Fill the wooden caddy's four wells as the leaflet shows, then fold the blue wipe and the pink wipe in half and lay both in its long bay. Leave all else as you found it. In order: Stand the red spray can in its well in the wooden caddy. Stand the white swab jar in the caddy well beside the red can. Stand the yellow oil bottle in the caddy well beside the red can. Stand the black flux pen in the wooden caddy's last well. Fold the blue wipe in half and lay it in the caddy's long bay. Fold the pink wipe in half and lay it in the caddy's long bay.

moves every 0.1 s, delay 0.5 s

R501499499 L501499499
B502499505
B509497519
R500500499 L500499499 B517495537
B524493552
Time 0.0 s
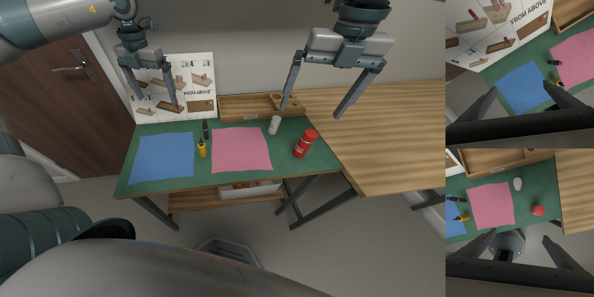C552 R559565332500600500597500475128e630511289 L440582371500600500597500475128e370527324

B527492559
B528492560
B525493555
B519495544
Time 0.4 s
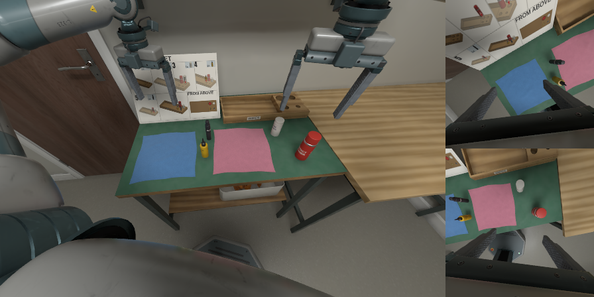C551 R559564333500600500597500475128e631512287 L440581371500600500597500475128e372527327

B512497528
hold
hold
hold
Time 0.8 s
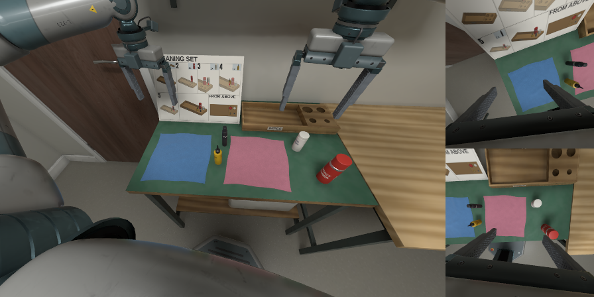C552 R559565332500600499597500475128e631511284 L440582371500600499597500475128e372527325

hold
hold
hold
hold
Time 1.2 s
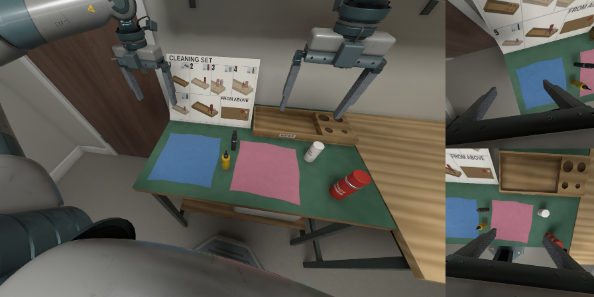C552 R559565332500600499597500475128e630511288 L440582370500600500597500475128e370527323

hold
R508504493501497500500
R516510488501493500500
R528518481502489500500 L501499499
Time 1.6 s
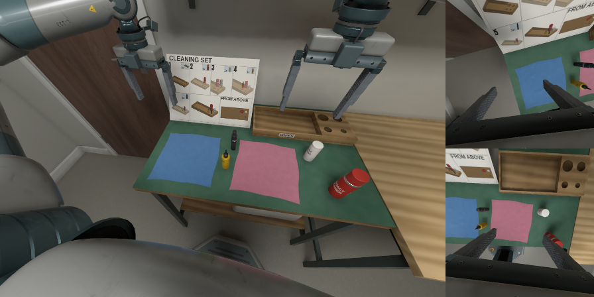C552 R559565332500600500597500475128e630511289 L440582371500600500597500475128e370527324

R537523475503485501495
R545528469504482501500e544530459
R550532465504479500496e546532451
R552533464504478500500e546535444
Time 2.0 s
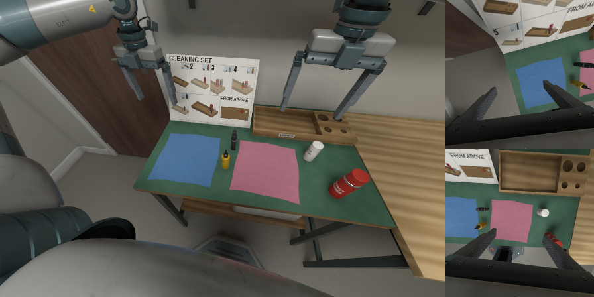C552 R560565332500600500597500476128e631512289 L440582371500600500597500475128e371527324

R552534463504478500500e544538439
R551533464504479500500e539537436
R548532466504480500500e534534434
R543528469504482500500
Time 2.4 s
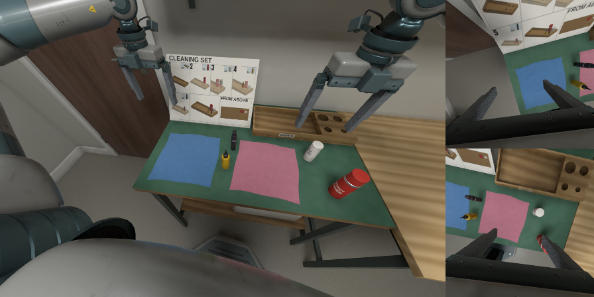C552 R571573324499600504600501493119e642519280 L440582371500600500597500475128e370527324

R536523474503484500500
R528518479502489499500
R521513485501493499500
R512508490
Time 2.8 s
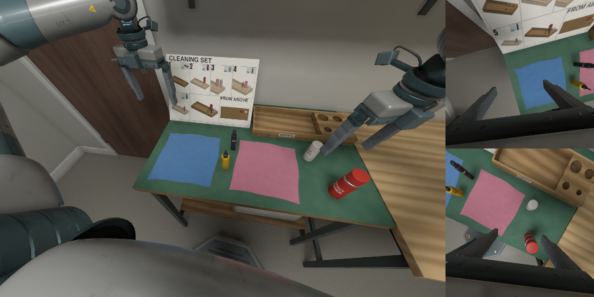C552 R588584313497600508598501517119e656530261 L440581371500600500597500475128e370527324

hold
hold
hold
hold
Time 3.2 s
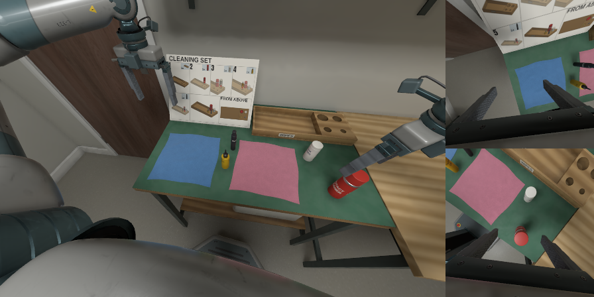C551 R599592305496599511594500534119e663539242 L440581371500600500597500475128e370527325

hold
hold
R500498499
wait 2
R499499498
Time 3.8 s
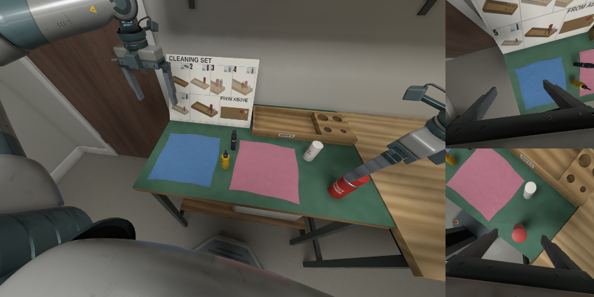C552 R602594303496599511594500535119e664541237 L440582371500600500597500475128e370527325

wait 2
R500499499
R500504499
R500514499
R499527499
R499539500
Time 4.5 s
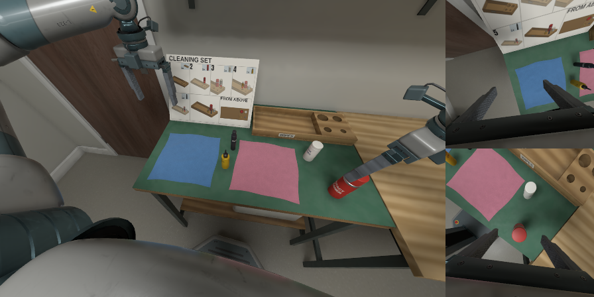C552 R602593303496599511594500535119e664541237 L440582371500600500597500475128e370527325

R499545500
R499545500e502515498
R500539499
R500530499
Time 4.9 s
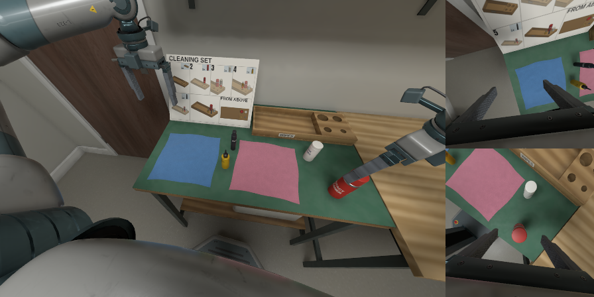C551 R602596303496599511594500535119e665542237 L440582371500600500597500475128e370527325

R499520499
hold
hold
R500501499
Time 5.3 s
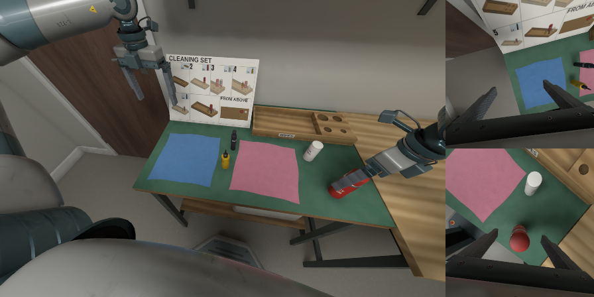C552 R602610303496599511594500535119e665547237 L440581371500600500597500475128e370527324

hold
hold
R500499499500500500460
R500499499500500500460
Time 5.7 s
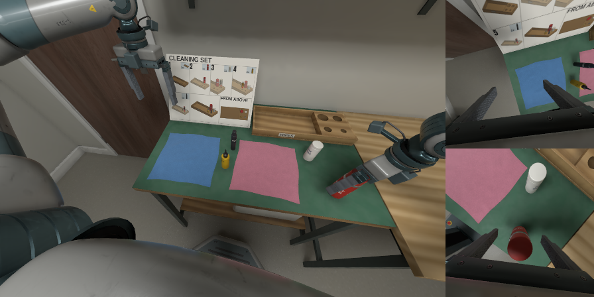C552 R601616303496599511594500535119e665549237 L440581371500600500597500475128e370527325

R500499499500500500460
R500499499500500500465
hold
hold
R500498500500500500490
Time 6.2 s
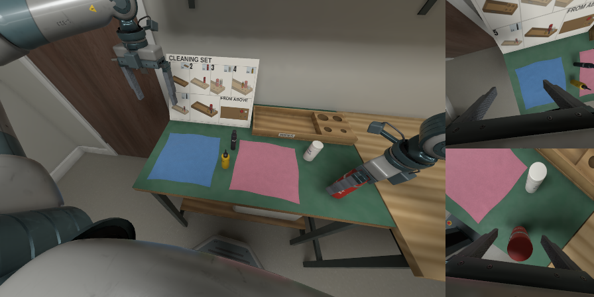C552 R602617303496599511594500535108e665549237 L440581371500600500597500475128e370527325

R500491502500500500490
R502482507500501500490
R505474519500505500500
R509471532501510500500
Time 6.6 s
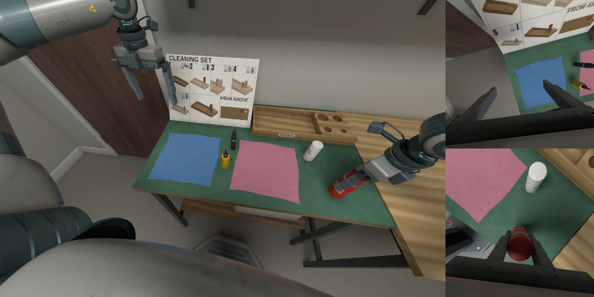C552 R602617303496599511594500535048e665549236 L440581371500600500597500475128e370527325

R513473546501514500500
R516477556500517500500e491489537
R517481562500518500500e488488542
R518484565501519499500
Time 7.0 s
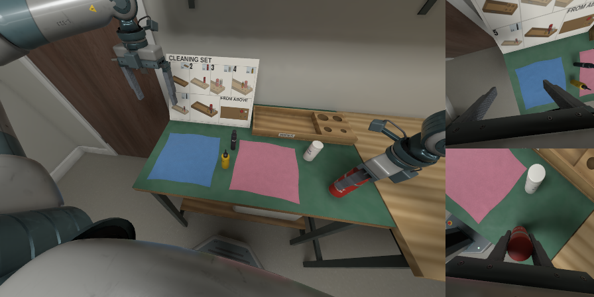C552 R602615304496599511594500535048e665549237 L440581371500600500597500475128e370527325

R519486566501519499500
R519487566501519499500
R520487566501519499500
R520488566501519499500
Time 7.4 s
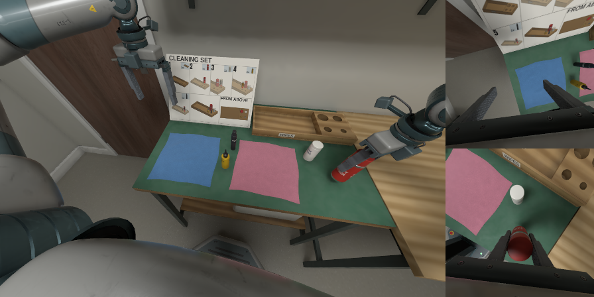C551 R606607317497599511597501522048e663546245 L440581371500600500597500475128e370527325

R519489567501519499500e474493547
R518491567501519499500e470492549
R517494567501519499500
R517497567502518499500
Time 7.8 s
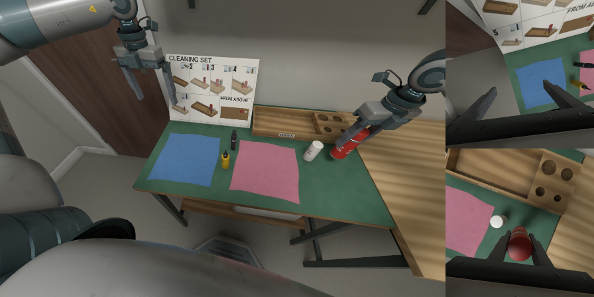C552 R612602338499599511600501502048e658543259 L440581371500600500597500475128e370527324

R515500564502518499500
R514503560502517499500
R511504553501515499500
R509505544501512499500
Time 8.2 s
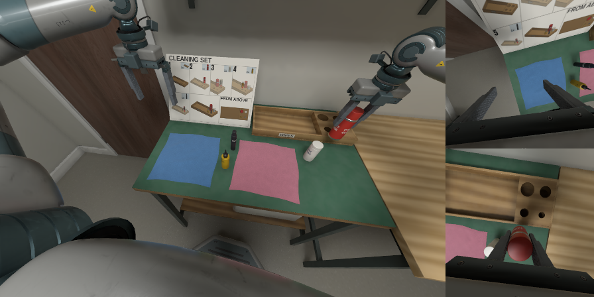C552 R618599360502599510598500481048e650540275 L440581371500600500597500475128e370527324

R507505534501508499500
R505504525
R504502515
hold
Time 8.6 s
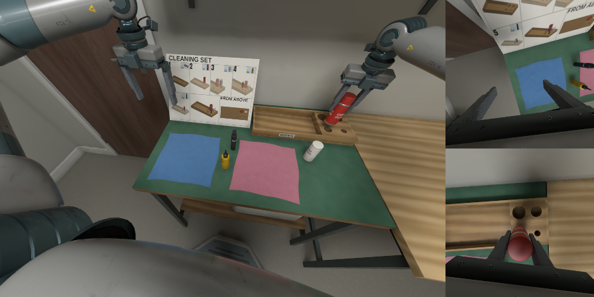C552 R623599381504599510592501461048e638540290 L440581371500600500597500475128e370527324

hold
hold
hold
R501505499
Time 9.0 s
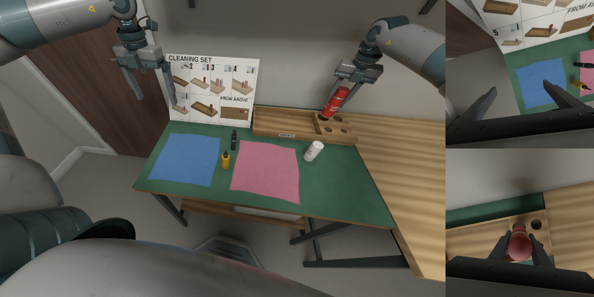C552 R626601393505599510588500452048e627541301 L440581371500600500597500475128e370527324

R501512500
R501518499
R501521499
R501522498
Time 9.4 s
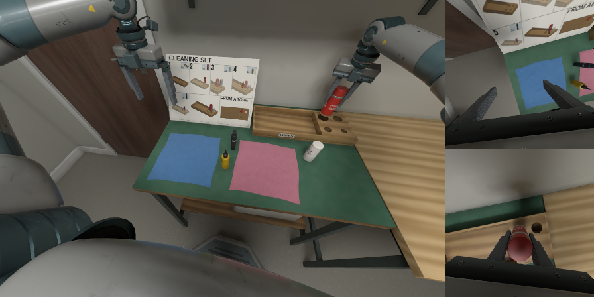C552 R626601396506599510587500451048e625541303 L440581371500600500597500475128e370527324

R500522498
R500521499
R500518499
R500511498
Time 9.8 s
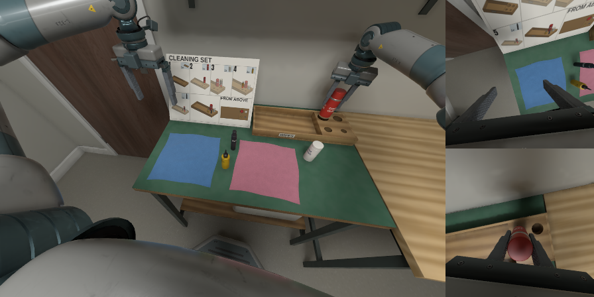C552 R626605396506599510587500451048e625542303 L440581371500600500597500475128e370527324

hold
hold
R500500499
hold
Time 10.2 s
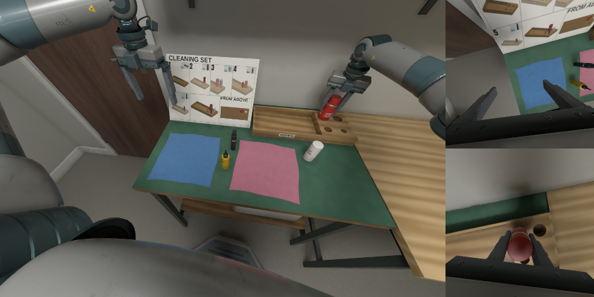C552 R626613396506599510587500451048e626546303 L440581371500600500597500475128e370527324

hold
hold
R500500499500500500511
hold
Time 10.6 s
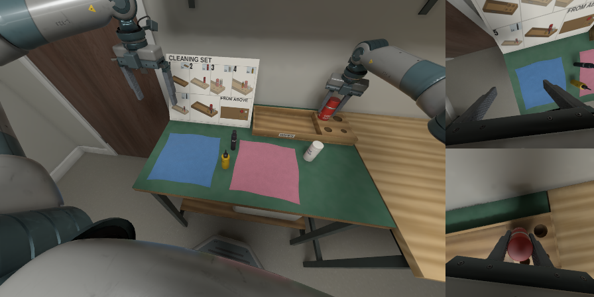C552 R626615396506599511587500451048e626548303 L440581371500600500597500475128e370527324

hold
hold
R498498494
R493495487501500500500
R487492477502500500500
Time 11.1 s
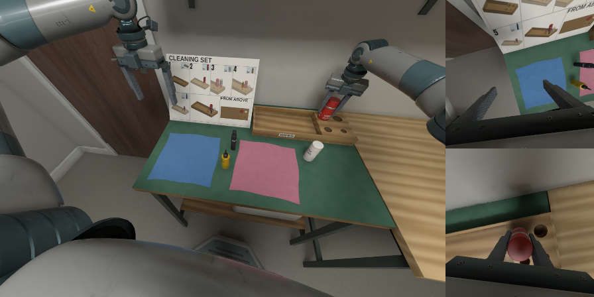C552 R627615396506599510587500451050e626548303 L440581371500600500597500475128e370527324

R481488467502500499500
R475485457502500499516
R470482449503500499500
R467481445503500499536e530487466
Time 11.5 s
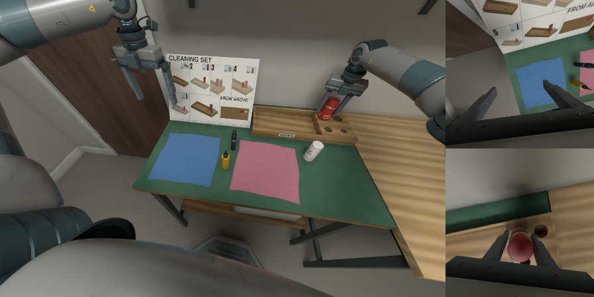C552 R626615396506599510587500451059e626548303 L440581371500600500597500475128e370527324

R465481442503500499500
R465481441502500499500
R465482441502499499500
R466483442502499499500
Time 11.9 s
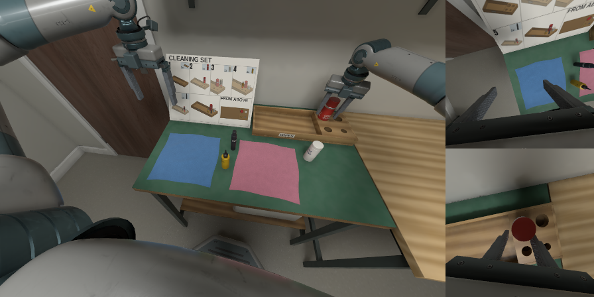C552 R621612387507599513587500451073e635546295 L440581371500600500597500475128e370527324

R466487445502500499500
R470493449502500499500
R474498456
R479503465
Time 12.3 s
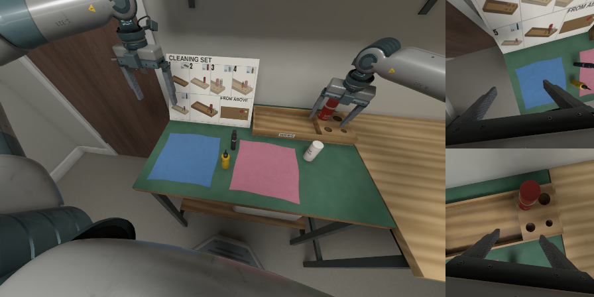C552 R610606370509598517587500451109e644542284 L440581371500600500597500475128e370527324

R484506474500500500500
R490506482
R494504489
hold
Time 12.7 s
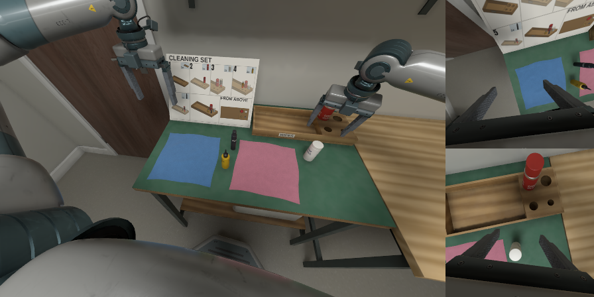C552 R599602353511597520587500452109e649540276 L440581371500600500597500475128e370527324

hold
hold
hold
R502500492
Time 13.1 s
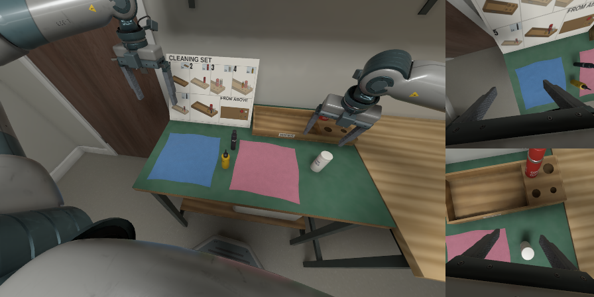C552 R593603343512597521587500452109e651540274 L440581371500600500597500475128e370527324

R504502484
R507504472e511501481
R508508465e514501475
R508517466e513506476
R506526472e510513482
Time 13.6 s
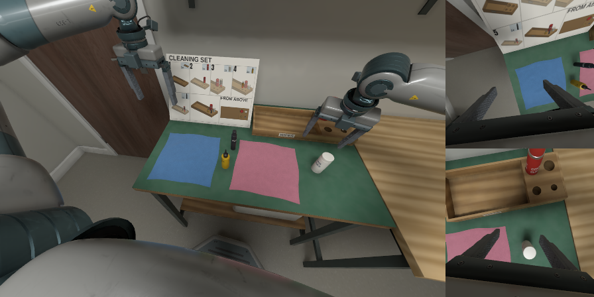C552 R593604342511597521587500452109e651541274 L440581371500600500597500475128e370527324

R504531483
R502531491
R501527496
R500520498
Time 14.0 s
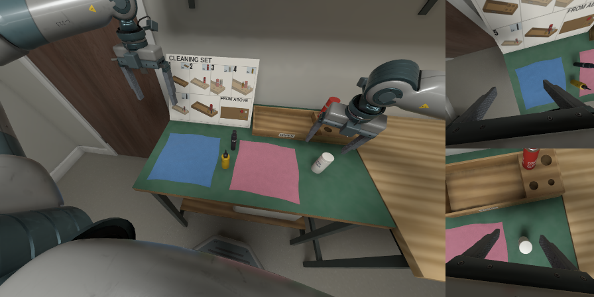C552 R594606335511597521588500452109e654541269 L440581371500600500597500475128e370527324

hold
R500505499
hold
hold
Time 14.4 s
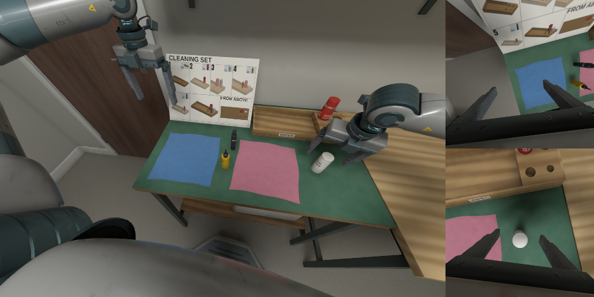C552 R596614329511597521588500452109e656545264 L440581371500600500597500475128e370527324

hold
R500500499500500500460
R500499499500500500460
R500499499500500500460
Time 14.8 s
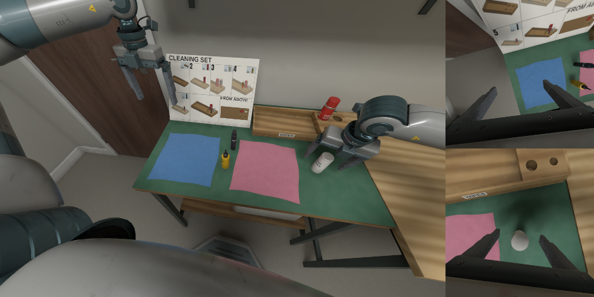C552 R596620329511597521588500452109e657548264 L440581371500600500597500475128e370527324

R500499499500500500466
hold
hold
R500498499
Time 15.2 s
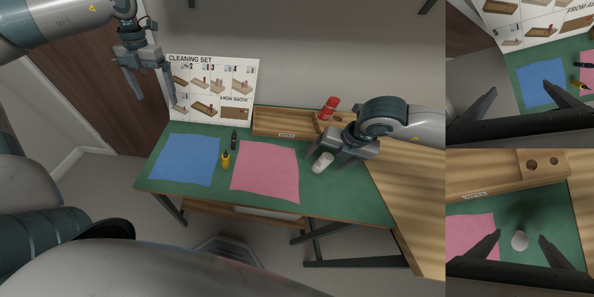C552 R596620329511597521588500452089e657548264 L440581371500600500597500475128e370527324

R503490501
R507480503500502500500
R518471510500505500500
R530465516500509500500
R542464524501511500500
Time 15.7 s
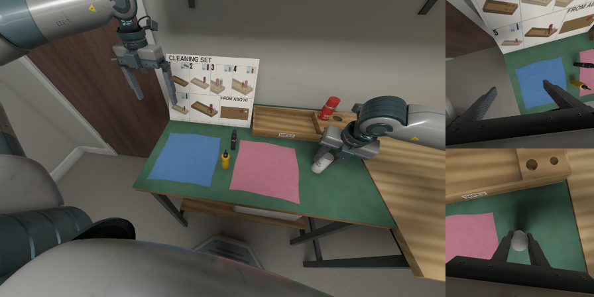C552 R596620329511597521588500452039e657548264 L440581371500600500597500475128e370527324

R551467529501513500500
R556470533501514500500
R558472536500515499500e497487504
R555473541500515499500
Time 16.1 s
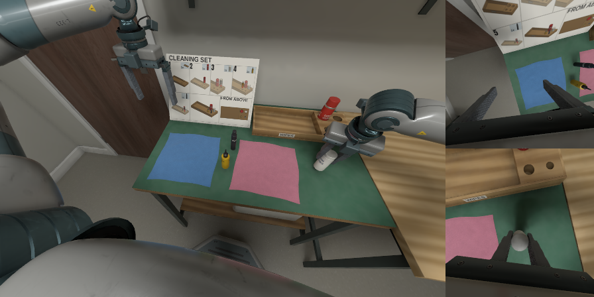C552 R598615330512597520587500450039e657546263 L440581371500600500597500475128e370527324

R551473546501515499500
R545473551501515499500
R539473556501515499500
R531473560501514499500
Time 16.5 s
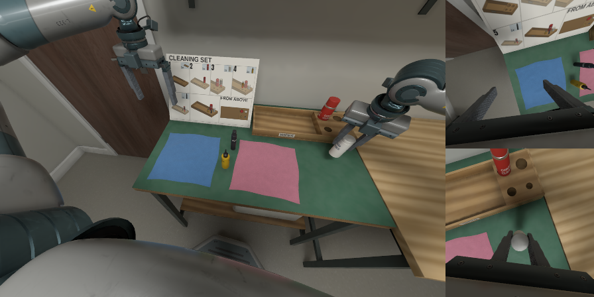C552 R613605339514597519579501439039e658542261 L440581371500600500597500475128e370527324

R524475563501514499500
R519480564501514498500
R516487565501514498500
R513504559501513498500
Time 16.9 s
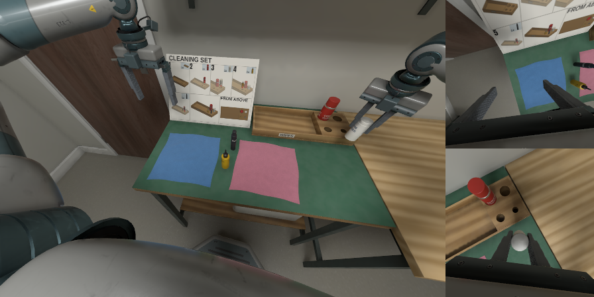C552 R630596353516597516568500426039e655539266 L440581371500600500597500475128e370527324

R511522551501513498500
R508535536501512498500
R505541522501510499500
R502537511501507499500
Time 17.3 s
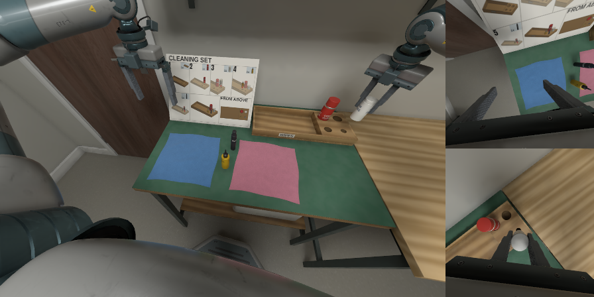C552 R639589373518598512555500416039e645535282 L440581371500600500597500475128e370527324

R501530504
R500519501
hold
R499504499
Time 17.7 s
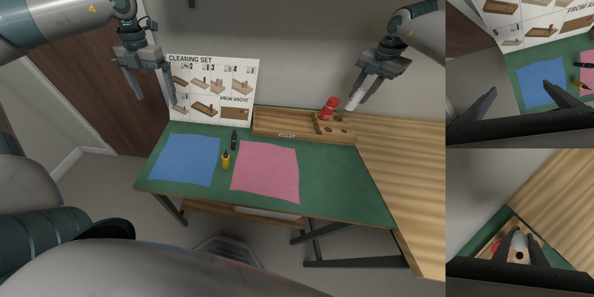C552 R644593390521597509542499409039e630537298 L440581371500600500597500475128e370527324

hold
hold
hold
R500505498
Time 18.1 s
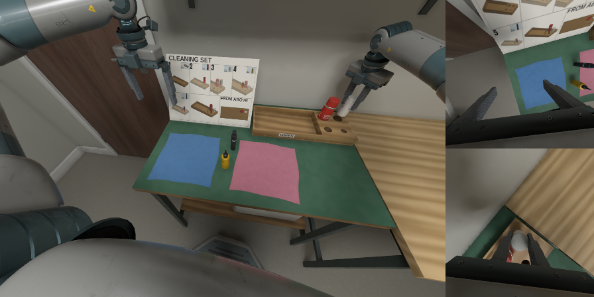C552 R644604393522597508536500407039e627542301 L440581371500600500597500475128e370527324

R500511498
R500518498
R501521498
R501522498
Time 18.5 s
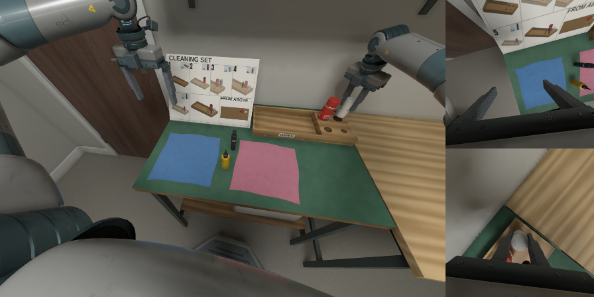C552 R644605393522597508536500407039e627543302 L440581371500600500597500475128e370527324

R500522498
R500520498
R500517498
R500512499
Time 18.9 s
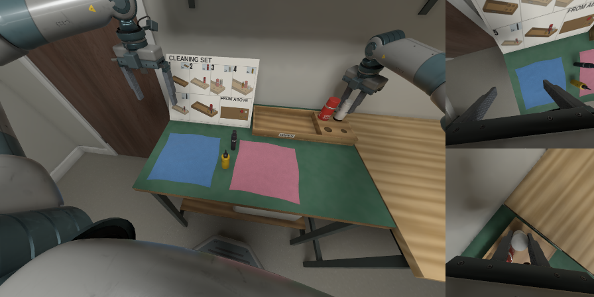C552 R644609393522597508536500407039e628544301 L440581371500600500597500475128e370527324

hold
hold
hold
R500501498500500500511
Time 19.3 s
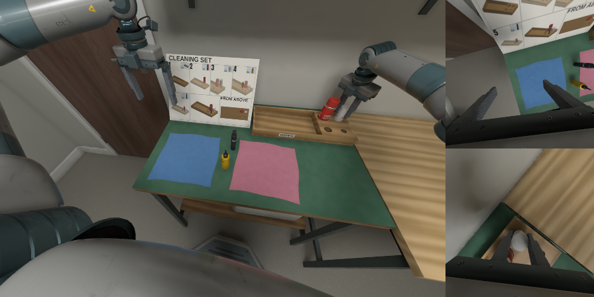C552 R644616393522597508536500407039e628548301 L440581371500600500597500475128e370527324

hold
hold
hold
hold
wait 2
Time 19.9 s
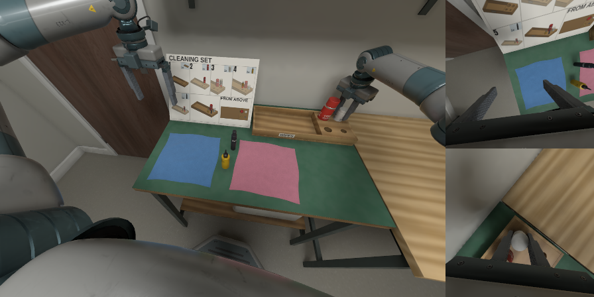C552 R644618393522597509536500407039e628550302 L440581371500600500597500475128e370527324

R500498499
R499492498
R496483497
R493470496
R490457495
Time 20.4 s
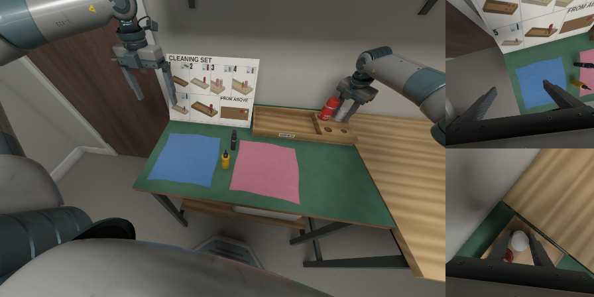C552 R644619393522597508536500407050e628550301 L440581371500600500597500475128e370527324

R487445494
R485435493
R482431491
R477431489
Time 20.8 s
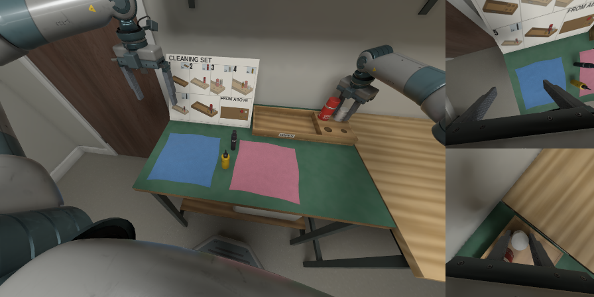C552 R644617392522597508536500407050e628549301 L440581371500600500597500475128e370527324

R466442484500498501500
R453459478499493501500
R443478473498489501510e507486489
R437494470498486502500
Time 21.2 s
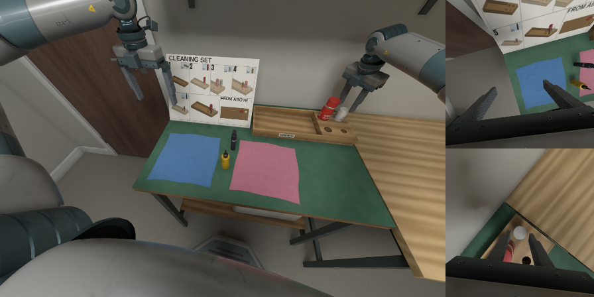C552 R640601391522597509536500407050e629541300 L440581371500600500597500475128e370527324

R434504468498484502522
R432510468498483502500
R432511468498483502514
R432512467497484503500
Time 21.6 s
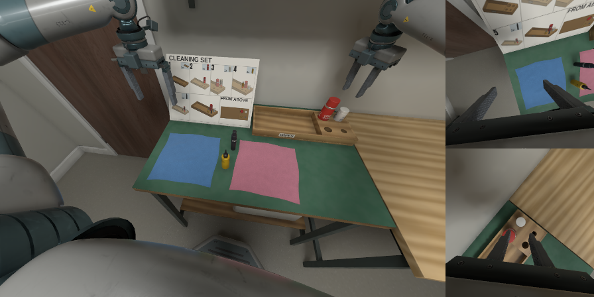C552 R630582387522597509539500408050e630531298 L440581371500600500597500475128e370527324

R432512467497484503514
R431513467497484503500
R431513468498483502500
R431513468498483502500
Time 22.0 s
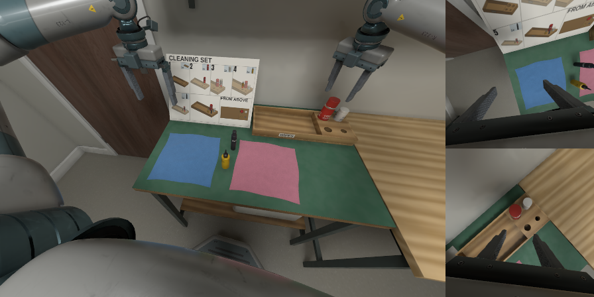C552 R610581378519597512553499415073e633529294 L440581371500600500597500475128e370527324

R431513468498483502500e481502517
R432512468497484503500
R432511468497484503500
R432511467497484503500
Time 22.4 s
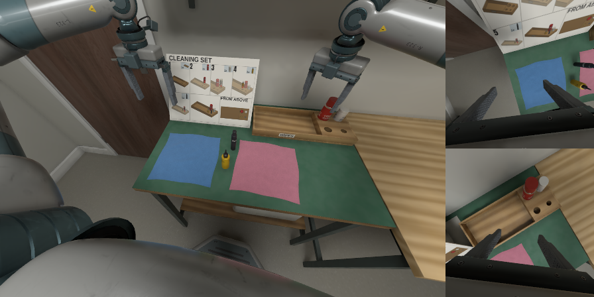C552 R588585369515598512568499426101e632530295 L440581371500600500597500475128e370527324

R432511467498483502500
R432512467498483502500
R433512467498485502500
R433512468498488502500
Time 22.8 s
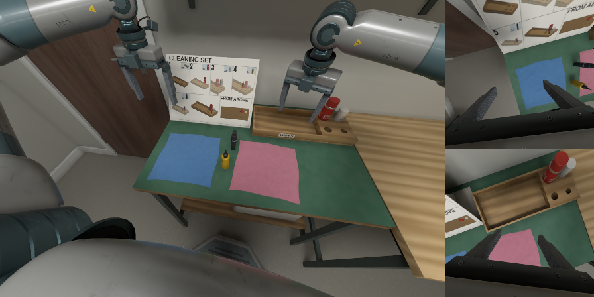C552 R565589359511598513580499440101e626531301 L440581371500600500597500475128e370527324

R435511469499491502500
R437510469e450502523
R442509472e451500520
R450508475e455498516
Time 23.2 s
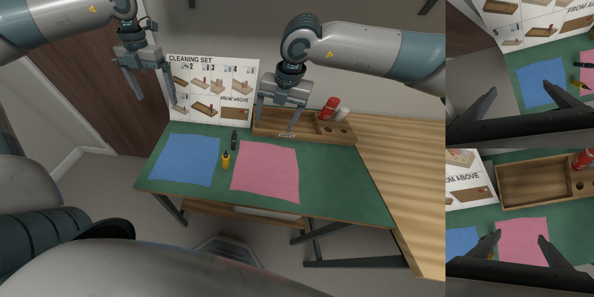C552 R543593349507599512590499456101e616532308 L440582371500600500597500475128e370527324

R460507480e464500512
R470505484e471502509
R480503489
R489501493
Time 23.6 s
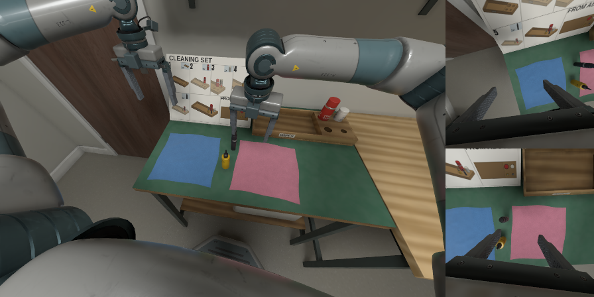C552 R522597339504599512594500467101e602533316 L440582371500600500597500475128e371527324

hold
hold
hold
hold
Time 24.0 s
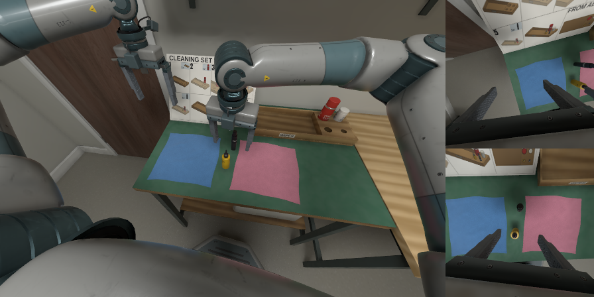C552 R507600333504599512595500467101e589533321 L440582371500600500597500475128e371527324

hold
hold
hold
hold
R501508499
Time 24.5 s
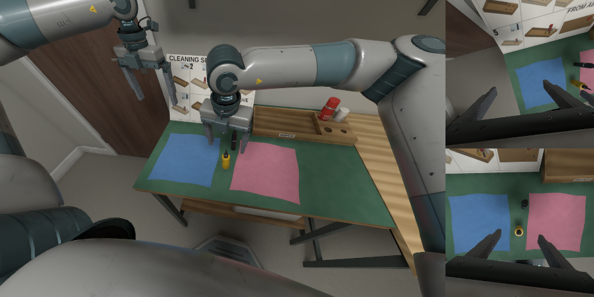C552 R504600331504599512595500467101e586533321 L440582371500600500597500475128e371527324

R501517499
R501530499
R501537500
R501540500
R500537499
R500530499
R500522499
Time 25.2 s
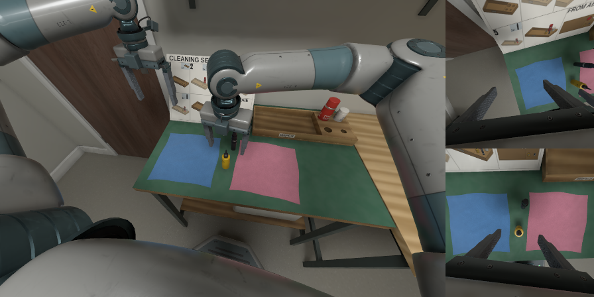C552 R504604331504599511595500467101e587535322 L440582371500600500597500475128e371527324

R500513499
hold
hold
R501500499
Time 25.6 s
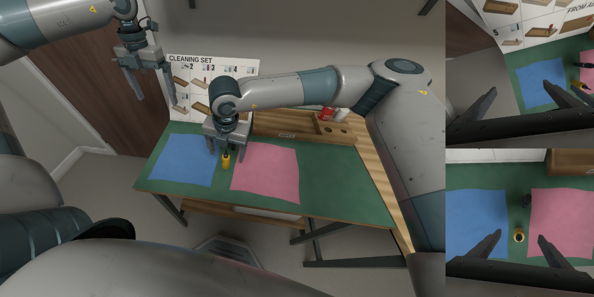C552 R504616332504599511595500467101e586543323 L440582371500600500597500475128e371527324

hold
hold
R501499499500500500460
R501499499500500500460
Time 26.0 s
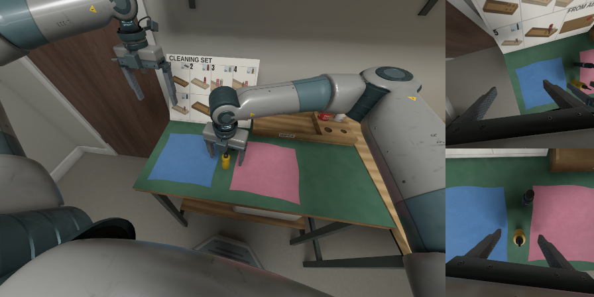C552 R504621332504599512595500467101e586547323 L440582371500600500597500475128e371527324

R500499499500500500460
R500499499500500500465
hold
hold
R503495499
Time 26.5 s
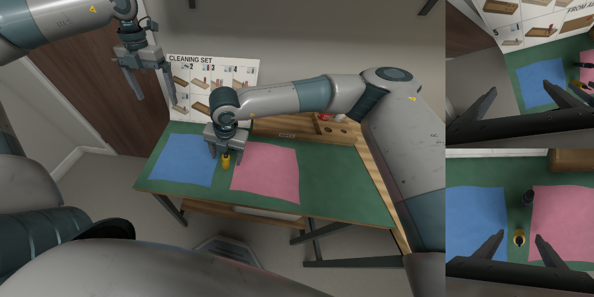C552 R504621332504599512595500468072e586547323 L440582371500600500597500475128e371527324

R506486501
R516478504
R530473509
R545474515
R557478519
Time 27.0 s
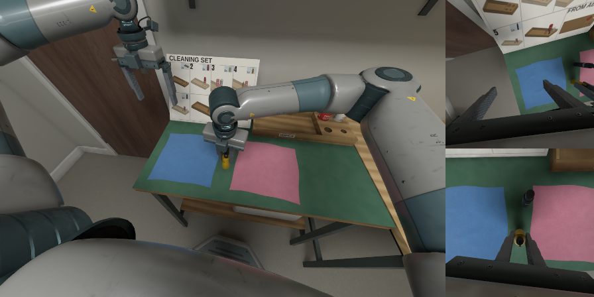C552 R504621332504599511595500468029e586547323 L440582371500600500597500475128e371527324

R564483522
R568488522
R570490523
R570491523
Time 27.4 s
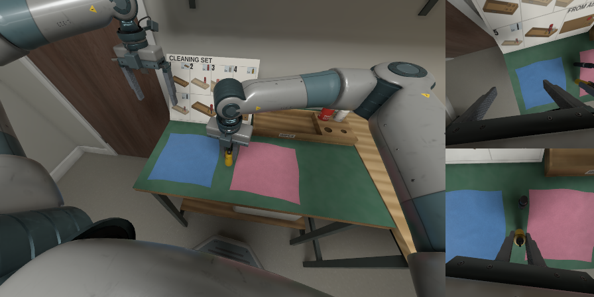C552 R508616333504599512595500468029e591543322 L440582371500600500597500475128e371527324

R570492524e547499469
R570492524e544498468
R570492524
R571491524
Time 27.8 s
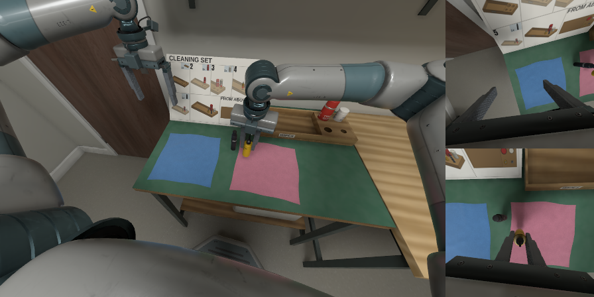C552 R527610340503599511595501468029e608541314 L440582371500600500597500475128e371527324

R570491523
R570491523
R570492523
R570492523
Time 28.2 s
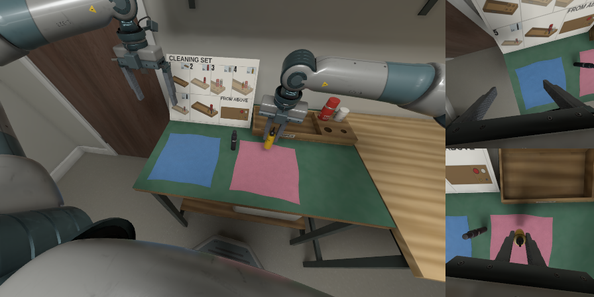C552 R549607348503599511595501468029e624540304 L440582371500600500597500475128e370527324

R570492523
R570492524
R569494523e510499488
R566497523
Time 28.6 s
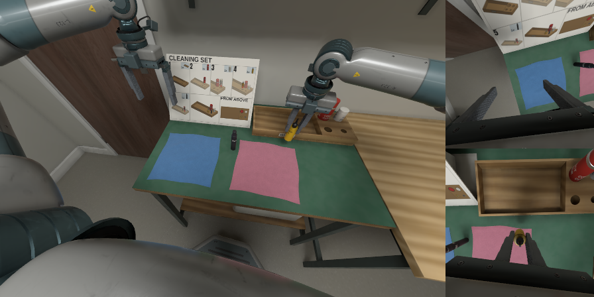C552 R572604356503599511595501468029e635540294 L440581371500600500597500475128e370527324

R560500520
R552504517
R542508513
R531509510
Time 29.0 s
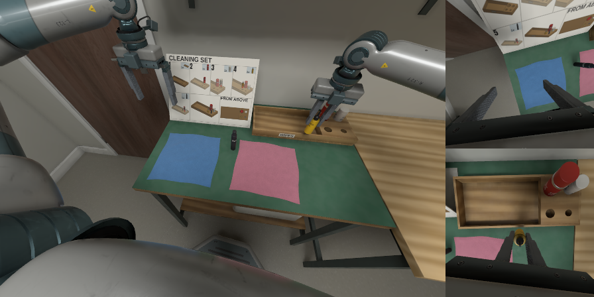C552 R594602364503599511595501468029e642541287 L440581371500600500597500475128e370527324

R520508506
R511505503
hold
hold
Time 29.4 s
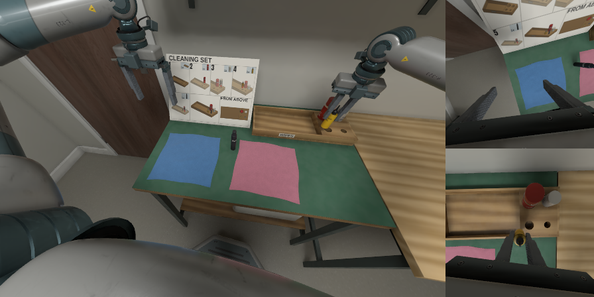C552 R614602371503599511595501468029e644542284 L440581371500600500597500475128e370527324

R500499499
hold
hold
hold
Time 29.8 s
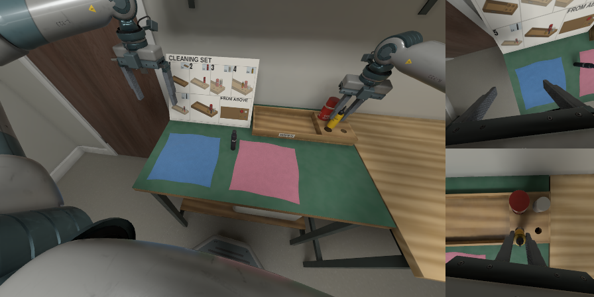C552 R622605374503599511595500468029e644543284 L440581371500600500597500475128e370527324

R499498499
hold
hold
R499499499
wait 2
R500505499
R500511499
R500518499
R500521499
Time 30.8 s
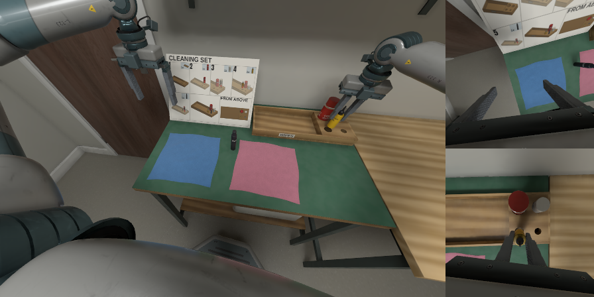C552 R623605374504599511595500467029e644543284 L440581371500600500597500475128e370527324

R500522499
R500522499
R500520499
R500517499
R500511499
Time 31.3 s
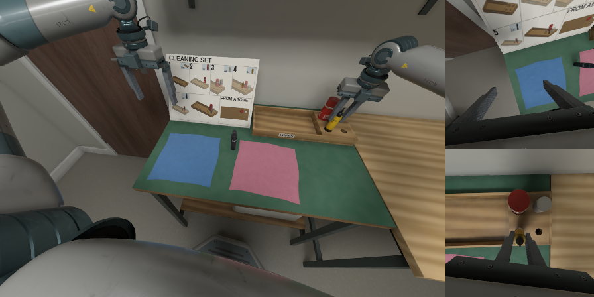C552 R623608374504599511595500467029e644545284 L440581371500600500597500475128e370527324

hold
hold
hold
R499500499500500500512
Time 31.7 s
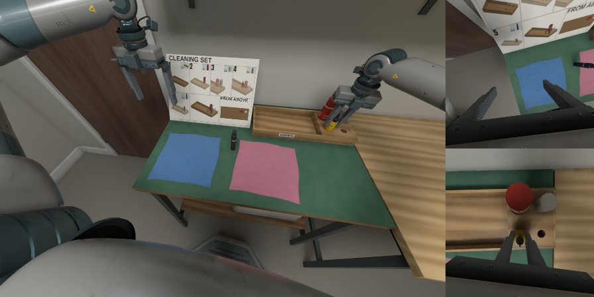C552 R623616374504599511595500467029e644548284 L440581371500600500597500475128e370527324

hold
hold
R500499499
R500497498
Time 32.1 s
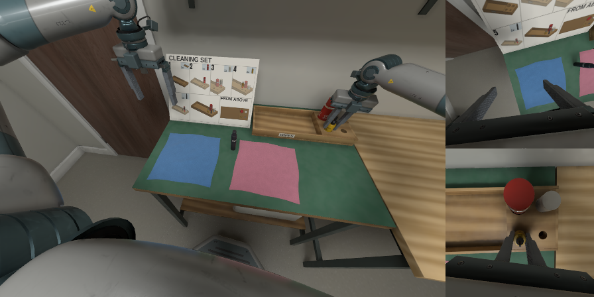C552 R623619374504599511595500468029e644550284 L440581371500600500597500475128e370527324

R499491493
R496482488
R492471480
R486462474
R476457470501500500500e508479487
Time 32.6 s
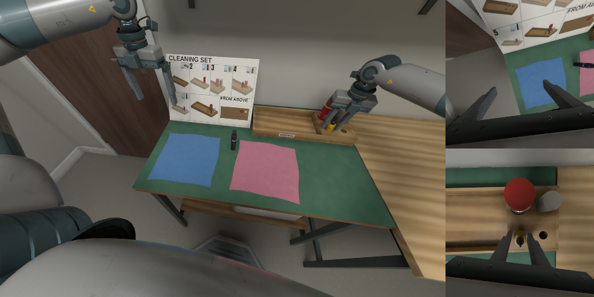C552 R622619374504599511595500467041e644550284 L440581371500600500597500475128e370527324

R466455470e504476491
R453461473502500499500
R444469477502500499518
R436479484
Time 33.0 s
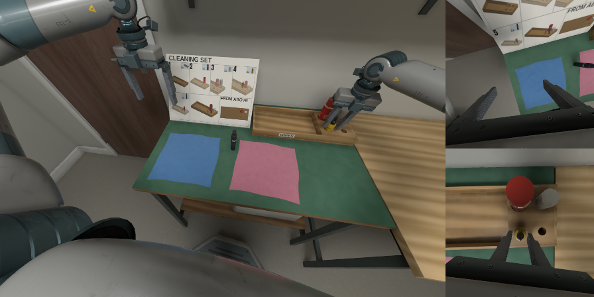C552 R621614371504599511595500467041e646548282 L440581371500600500597500475128e370527324

R432487489501500500519
R429493493501500500500
R429496495502500500515
R429497495e467490535
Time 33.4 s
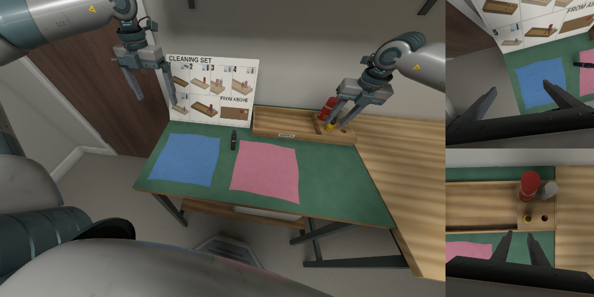C552 R612601362504599513595500467041e648541278 L440581371500600500597500475128e370527324

R429497495502500500500e464491536
R429497495502499500500e461491536
R428497496502499500500
R429497496502500500500
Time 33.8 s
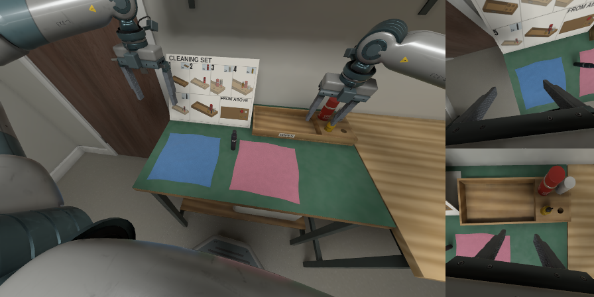C552 R590596359506599515594500467077e643537285 L440581371500600500597500475128e370527324

R429497496502500500500
R429498496502500500500
R430499495502500500500
R432501495502500500500
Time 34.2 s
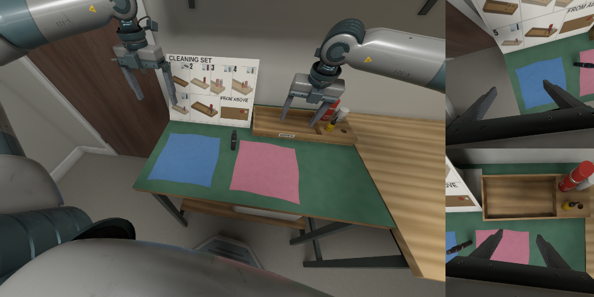C552 R567595358506598517595500467092e632534296 L440581371500600500597500475128e370527324

R437503495502500500500
R445506495502499500500
R454509495502499500500
R466510495
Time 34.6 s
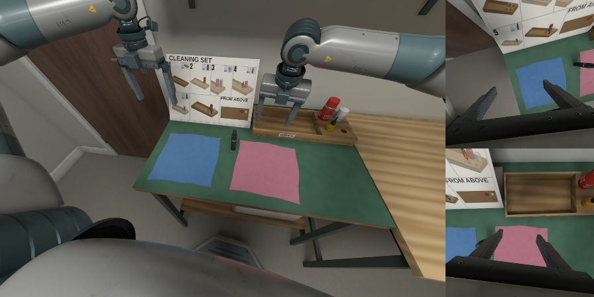C552 R544594357507598519595500467092e617532308 L440582371500600500597500475128e370527324

R476510496
R486507497
hold
hold
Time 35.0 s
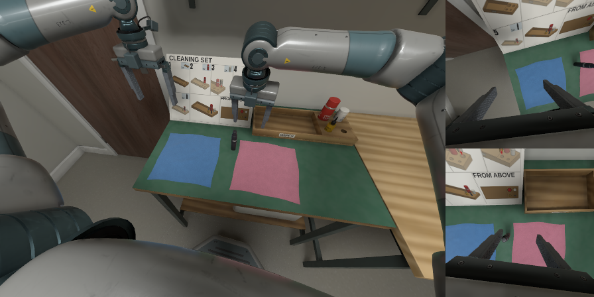C552 R524595356508597521595500467092e600531317 L440582371500600500597500475128e371527324

hold
hold
hold
hold
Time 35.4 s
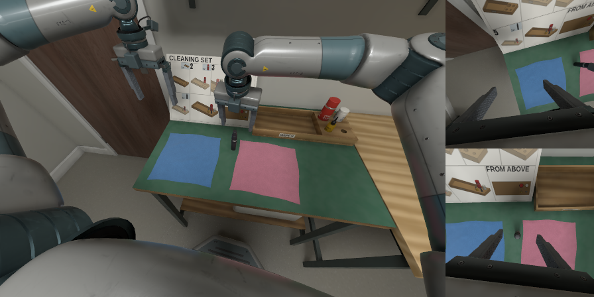C552 R514599355508597522595500468092e591532320 L440581371500600500597500475128e371527324

R502499498
hold
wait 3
R500508499
R500518500
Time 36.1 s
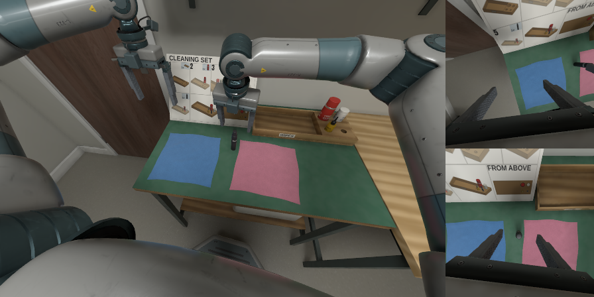C552 R513599355508597522595500468092e591532320 L440581371500600500597500475128e371527324

R500531500
R500539500
R500541500e497525504
R500538500e498522503
R500531500
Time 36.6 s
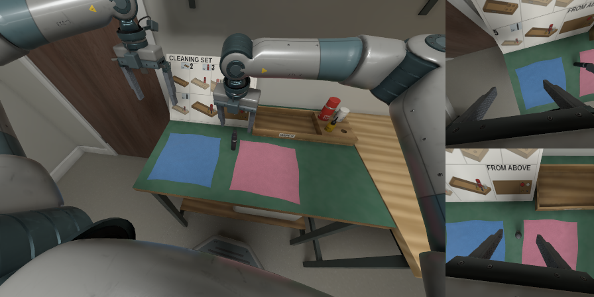C552 R514599355508597523595500468092e591533320 L440581371500600500597500475128e371527324

R501523499
R501514499
hold
hold
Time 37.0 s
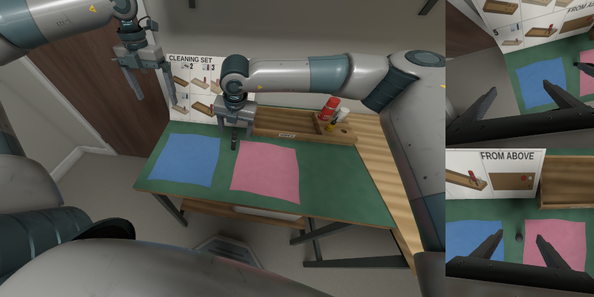C552 R513611355508597522595500468092e591540321 L440582371500600500597500475128e371527324

hold
hold
R500499499500500500460
R500499499500500500460
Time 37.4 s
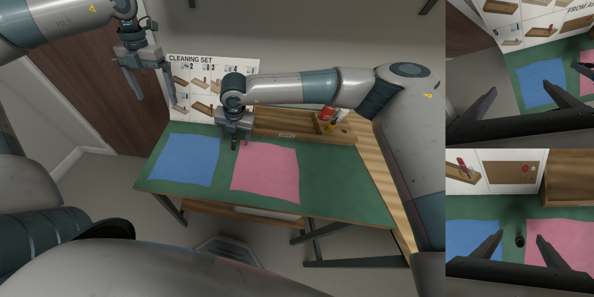C552 R513619355508597522595500468092e591544322 L440581371500600500597500475128e371527324

R500499499500500500460
R501499499500500500464
hold
hold
R501497499500500500490
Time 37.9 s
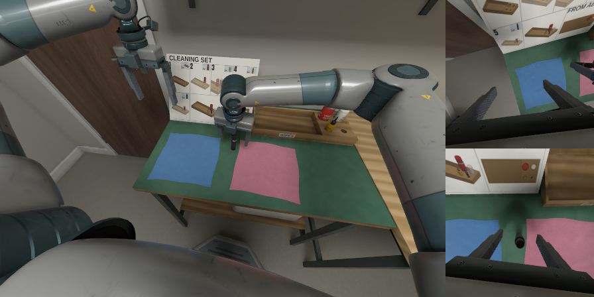C552 R513620355508597522595500468084e591545322 L440581371500600500597500475128e371527324

R504490499500500500490
R510481499500500500490
R524475498
R539473497
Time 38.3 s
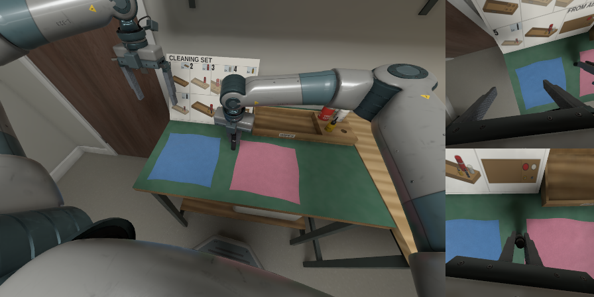C552 R513620355508597522595500468021e590545322 L440581371500600500597500475128e371527324

R555476497
R565481496
R571486496500501500500
R573490495
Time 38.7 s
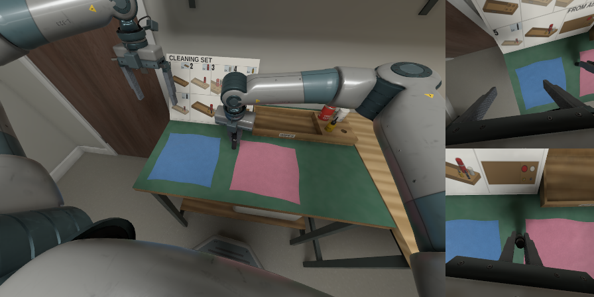C552 R514618355508597522595500468021e592543321 L440581371500600500597500475128e371527324

R574491495
R574492495
R574492496e553499457
R574492496e550499455
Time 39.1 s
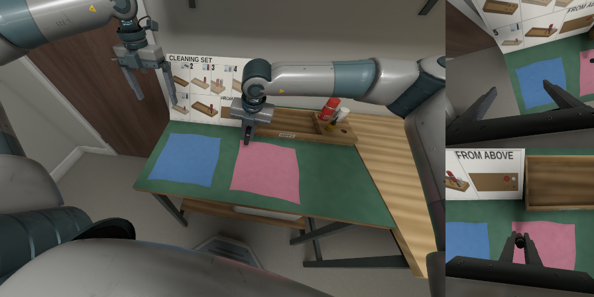C552 R529610355507597522595500468021e606539315 L440581371500600500597500475128e371527324

R574492496e546499454
R574492495e543502453
R574492495e539503453
R574492496e535504454
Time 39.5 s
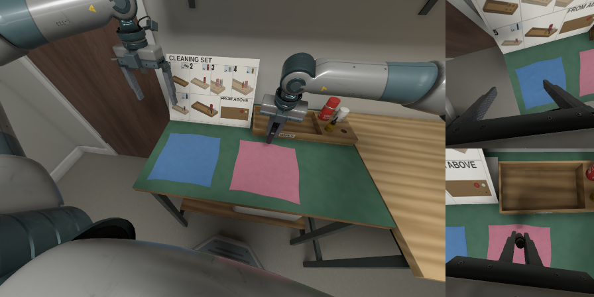C552 R553607354507597522595500467021e625539303 L440581371500600500597500475128e370527324

R574492496e531504455
R574492496e527504457
R574492496e524503458
R574492498e520502462
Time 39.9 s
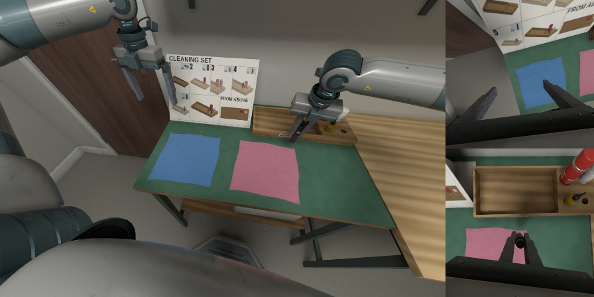C552 R576606353507597522595501468021e641539288 L440582371500600500597500475128e370527324

R573494505
R570496514
R561500526
R551503536
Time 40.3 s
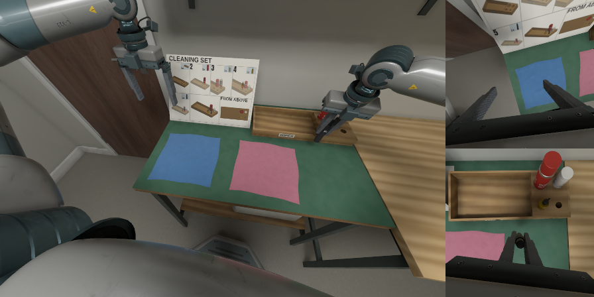C552 R600603352507597522595500467021e651540273 L440582371500600500597500475128e370527324

R536506541
R524507541
R514506535
R507504527
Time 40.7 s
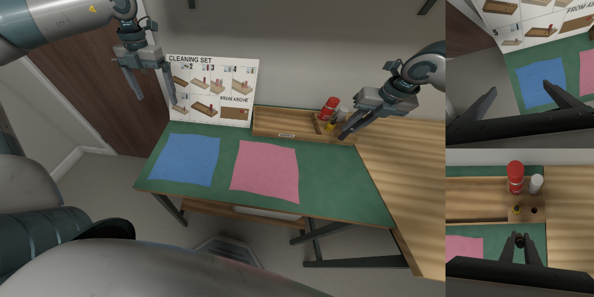C552 R623601353507597522595501467021e657540262 L440581371500600500597500475128e370527324

R502502516
R500501508
hold
hold
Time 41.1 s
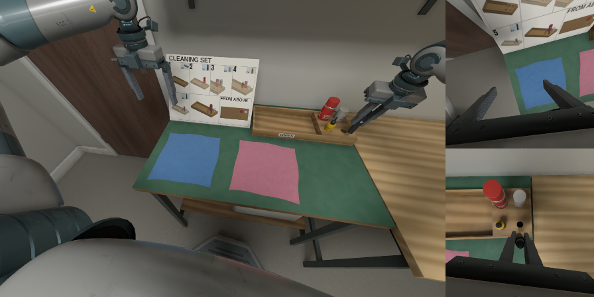C552 R638603365507597521595501467021e654542268 L440581371500600500597500475128e370527324

hold
hold
hold
R499498499
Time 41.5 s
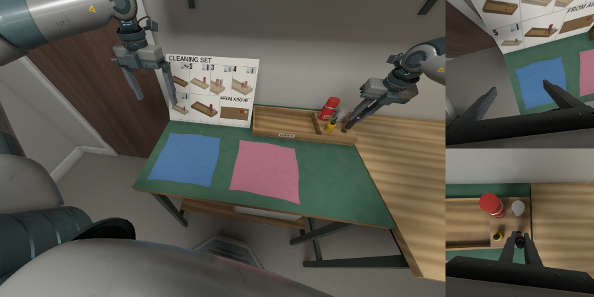C552 R640604372508597522594500467021e651543273 L440581371500600500597500475128e370527324

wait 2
R499505499
R499512499
R499518499
R500521499
R500523499
R500523499
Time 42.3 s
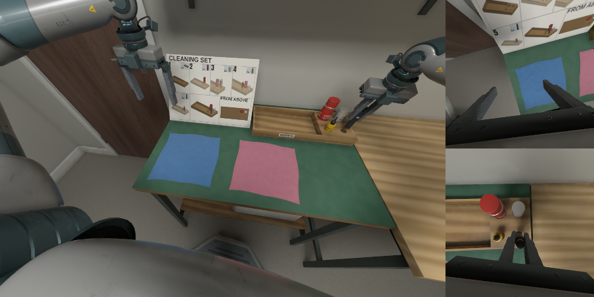C552 R640604372508597522594500467021e651543273 L440581371500600500597500475128e370527324

R499521499
R499518498e499507502
R500512499e499503501
R500505499
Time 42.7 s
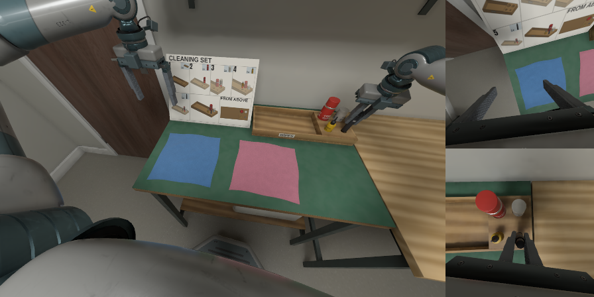C552 R639610372508597522594500467021e651545274 L440581371500600500597500475128e370527324

hold
hold
hold
R500499499500500500511
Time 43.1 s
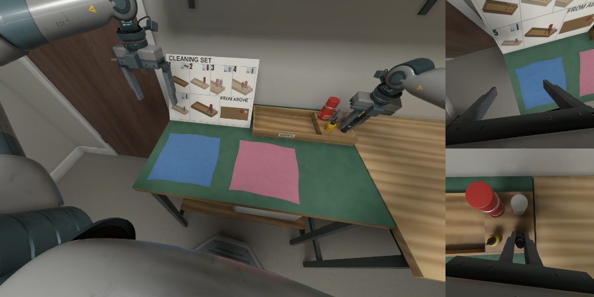C552 R639617372508597522594500467021e652548274 L440581371500600500597500475128e370527324

hold
hold
hold
R499495496 L500502497500497500500
R497487491 L499506495500491500500
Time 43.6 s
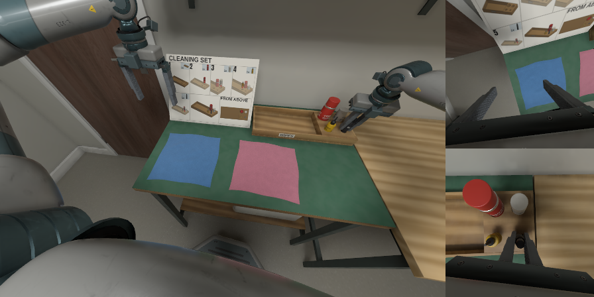C552 R639618372508597522594500467021e652548274 L440581371500600500597500475128e370527324

R493477484 L498510492500486500500
R488467476 L497513491500483500500
R477464472500502500500 L497514490500481500500
R463466471500506501500 L498515490500481500500
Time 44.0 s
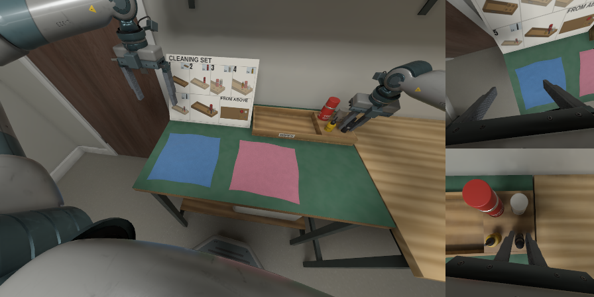C552 R639618372508597522594500467032e652548274 L440581371500600500597500475128e370527324

R448477473499512502500 L498514490500480500500
R438489478498518503500 L498515490500480500500
R433500482497521504500 L497515490500480500495
R430506486497523505500e482495530 L497515490500481500500
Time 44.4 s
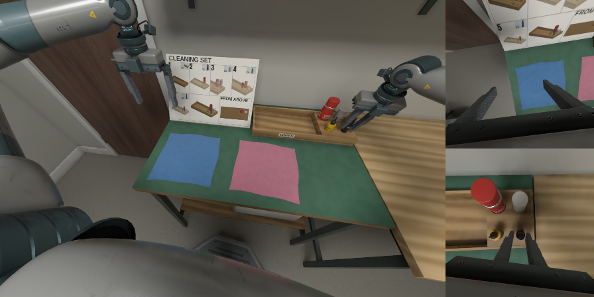C552 R638613368508597522594500467032e653546270 L440584369500600500599500487128e369528323

R429508487497524505504 L498514490500481500478e495504496
R429508487497524504500 L498514490500481500500e496501496
R429508487497524504503 L498514490500481500478e495503496
R429509487497524504500 L498514490500481500500
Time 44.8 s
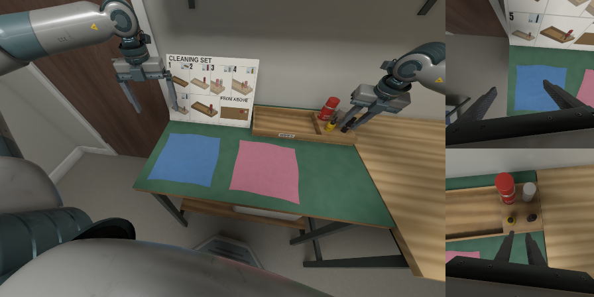C552 R623604360509597521590501457032e654542269 L439589366500600500600500509128e367530322

R429509487497524505504 L498515490500481500479
R429509487498524505500 L498515490500480500500
R429508487498524505500 L498514490500480500485
R429509487498524504500 L499514490500480500500
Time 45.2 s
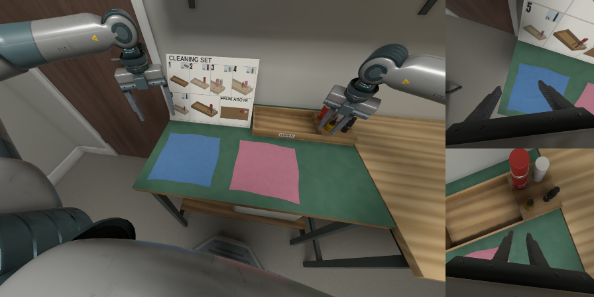C552 R601606356509598516576503435036e648540279 L438594363500600500595500531102e365532320

R430509487497524504500 L499514490500481500500
R430509487498524504500 L498514490500481500500
R429508487498524504500e453505535 L498514489500481500500
R429508487498524505500e453506532 L498514490500481500500
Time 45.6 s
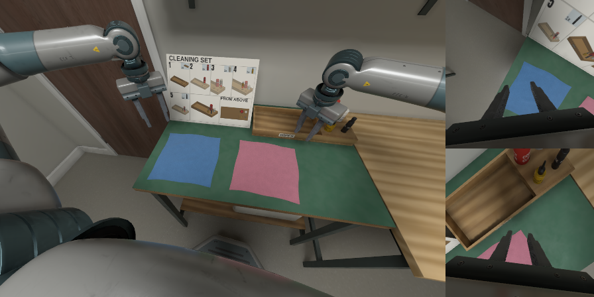C552 R578609353509599511556504417043e638540291 L438600361500600500586501551059e364534319

R429508487498524505500e451505530 L499514490501481500500
R429509487498524505500 L499514490500480500500
R429508488498522504500 L499514489500480500500
R429508487498520504500 L499514490500480500500e498503498
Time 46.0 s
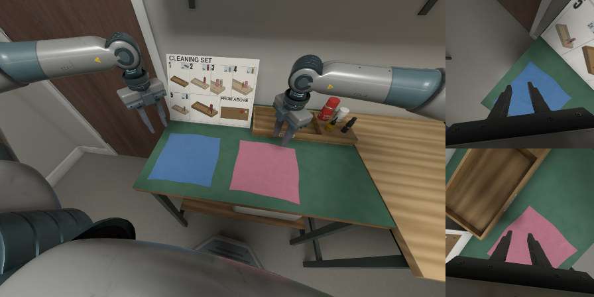C552 R555613349507600506532504405043e625542304 L437605358500600499573501568044e362536318

R431508488499515503500 L499514490500481500500
R434508488 L498514490500481500500
R441507490 L498514489500481500500
R448505491500501501500 L498514490501481500500
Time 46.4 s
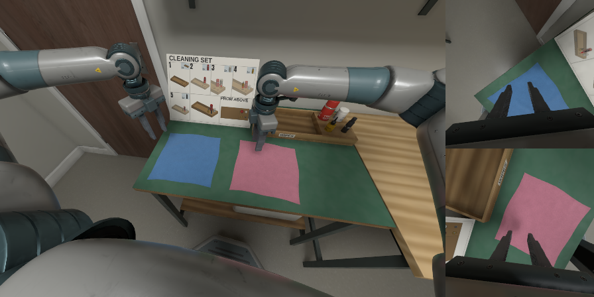C552 R532615345504600502505502400043e609543314 L436609355500600500556500583044e361538317

R458504493 L499514490500483500500
R468503494 L499513491500487500500
R479502496 L500509492500492500500
hold
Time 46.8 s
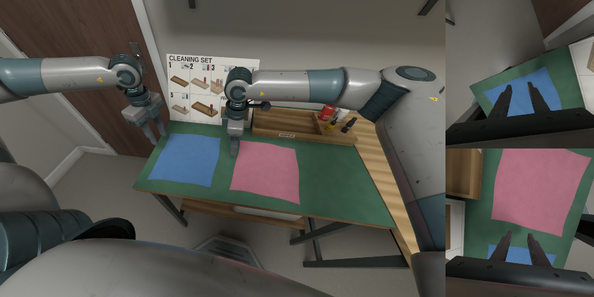C552 R509619342501600500486500401043e591546322 L436614352500600499537501593044e360540315

L501501497500498500500
R499499498
hold
L500499499
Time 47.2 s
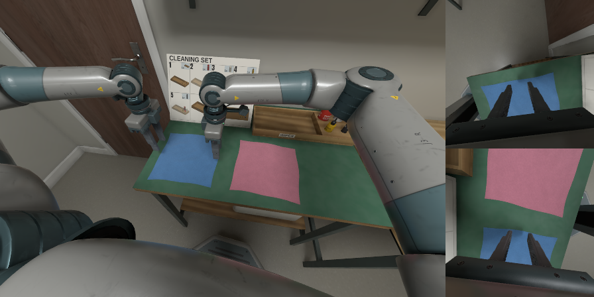C552 R494620340501600500485500401043e578547325 L435619349500600500518500598044e359542314

hold
hold
hold
R502499499 L501498498
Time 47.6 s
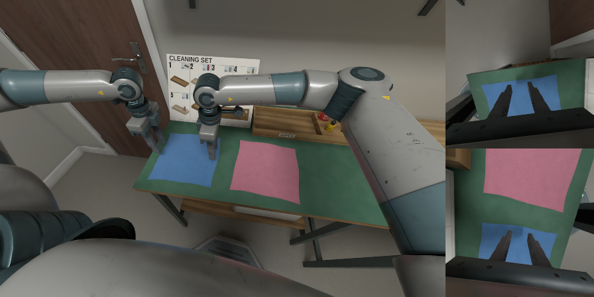C552 R491621339500600500485500401043e575548325 L435621348500600499515501599044e359542314

hold
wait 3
R501508499 L500507498
R501516499 L500516498
R501524499 L500524497
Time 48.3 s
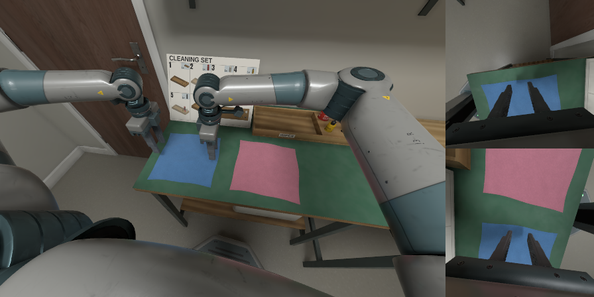C552 R492621339500600500486500401043e575548325 L435621348500600499515501599044e358542314

R500526499 L500526498
R500523499 L501523498501499500500e503504504
R500517499 L501517498e502503503
R501510499 L501510498
R501504498500499500490 L501504499500500500489
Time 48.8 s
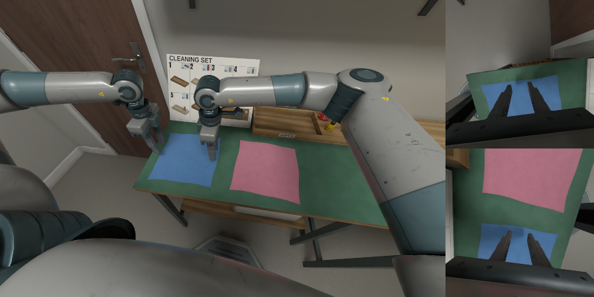C552 R492623339500600500486500401043e575549325 L435623348500600499515501599044e358543314

R502501498
R502501499500500500490 L502502499500500500490
R503501499 L502502499500500500490
R504501499500500500490 L503501499500500500490
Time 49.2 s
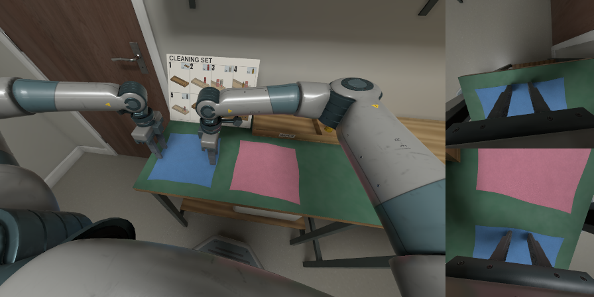C552 R492631339500600500486500401043e575554325 L435631347500600500514500599044e359545315

L504502498500500500490
R504501499500500500493 L504502498500500500491
R505501499500500500493 L504502498500500500493
R505502499 L504502498
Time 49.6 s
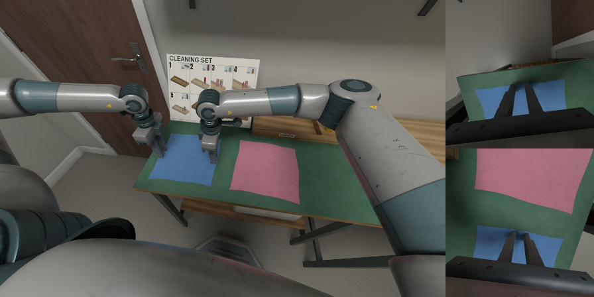C552 R492631340500600500486500401024e575554326 L435631348500600500514500599027e359545315

L504502498499500500495
hold
hold
L503502498500501499500
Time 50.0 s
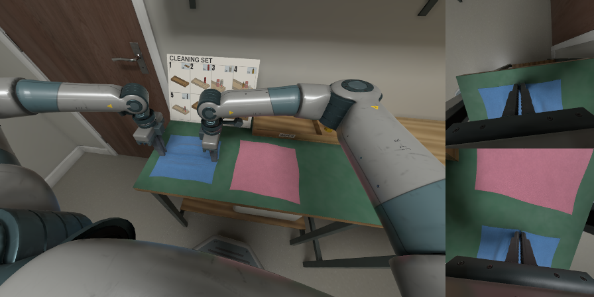C552 R492631340500600500486500401005e576554326 L436631348500600500514500599007e360545316

hold
hold
hold
R505492499 L504492499
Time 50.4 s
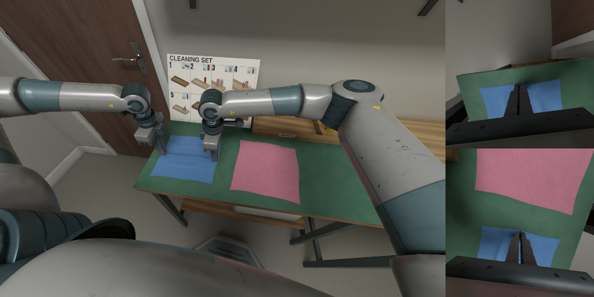C552 R493631340499600500486500401005e577555325 L436631348499600500513500599002e360545317

R507480500 L505480499
R509463500 L507463501
R510449500500500499495 L508449500
R512439501 L510439501e507475504
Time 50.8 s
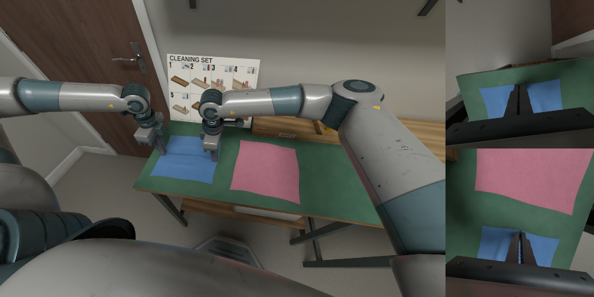C552 R493631340499600500486500401005e577555326 L436631348499600500514500599002e360545317

R515435502 L514434502
R524436505501500500500 L523435505501500500500
R535441507502500500500 L535441507502500500500
R548453510504500499500 L548453510504500500500
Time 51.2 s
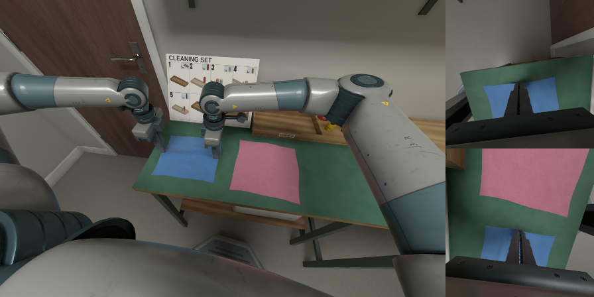C552 R494624339500600500486500401004e578551325 L438624347500600500514500599002e360544316

R558466512505501499500 L558466513505500500500e545469536
R565479514506501499500 L565479515506500500500e553472539
R569488515507501499500 L568488516507500499500e557476538
R570492516507500498500 L570493515507500499500e560481537
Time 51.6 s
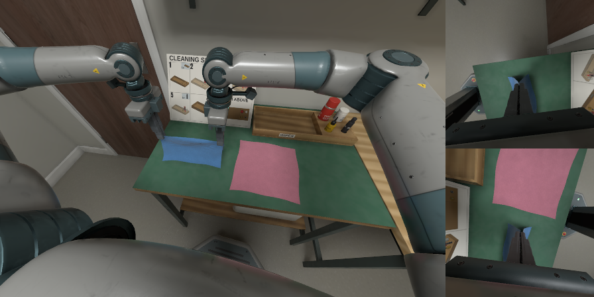C552 R500604341500600501486501401002e582539324 L443604349501600501514499599002e363536318

R570494515507500498500 L570494516508500498500e561484534
R570495515507500498500 L571495516508501498500e563486531
R571495515507501498500 L571495516508501498500e565488528
R571495516507501498500 L571496516508501498500e567490525
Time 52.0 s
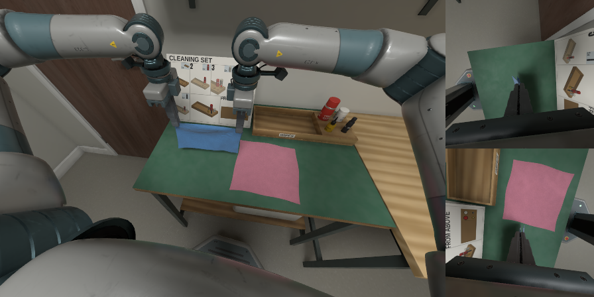C552 R518594345500600506486506401002e597532318 L461593353500600506514494599002e376525328

R571495516507501498500 L571495516508500498500e567491521
R570495516508500498500 L570496517508500498500e568493518
R570495516508500498500 L570496518507500498500
R569495518508500498500 L569496520507501499500
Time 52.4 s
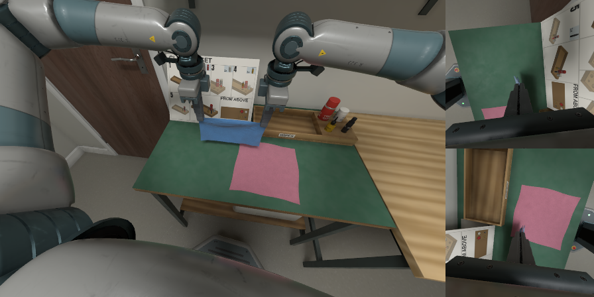C552 R540592350502599514486514402002e614531309 L483592359501599514514486598002e395519340

R568496522507501499500 L568496524508501499500
R565496528507501499500e526506471 L565496530508501498500
R561496534507501499500 L562497536508501498500
R555497542507500498500 L555498544507500498500
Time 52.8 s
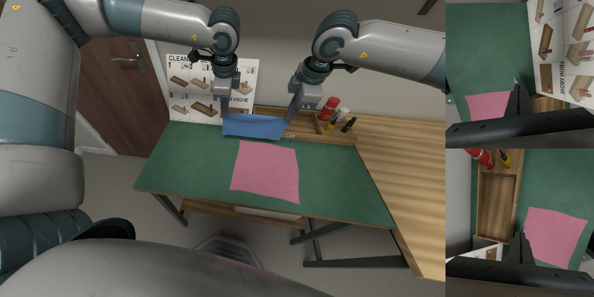C552 R563591356503598522485522404002e630533298 L505590364503598521514479597002e417515347

R549498549 L548499551e552511501
R542500556 L541500557504500499500
R536501561 L535502562
R529504561502500499500 L528505563
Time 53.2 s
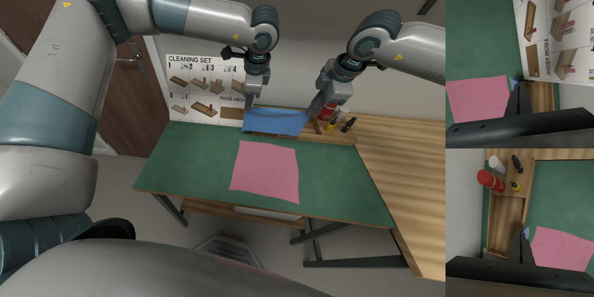C552 R584590364504596529485529405002e641535287 L527589372504596528515472595002e438514350

R523507559 L522508561
R516510552 L515512554
R509514544 L509516546
R504521531 L503522533
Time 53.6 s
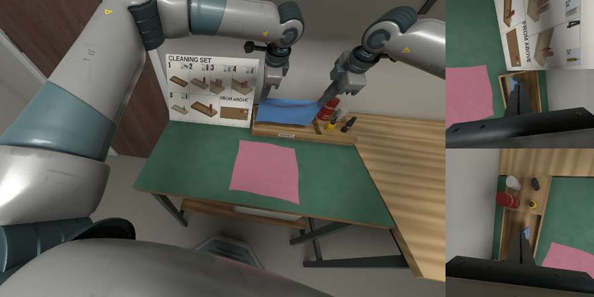C552 R600589380505594533486533407002e642537285 L543589388504595532515468594002e455517350

R500528518 L499528520
R498531502 L497531504
R496531489 L496532490
R495529479 L495529480
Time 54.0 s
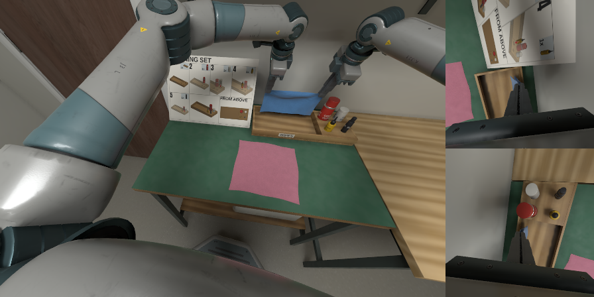C552 R609592398505594533486534407002e634539294 L552592406505595532515467593002e469524349

R495527473 L494527474
R494526471 L493526471
R494524470 L494526470
R494525470 L494526470
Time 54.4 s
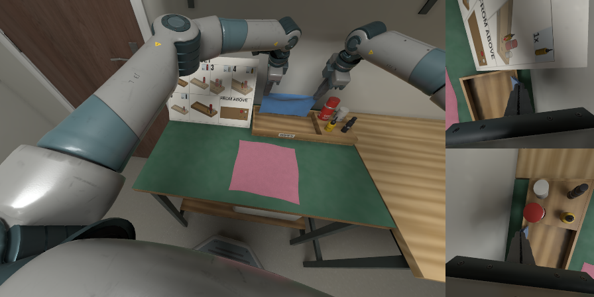C552 R610601403506594534486534407002e629543299 L552601412505594533515466593002e474531350

R494524469 L494525470
R494525469 L494525469
R494525469 L494525469
R494524470 L494525470
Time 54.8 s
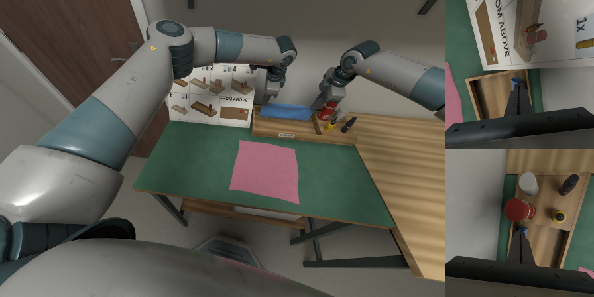C552 R608610396506594535486535407002e635548294 L551610405505594534515466593002e469534352

R495523472e510509487 L494523472
R495520476 L495519476e499506501
R496514481 L496515481
R497508488 L497508488
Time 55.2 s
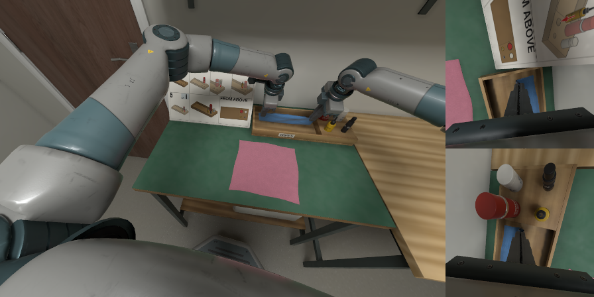C552 R607619386506594534486535407002e641552288 L550619395505594534515466593002e465536353

L498504493
R499501497
hold
hold
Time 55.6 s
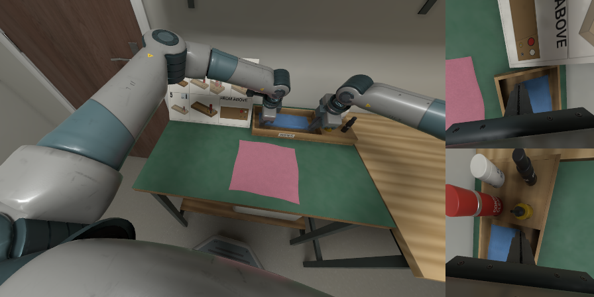C552 R605626378506594534486535407002e645555283 L548626387505594534515466593002e464538354

hold
hold
hold
L498499500
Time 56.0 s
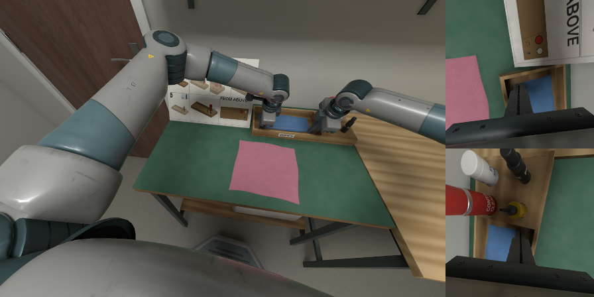C552 R605628376506594534486535407002e646556281 L548628385505594534515466593002e464539354

R499499499500500501500
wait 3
R499498500500500500514 L498498500500500500514
L498497500
R499497499 L499497499
R499495499 L499496499
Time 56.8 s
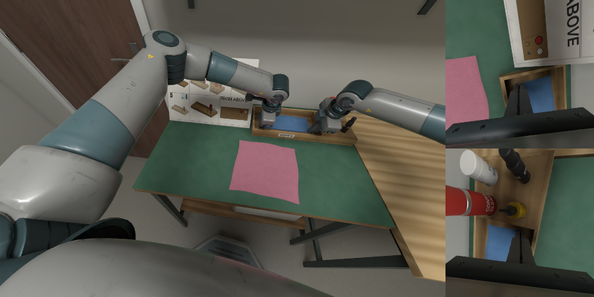C552 R605628376505594534485535407002e646556281 L548628385505594534515466593002e463539354

R498488496 L499489496
R498480492 L498481492
R497470485499500499500 L497470485
R495462478498501500500 L495462478499500500500
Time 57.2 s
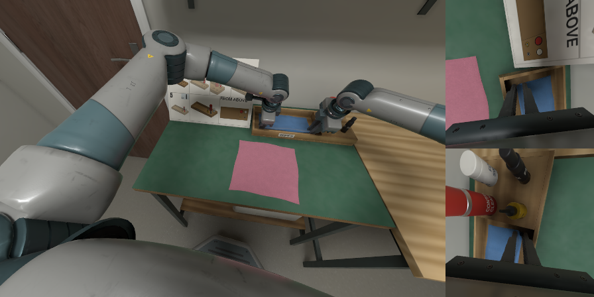C552 R605628376505594534485535407016e646556281 L547628385505594534515466593016e463539354

R490458468495501500500 L491457470496501501500
R484459460493502501509 L484458463493501501509
R474469453491502502500 L474469457490502502500
R465482450489502502519 L464483454489502502526
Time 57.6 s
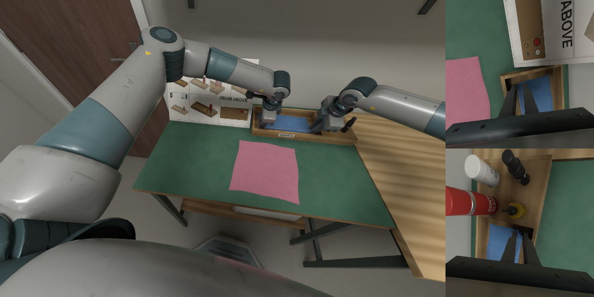C552 R605624374505594534485535407016e647555280 L547624383505594534515466593016e463537354

R457496448489502502500e495492508 L457495453489502502500e464493501
R453503449489502502500 L453504453489502502500
R451508449489502502500 L452508454489502502500
R452510449488502502500 L453511454488502503500
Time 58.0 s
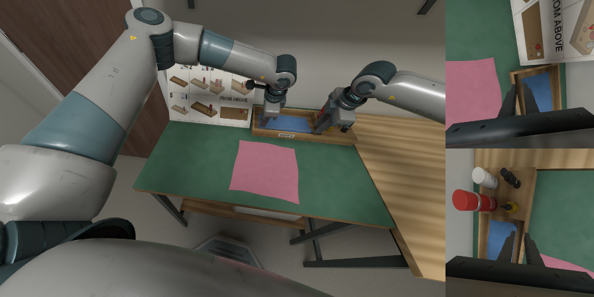C552 R601612365505595530484530406025e649549277 L544611374505595530516470594026e459529353

R458514450489502502500 L458514455489502503500
R466517452490502502500 L465518456490502502500
R476520457491502501500 L475520460491502502500
R484520463492501501500 L483521466492502502500
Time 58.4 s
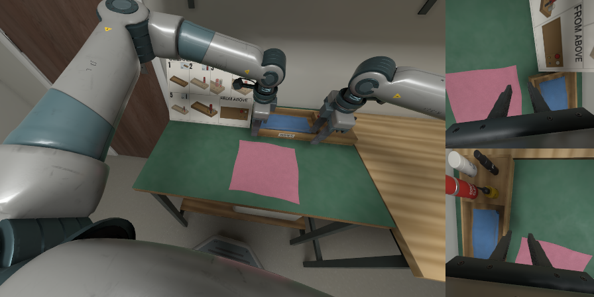C552 R588610349503598519481519404044e649545277 L531609359503598518519481596044e448525353

R490517471494501501500e500508501 L490518474494501502500e498513503
R494514479495501501500 L494515480496501501500e502509502
R496508487
R498504493 L499504493498500500500
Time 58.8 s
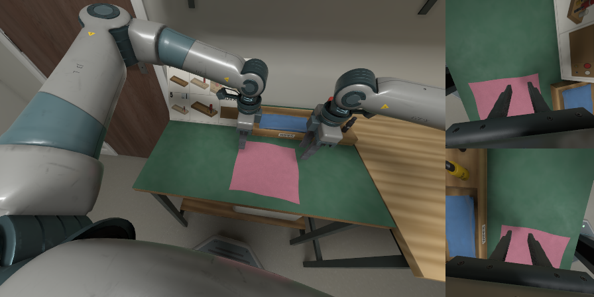C552 R576614333501600508479508403044e646547282 L519614346501600507521493597044e437527354

L499501497499500500500
hold
hold
hold
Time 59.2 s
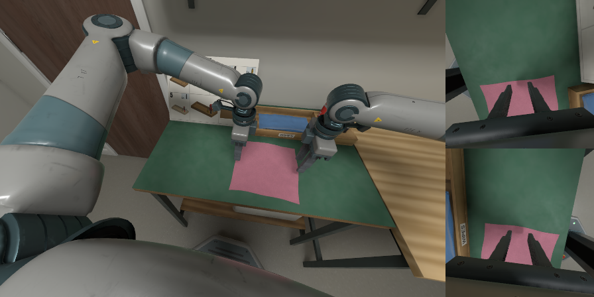C552 R572620324501600501477501403044e646550282 L515620337500600501523499597044e435532355

hold
R498499500
hold
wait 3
R499507499 L500507499
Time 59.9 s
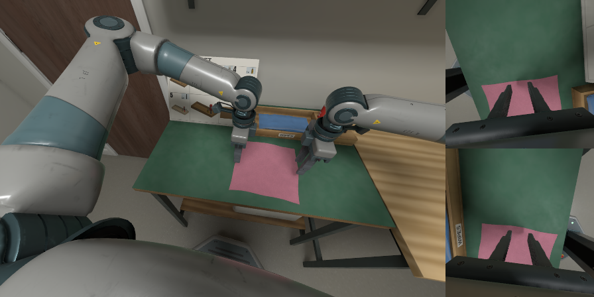C552 R572621323500600500477500403044e646550282 L515621336500600500523500597044e436532355

R498515499 L501515499
R498523499 L502523499
R498525500 L502526499
R499522500 L501523499
R499516499 L500517498
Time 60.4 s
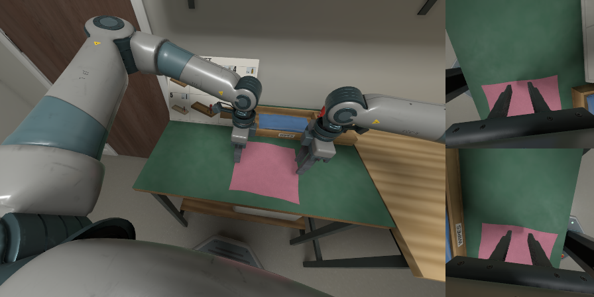C552 R572621323500600500477500403044e646550282 L515621336500600500523500597044e436532355

R499510499
R499504499501500500489 L500504499500500500489
R500501499
R501501499500500500490 L501502499500500500490
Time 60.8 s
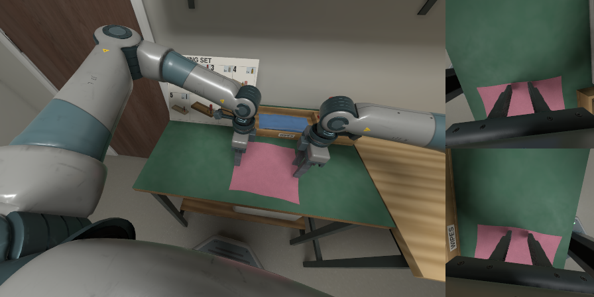C552 R571628323500600500477500403044e645554283 L516628336499600500523500597044e437537356

R502501499500500500490
R502501499500500500490 L502501499500500500490
R503501499500500500490
R503501499500500500490 L502501498500500500493
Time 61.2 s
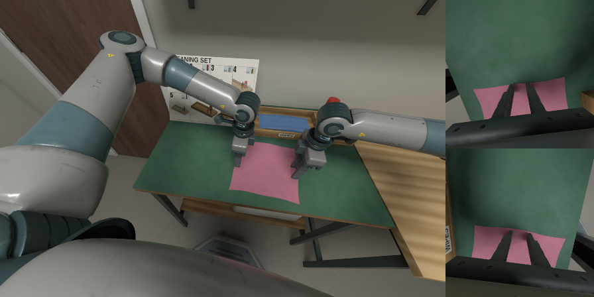C552 R571631324500600500477500403034e645557283 L516631336500600500523500597033e438539356

R503501499500500500493 L503502498500500499493
R503501499500500500495 L503502498500500499495
hold
hold
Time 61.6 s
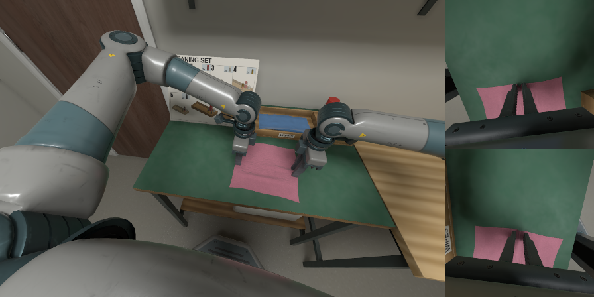C552 R572631324500600500477500403014e646557283 L517631336499600500523500597014e439540356

R503491499 L502491499
R504479500 L502480500
R503462501 L501462502e496475496
R502448502e500469500 L499448503e496478496
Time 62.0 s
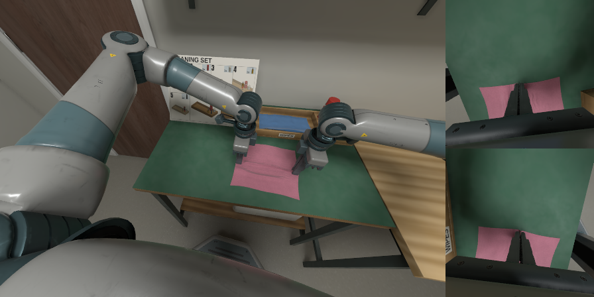C552 R572631324499600500477500403003e646557282 L517631336500600500523500597002e439540356

R502438504501500499500e499463500 L500438504e495461492
R504433508e498461500 L502433507501499500500
R508435518504499499500 L507434517504499500500
R514440529506498498500 L513440527507499500500
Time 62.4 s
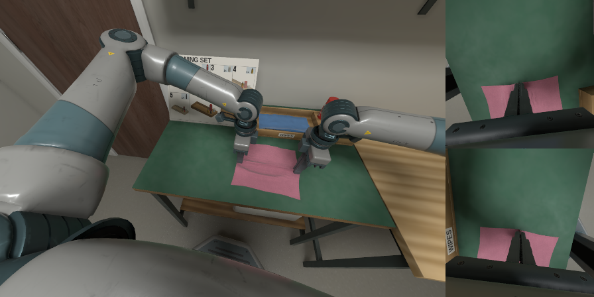C552 R573628323499600500477500403003e646556281 L518628336500600500523500597002e439538356

R521454543508498498500 L520454540508499499500
R526468554509498498500 L525468550509498499500
R530480561509498498500 L527480558510498498500
R531488565510498497500e494499508 L529488561510498498500
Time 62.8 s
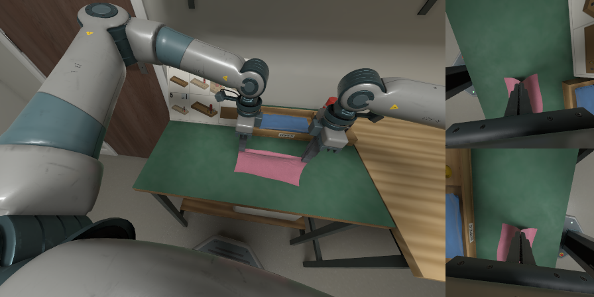C552 R574609326500600501477501403003e647545281 L519609338501600501522499598002e437527354

R532492566510498497500e493500510 L530492563511498498500e527501500
R532494566510498497500e492501511 L530494563511498498500e530503500
R532494566511498498500e490503513 L530495563511498498500e532505500
R532495567511498498500e489504515 L530495563511498498500e534508500
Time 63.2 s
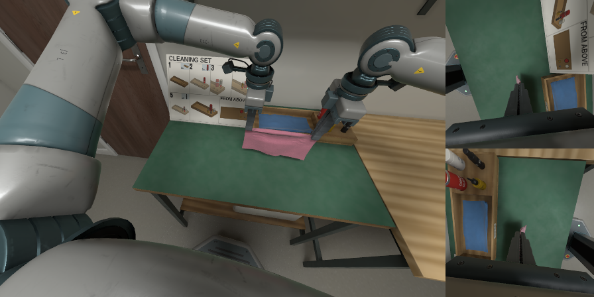C552 R581594340501600510480510403003e646537281 L525594351501600509521491597002e440518351

R532495567511498497500 L530496564511498498500e536510499
R531496567510498497500 L530496564511498498500e538512498
R529498565509499498500 L527499563509499498500e539516498
R525501563 L524502561507499498500
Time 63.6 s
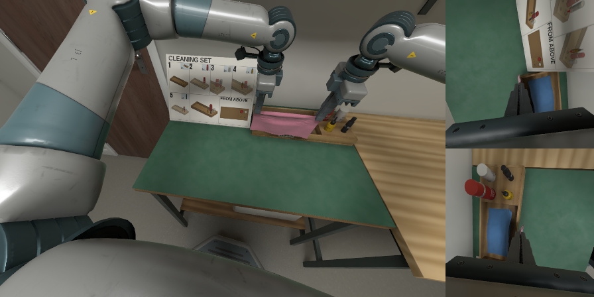C552 R591592361503598519482520404003e644537283 L535592371503598519518481596002e448517351

R519506556 L518507555
R513511548503500498500 L512512548
R507519536 L506520536
R503526524 L503525524
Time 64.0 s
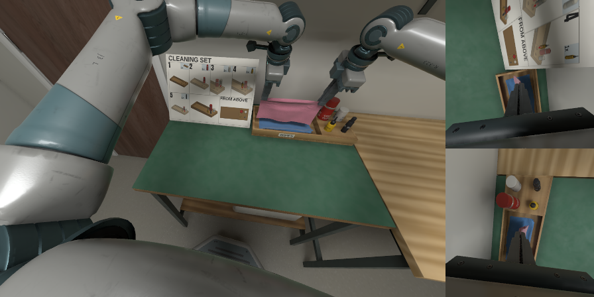C552 R602590382504596529485530406003e640538288 L545590392504596529515471594002e459519350

R500530508 L499530508
R498531493 L498532494
R497529481 L496531481
R495527474 L495528474
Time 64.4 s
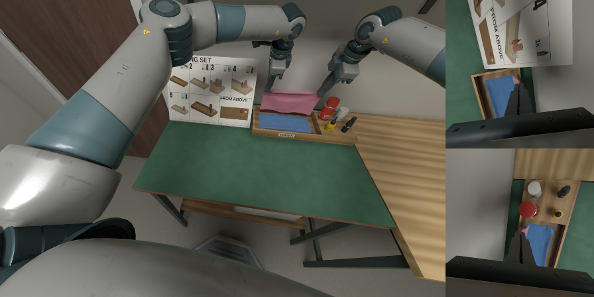C552 R608592400504594533485533407003e632539296 L552592409505594532514467593002e470525349

R495526471 L494526471
R494525469 L493525470
R494525469 L494525469
R494525469 L494525469
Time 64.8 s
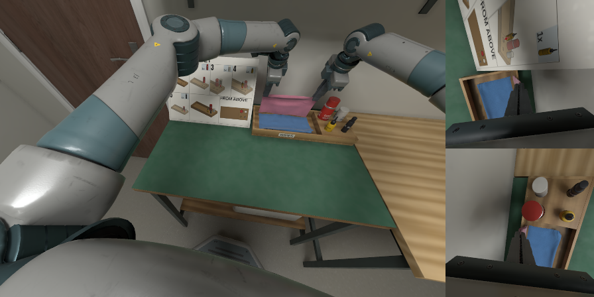C552 R608602403505594534485534407003e630544299 L552602411505594533514466593002e473531350

R495524469 L494525469
R495525469 L493525469
R494524469 L493524470
R495523471 L494523471
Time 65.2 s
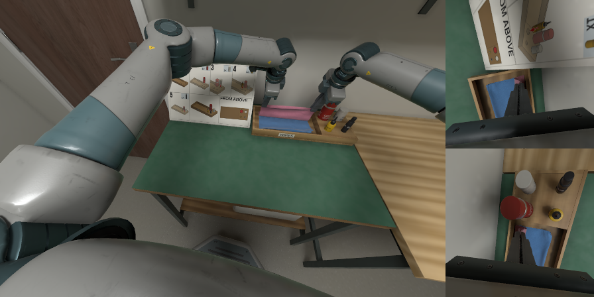C552 R607611394506594534485535407003e636549293 L551611403505594534514466593002e468533352

R495520475 L495520475
R497515480 L496515480
R497508487 L497509487
R498504493
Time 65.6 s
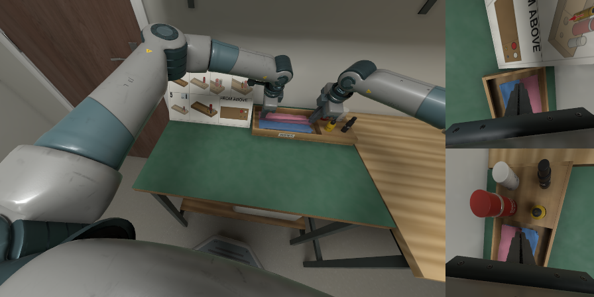C552 R606619384506594534485535407003e642553287 L549619393505594534514466593002e464536353

hold
hold
hold
hold
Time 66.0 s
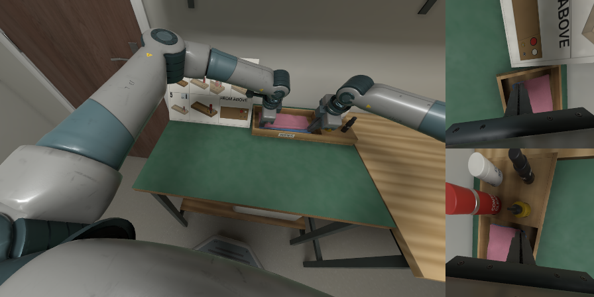C552 R604626377505594534485535407003e645556282 L548626386505594534515466593002e463538354

R500497499500500500513 L499498500500500500515
L499497500
R499496500
R498495499 L499495499e503496499
R498489497e499493502 L498489496
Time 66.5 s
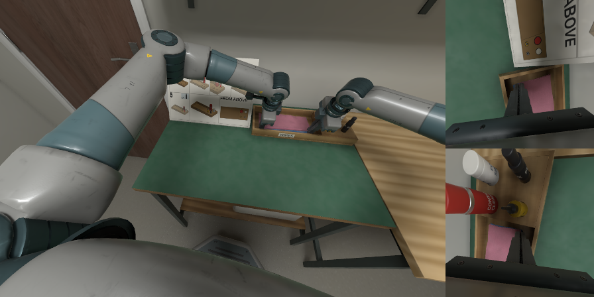C552 R604627376505594534485534407003e646557281 L548627385505594534514466593002e463539354

R498481492 L498480492
R497469486 L497469486
R496459480499500500514 L496460480499500500513
R495452474497500500500 L495452473497500501500
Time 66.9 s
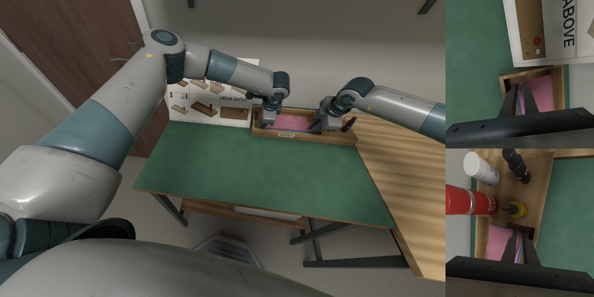C552 R604626376505594534485534407016e646557281 L548626385505594534514466593017e463538354

R494448467495500501529 L493449467495500501534
R493449459494500501500 L492449459494500501500
R492453453493500501500 L492453453493500501500
R492459449493500501500e508477483 L491459449493500501500
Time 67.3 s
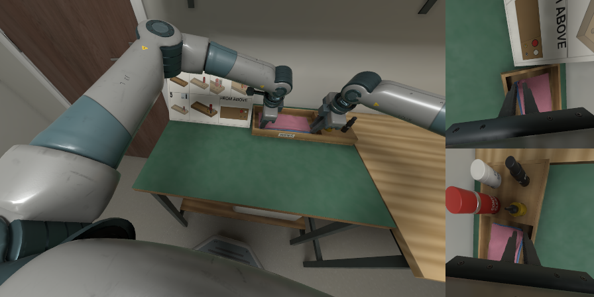C552 R604620373505594534485535407018e647554280 L547620382505594534515466593017e462534353

R491466449493500501500e509480481 L491466449494500502500
R492472452494500501500 L491473453495500501500
R492478458495500500500 L493478459495500501500
R494482466495500500500 L493483467
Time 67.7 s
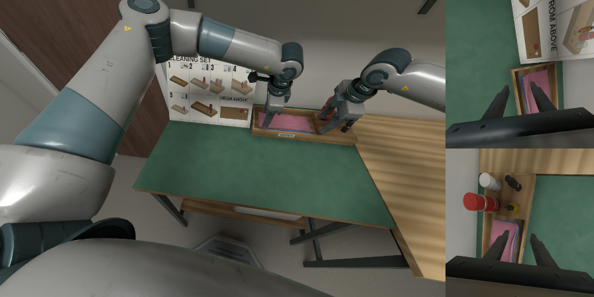C552 R602604363504595530485530406059e650546276 L546604372505596529515471594059e459524352

R495487474 L495487474496500501500
R496492484 L496491484
R498495491
hold
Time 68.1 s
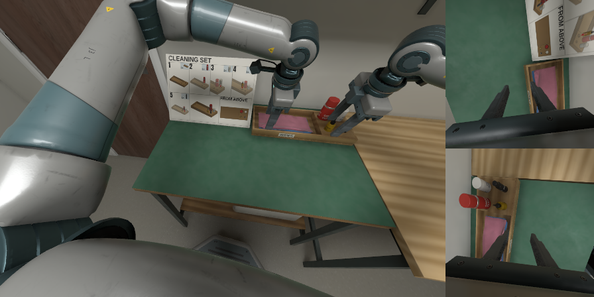C552 R600593347503597524485524404059e653539269 L543593356504597523515476596059e457516350

L499499498
hold
hold
hold
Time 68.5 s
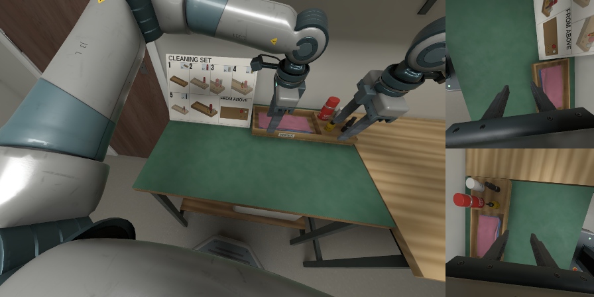C552 R599589340504598520485521403059e654537266 L542589348503598520515480597059e457513349

hold
hold
hold
hold
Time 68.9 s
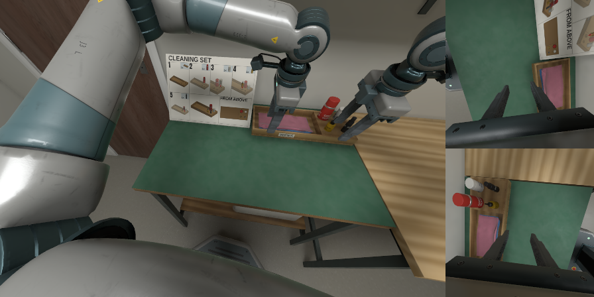C552 R599589339503598520485520403059e654537265 L542589348503598519515481597059e457512348

hold
hold
hold
hold
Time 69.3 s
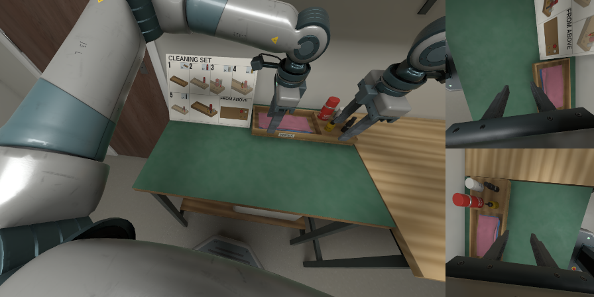C552 R599589339503598520485520403059e654537265 L542589348503598519515481597059e457512348

done
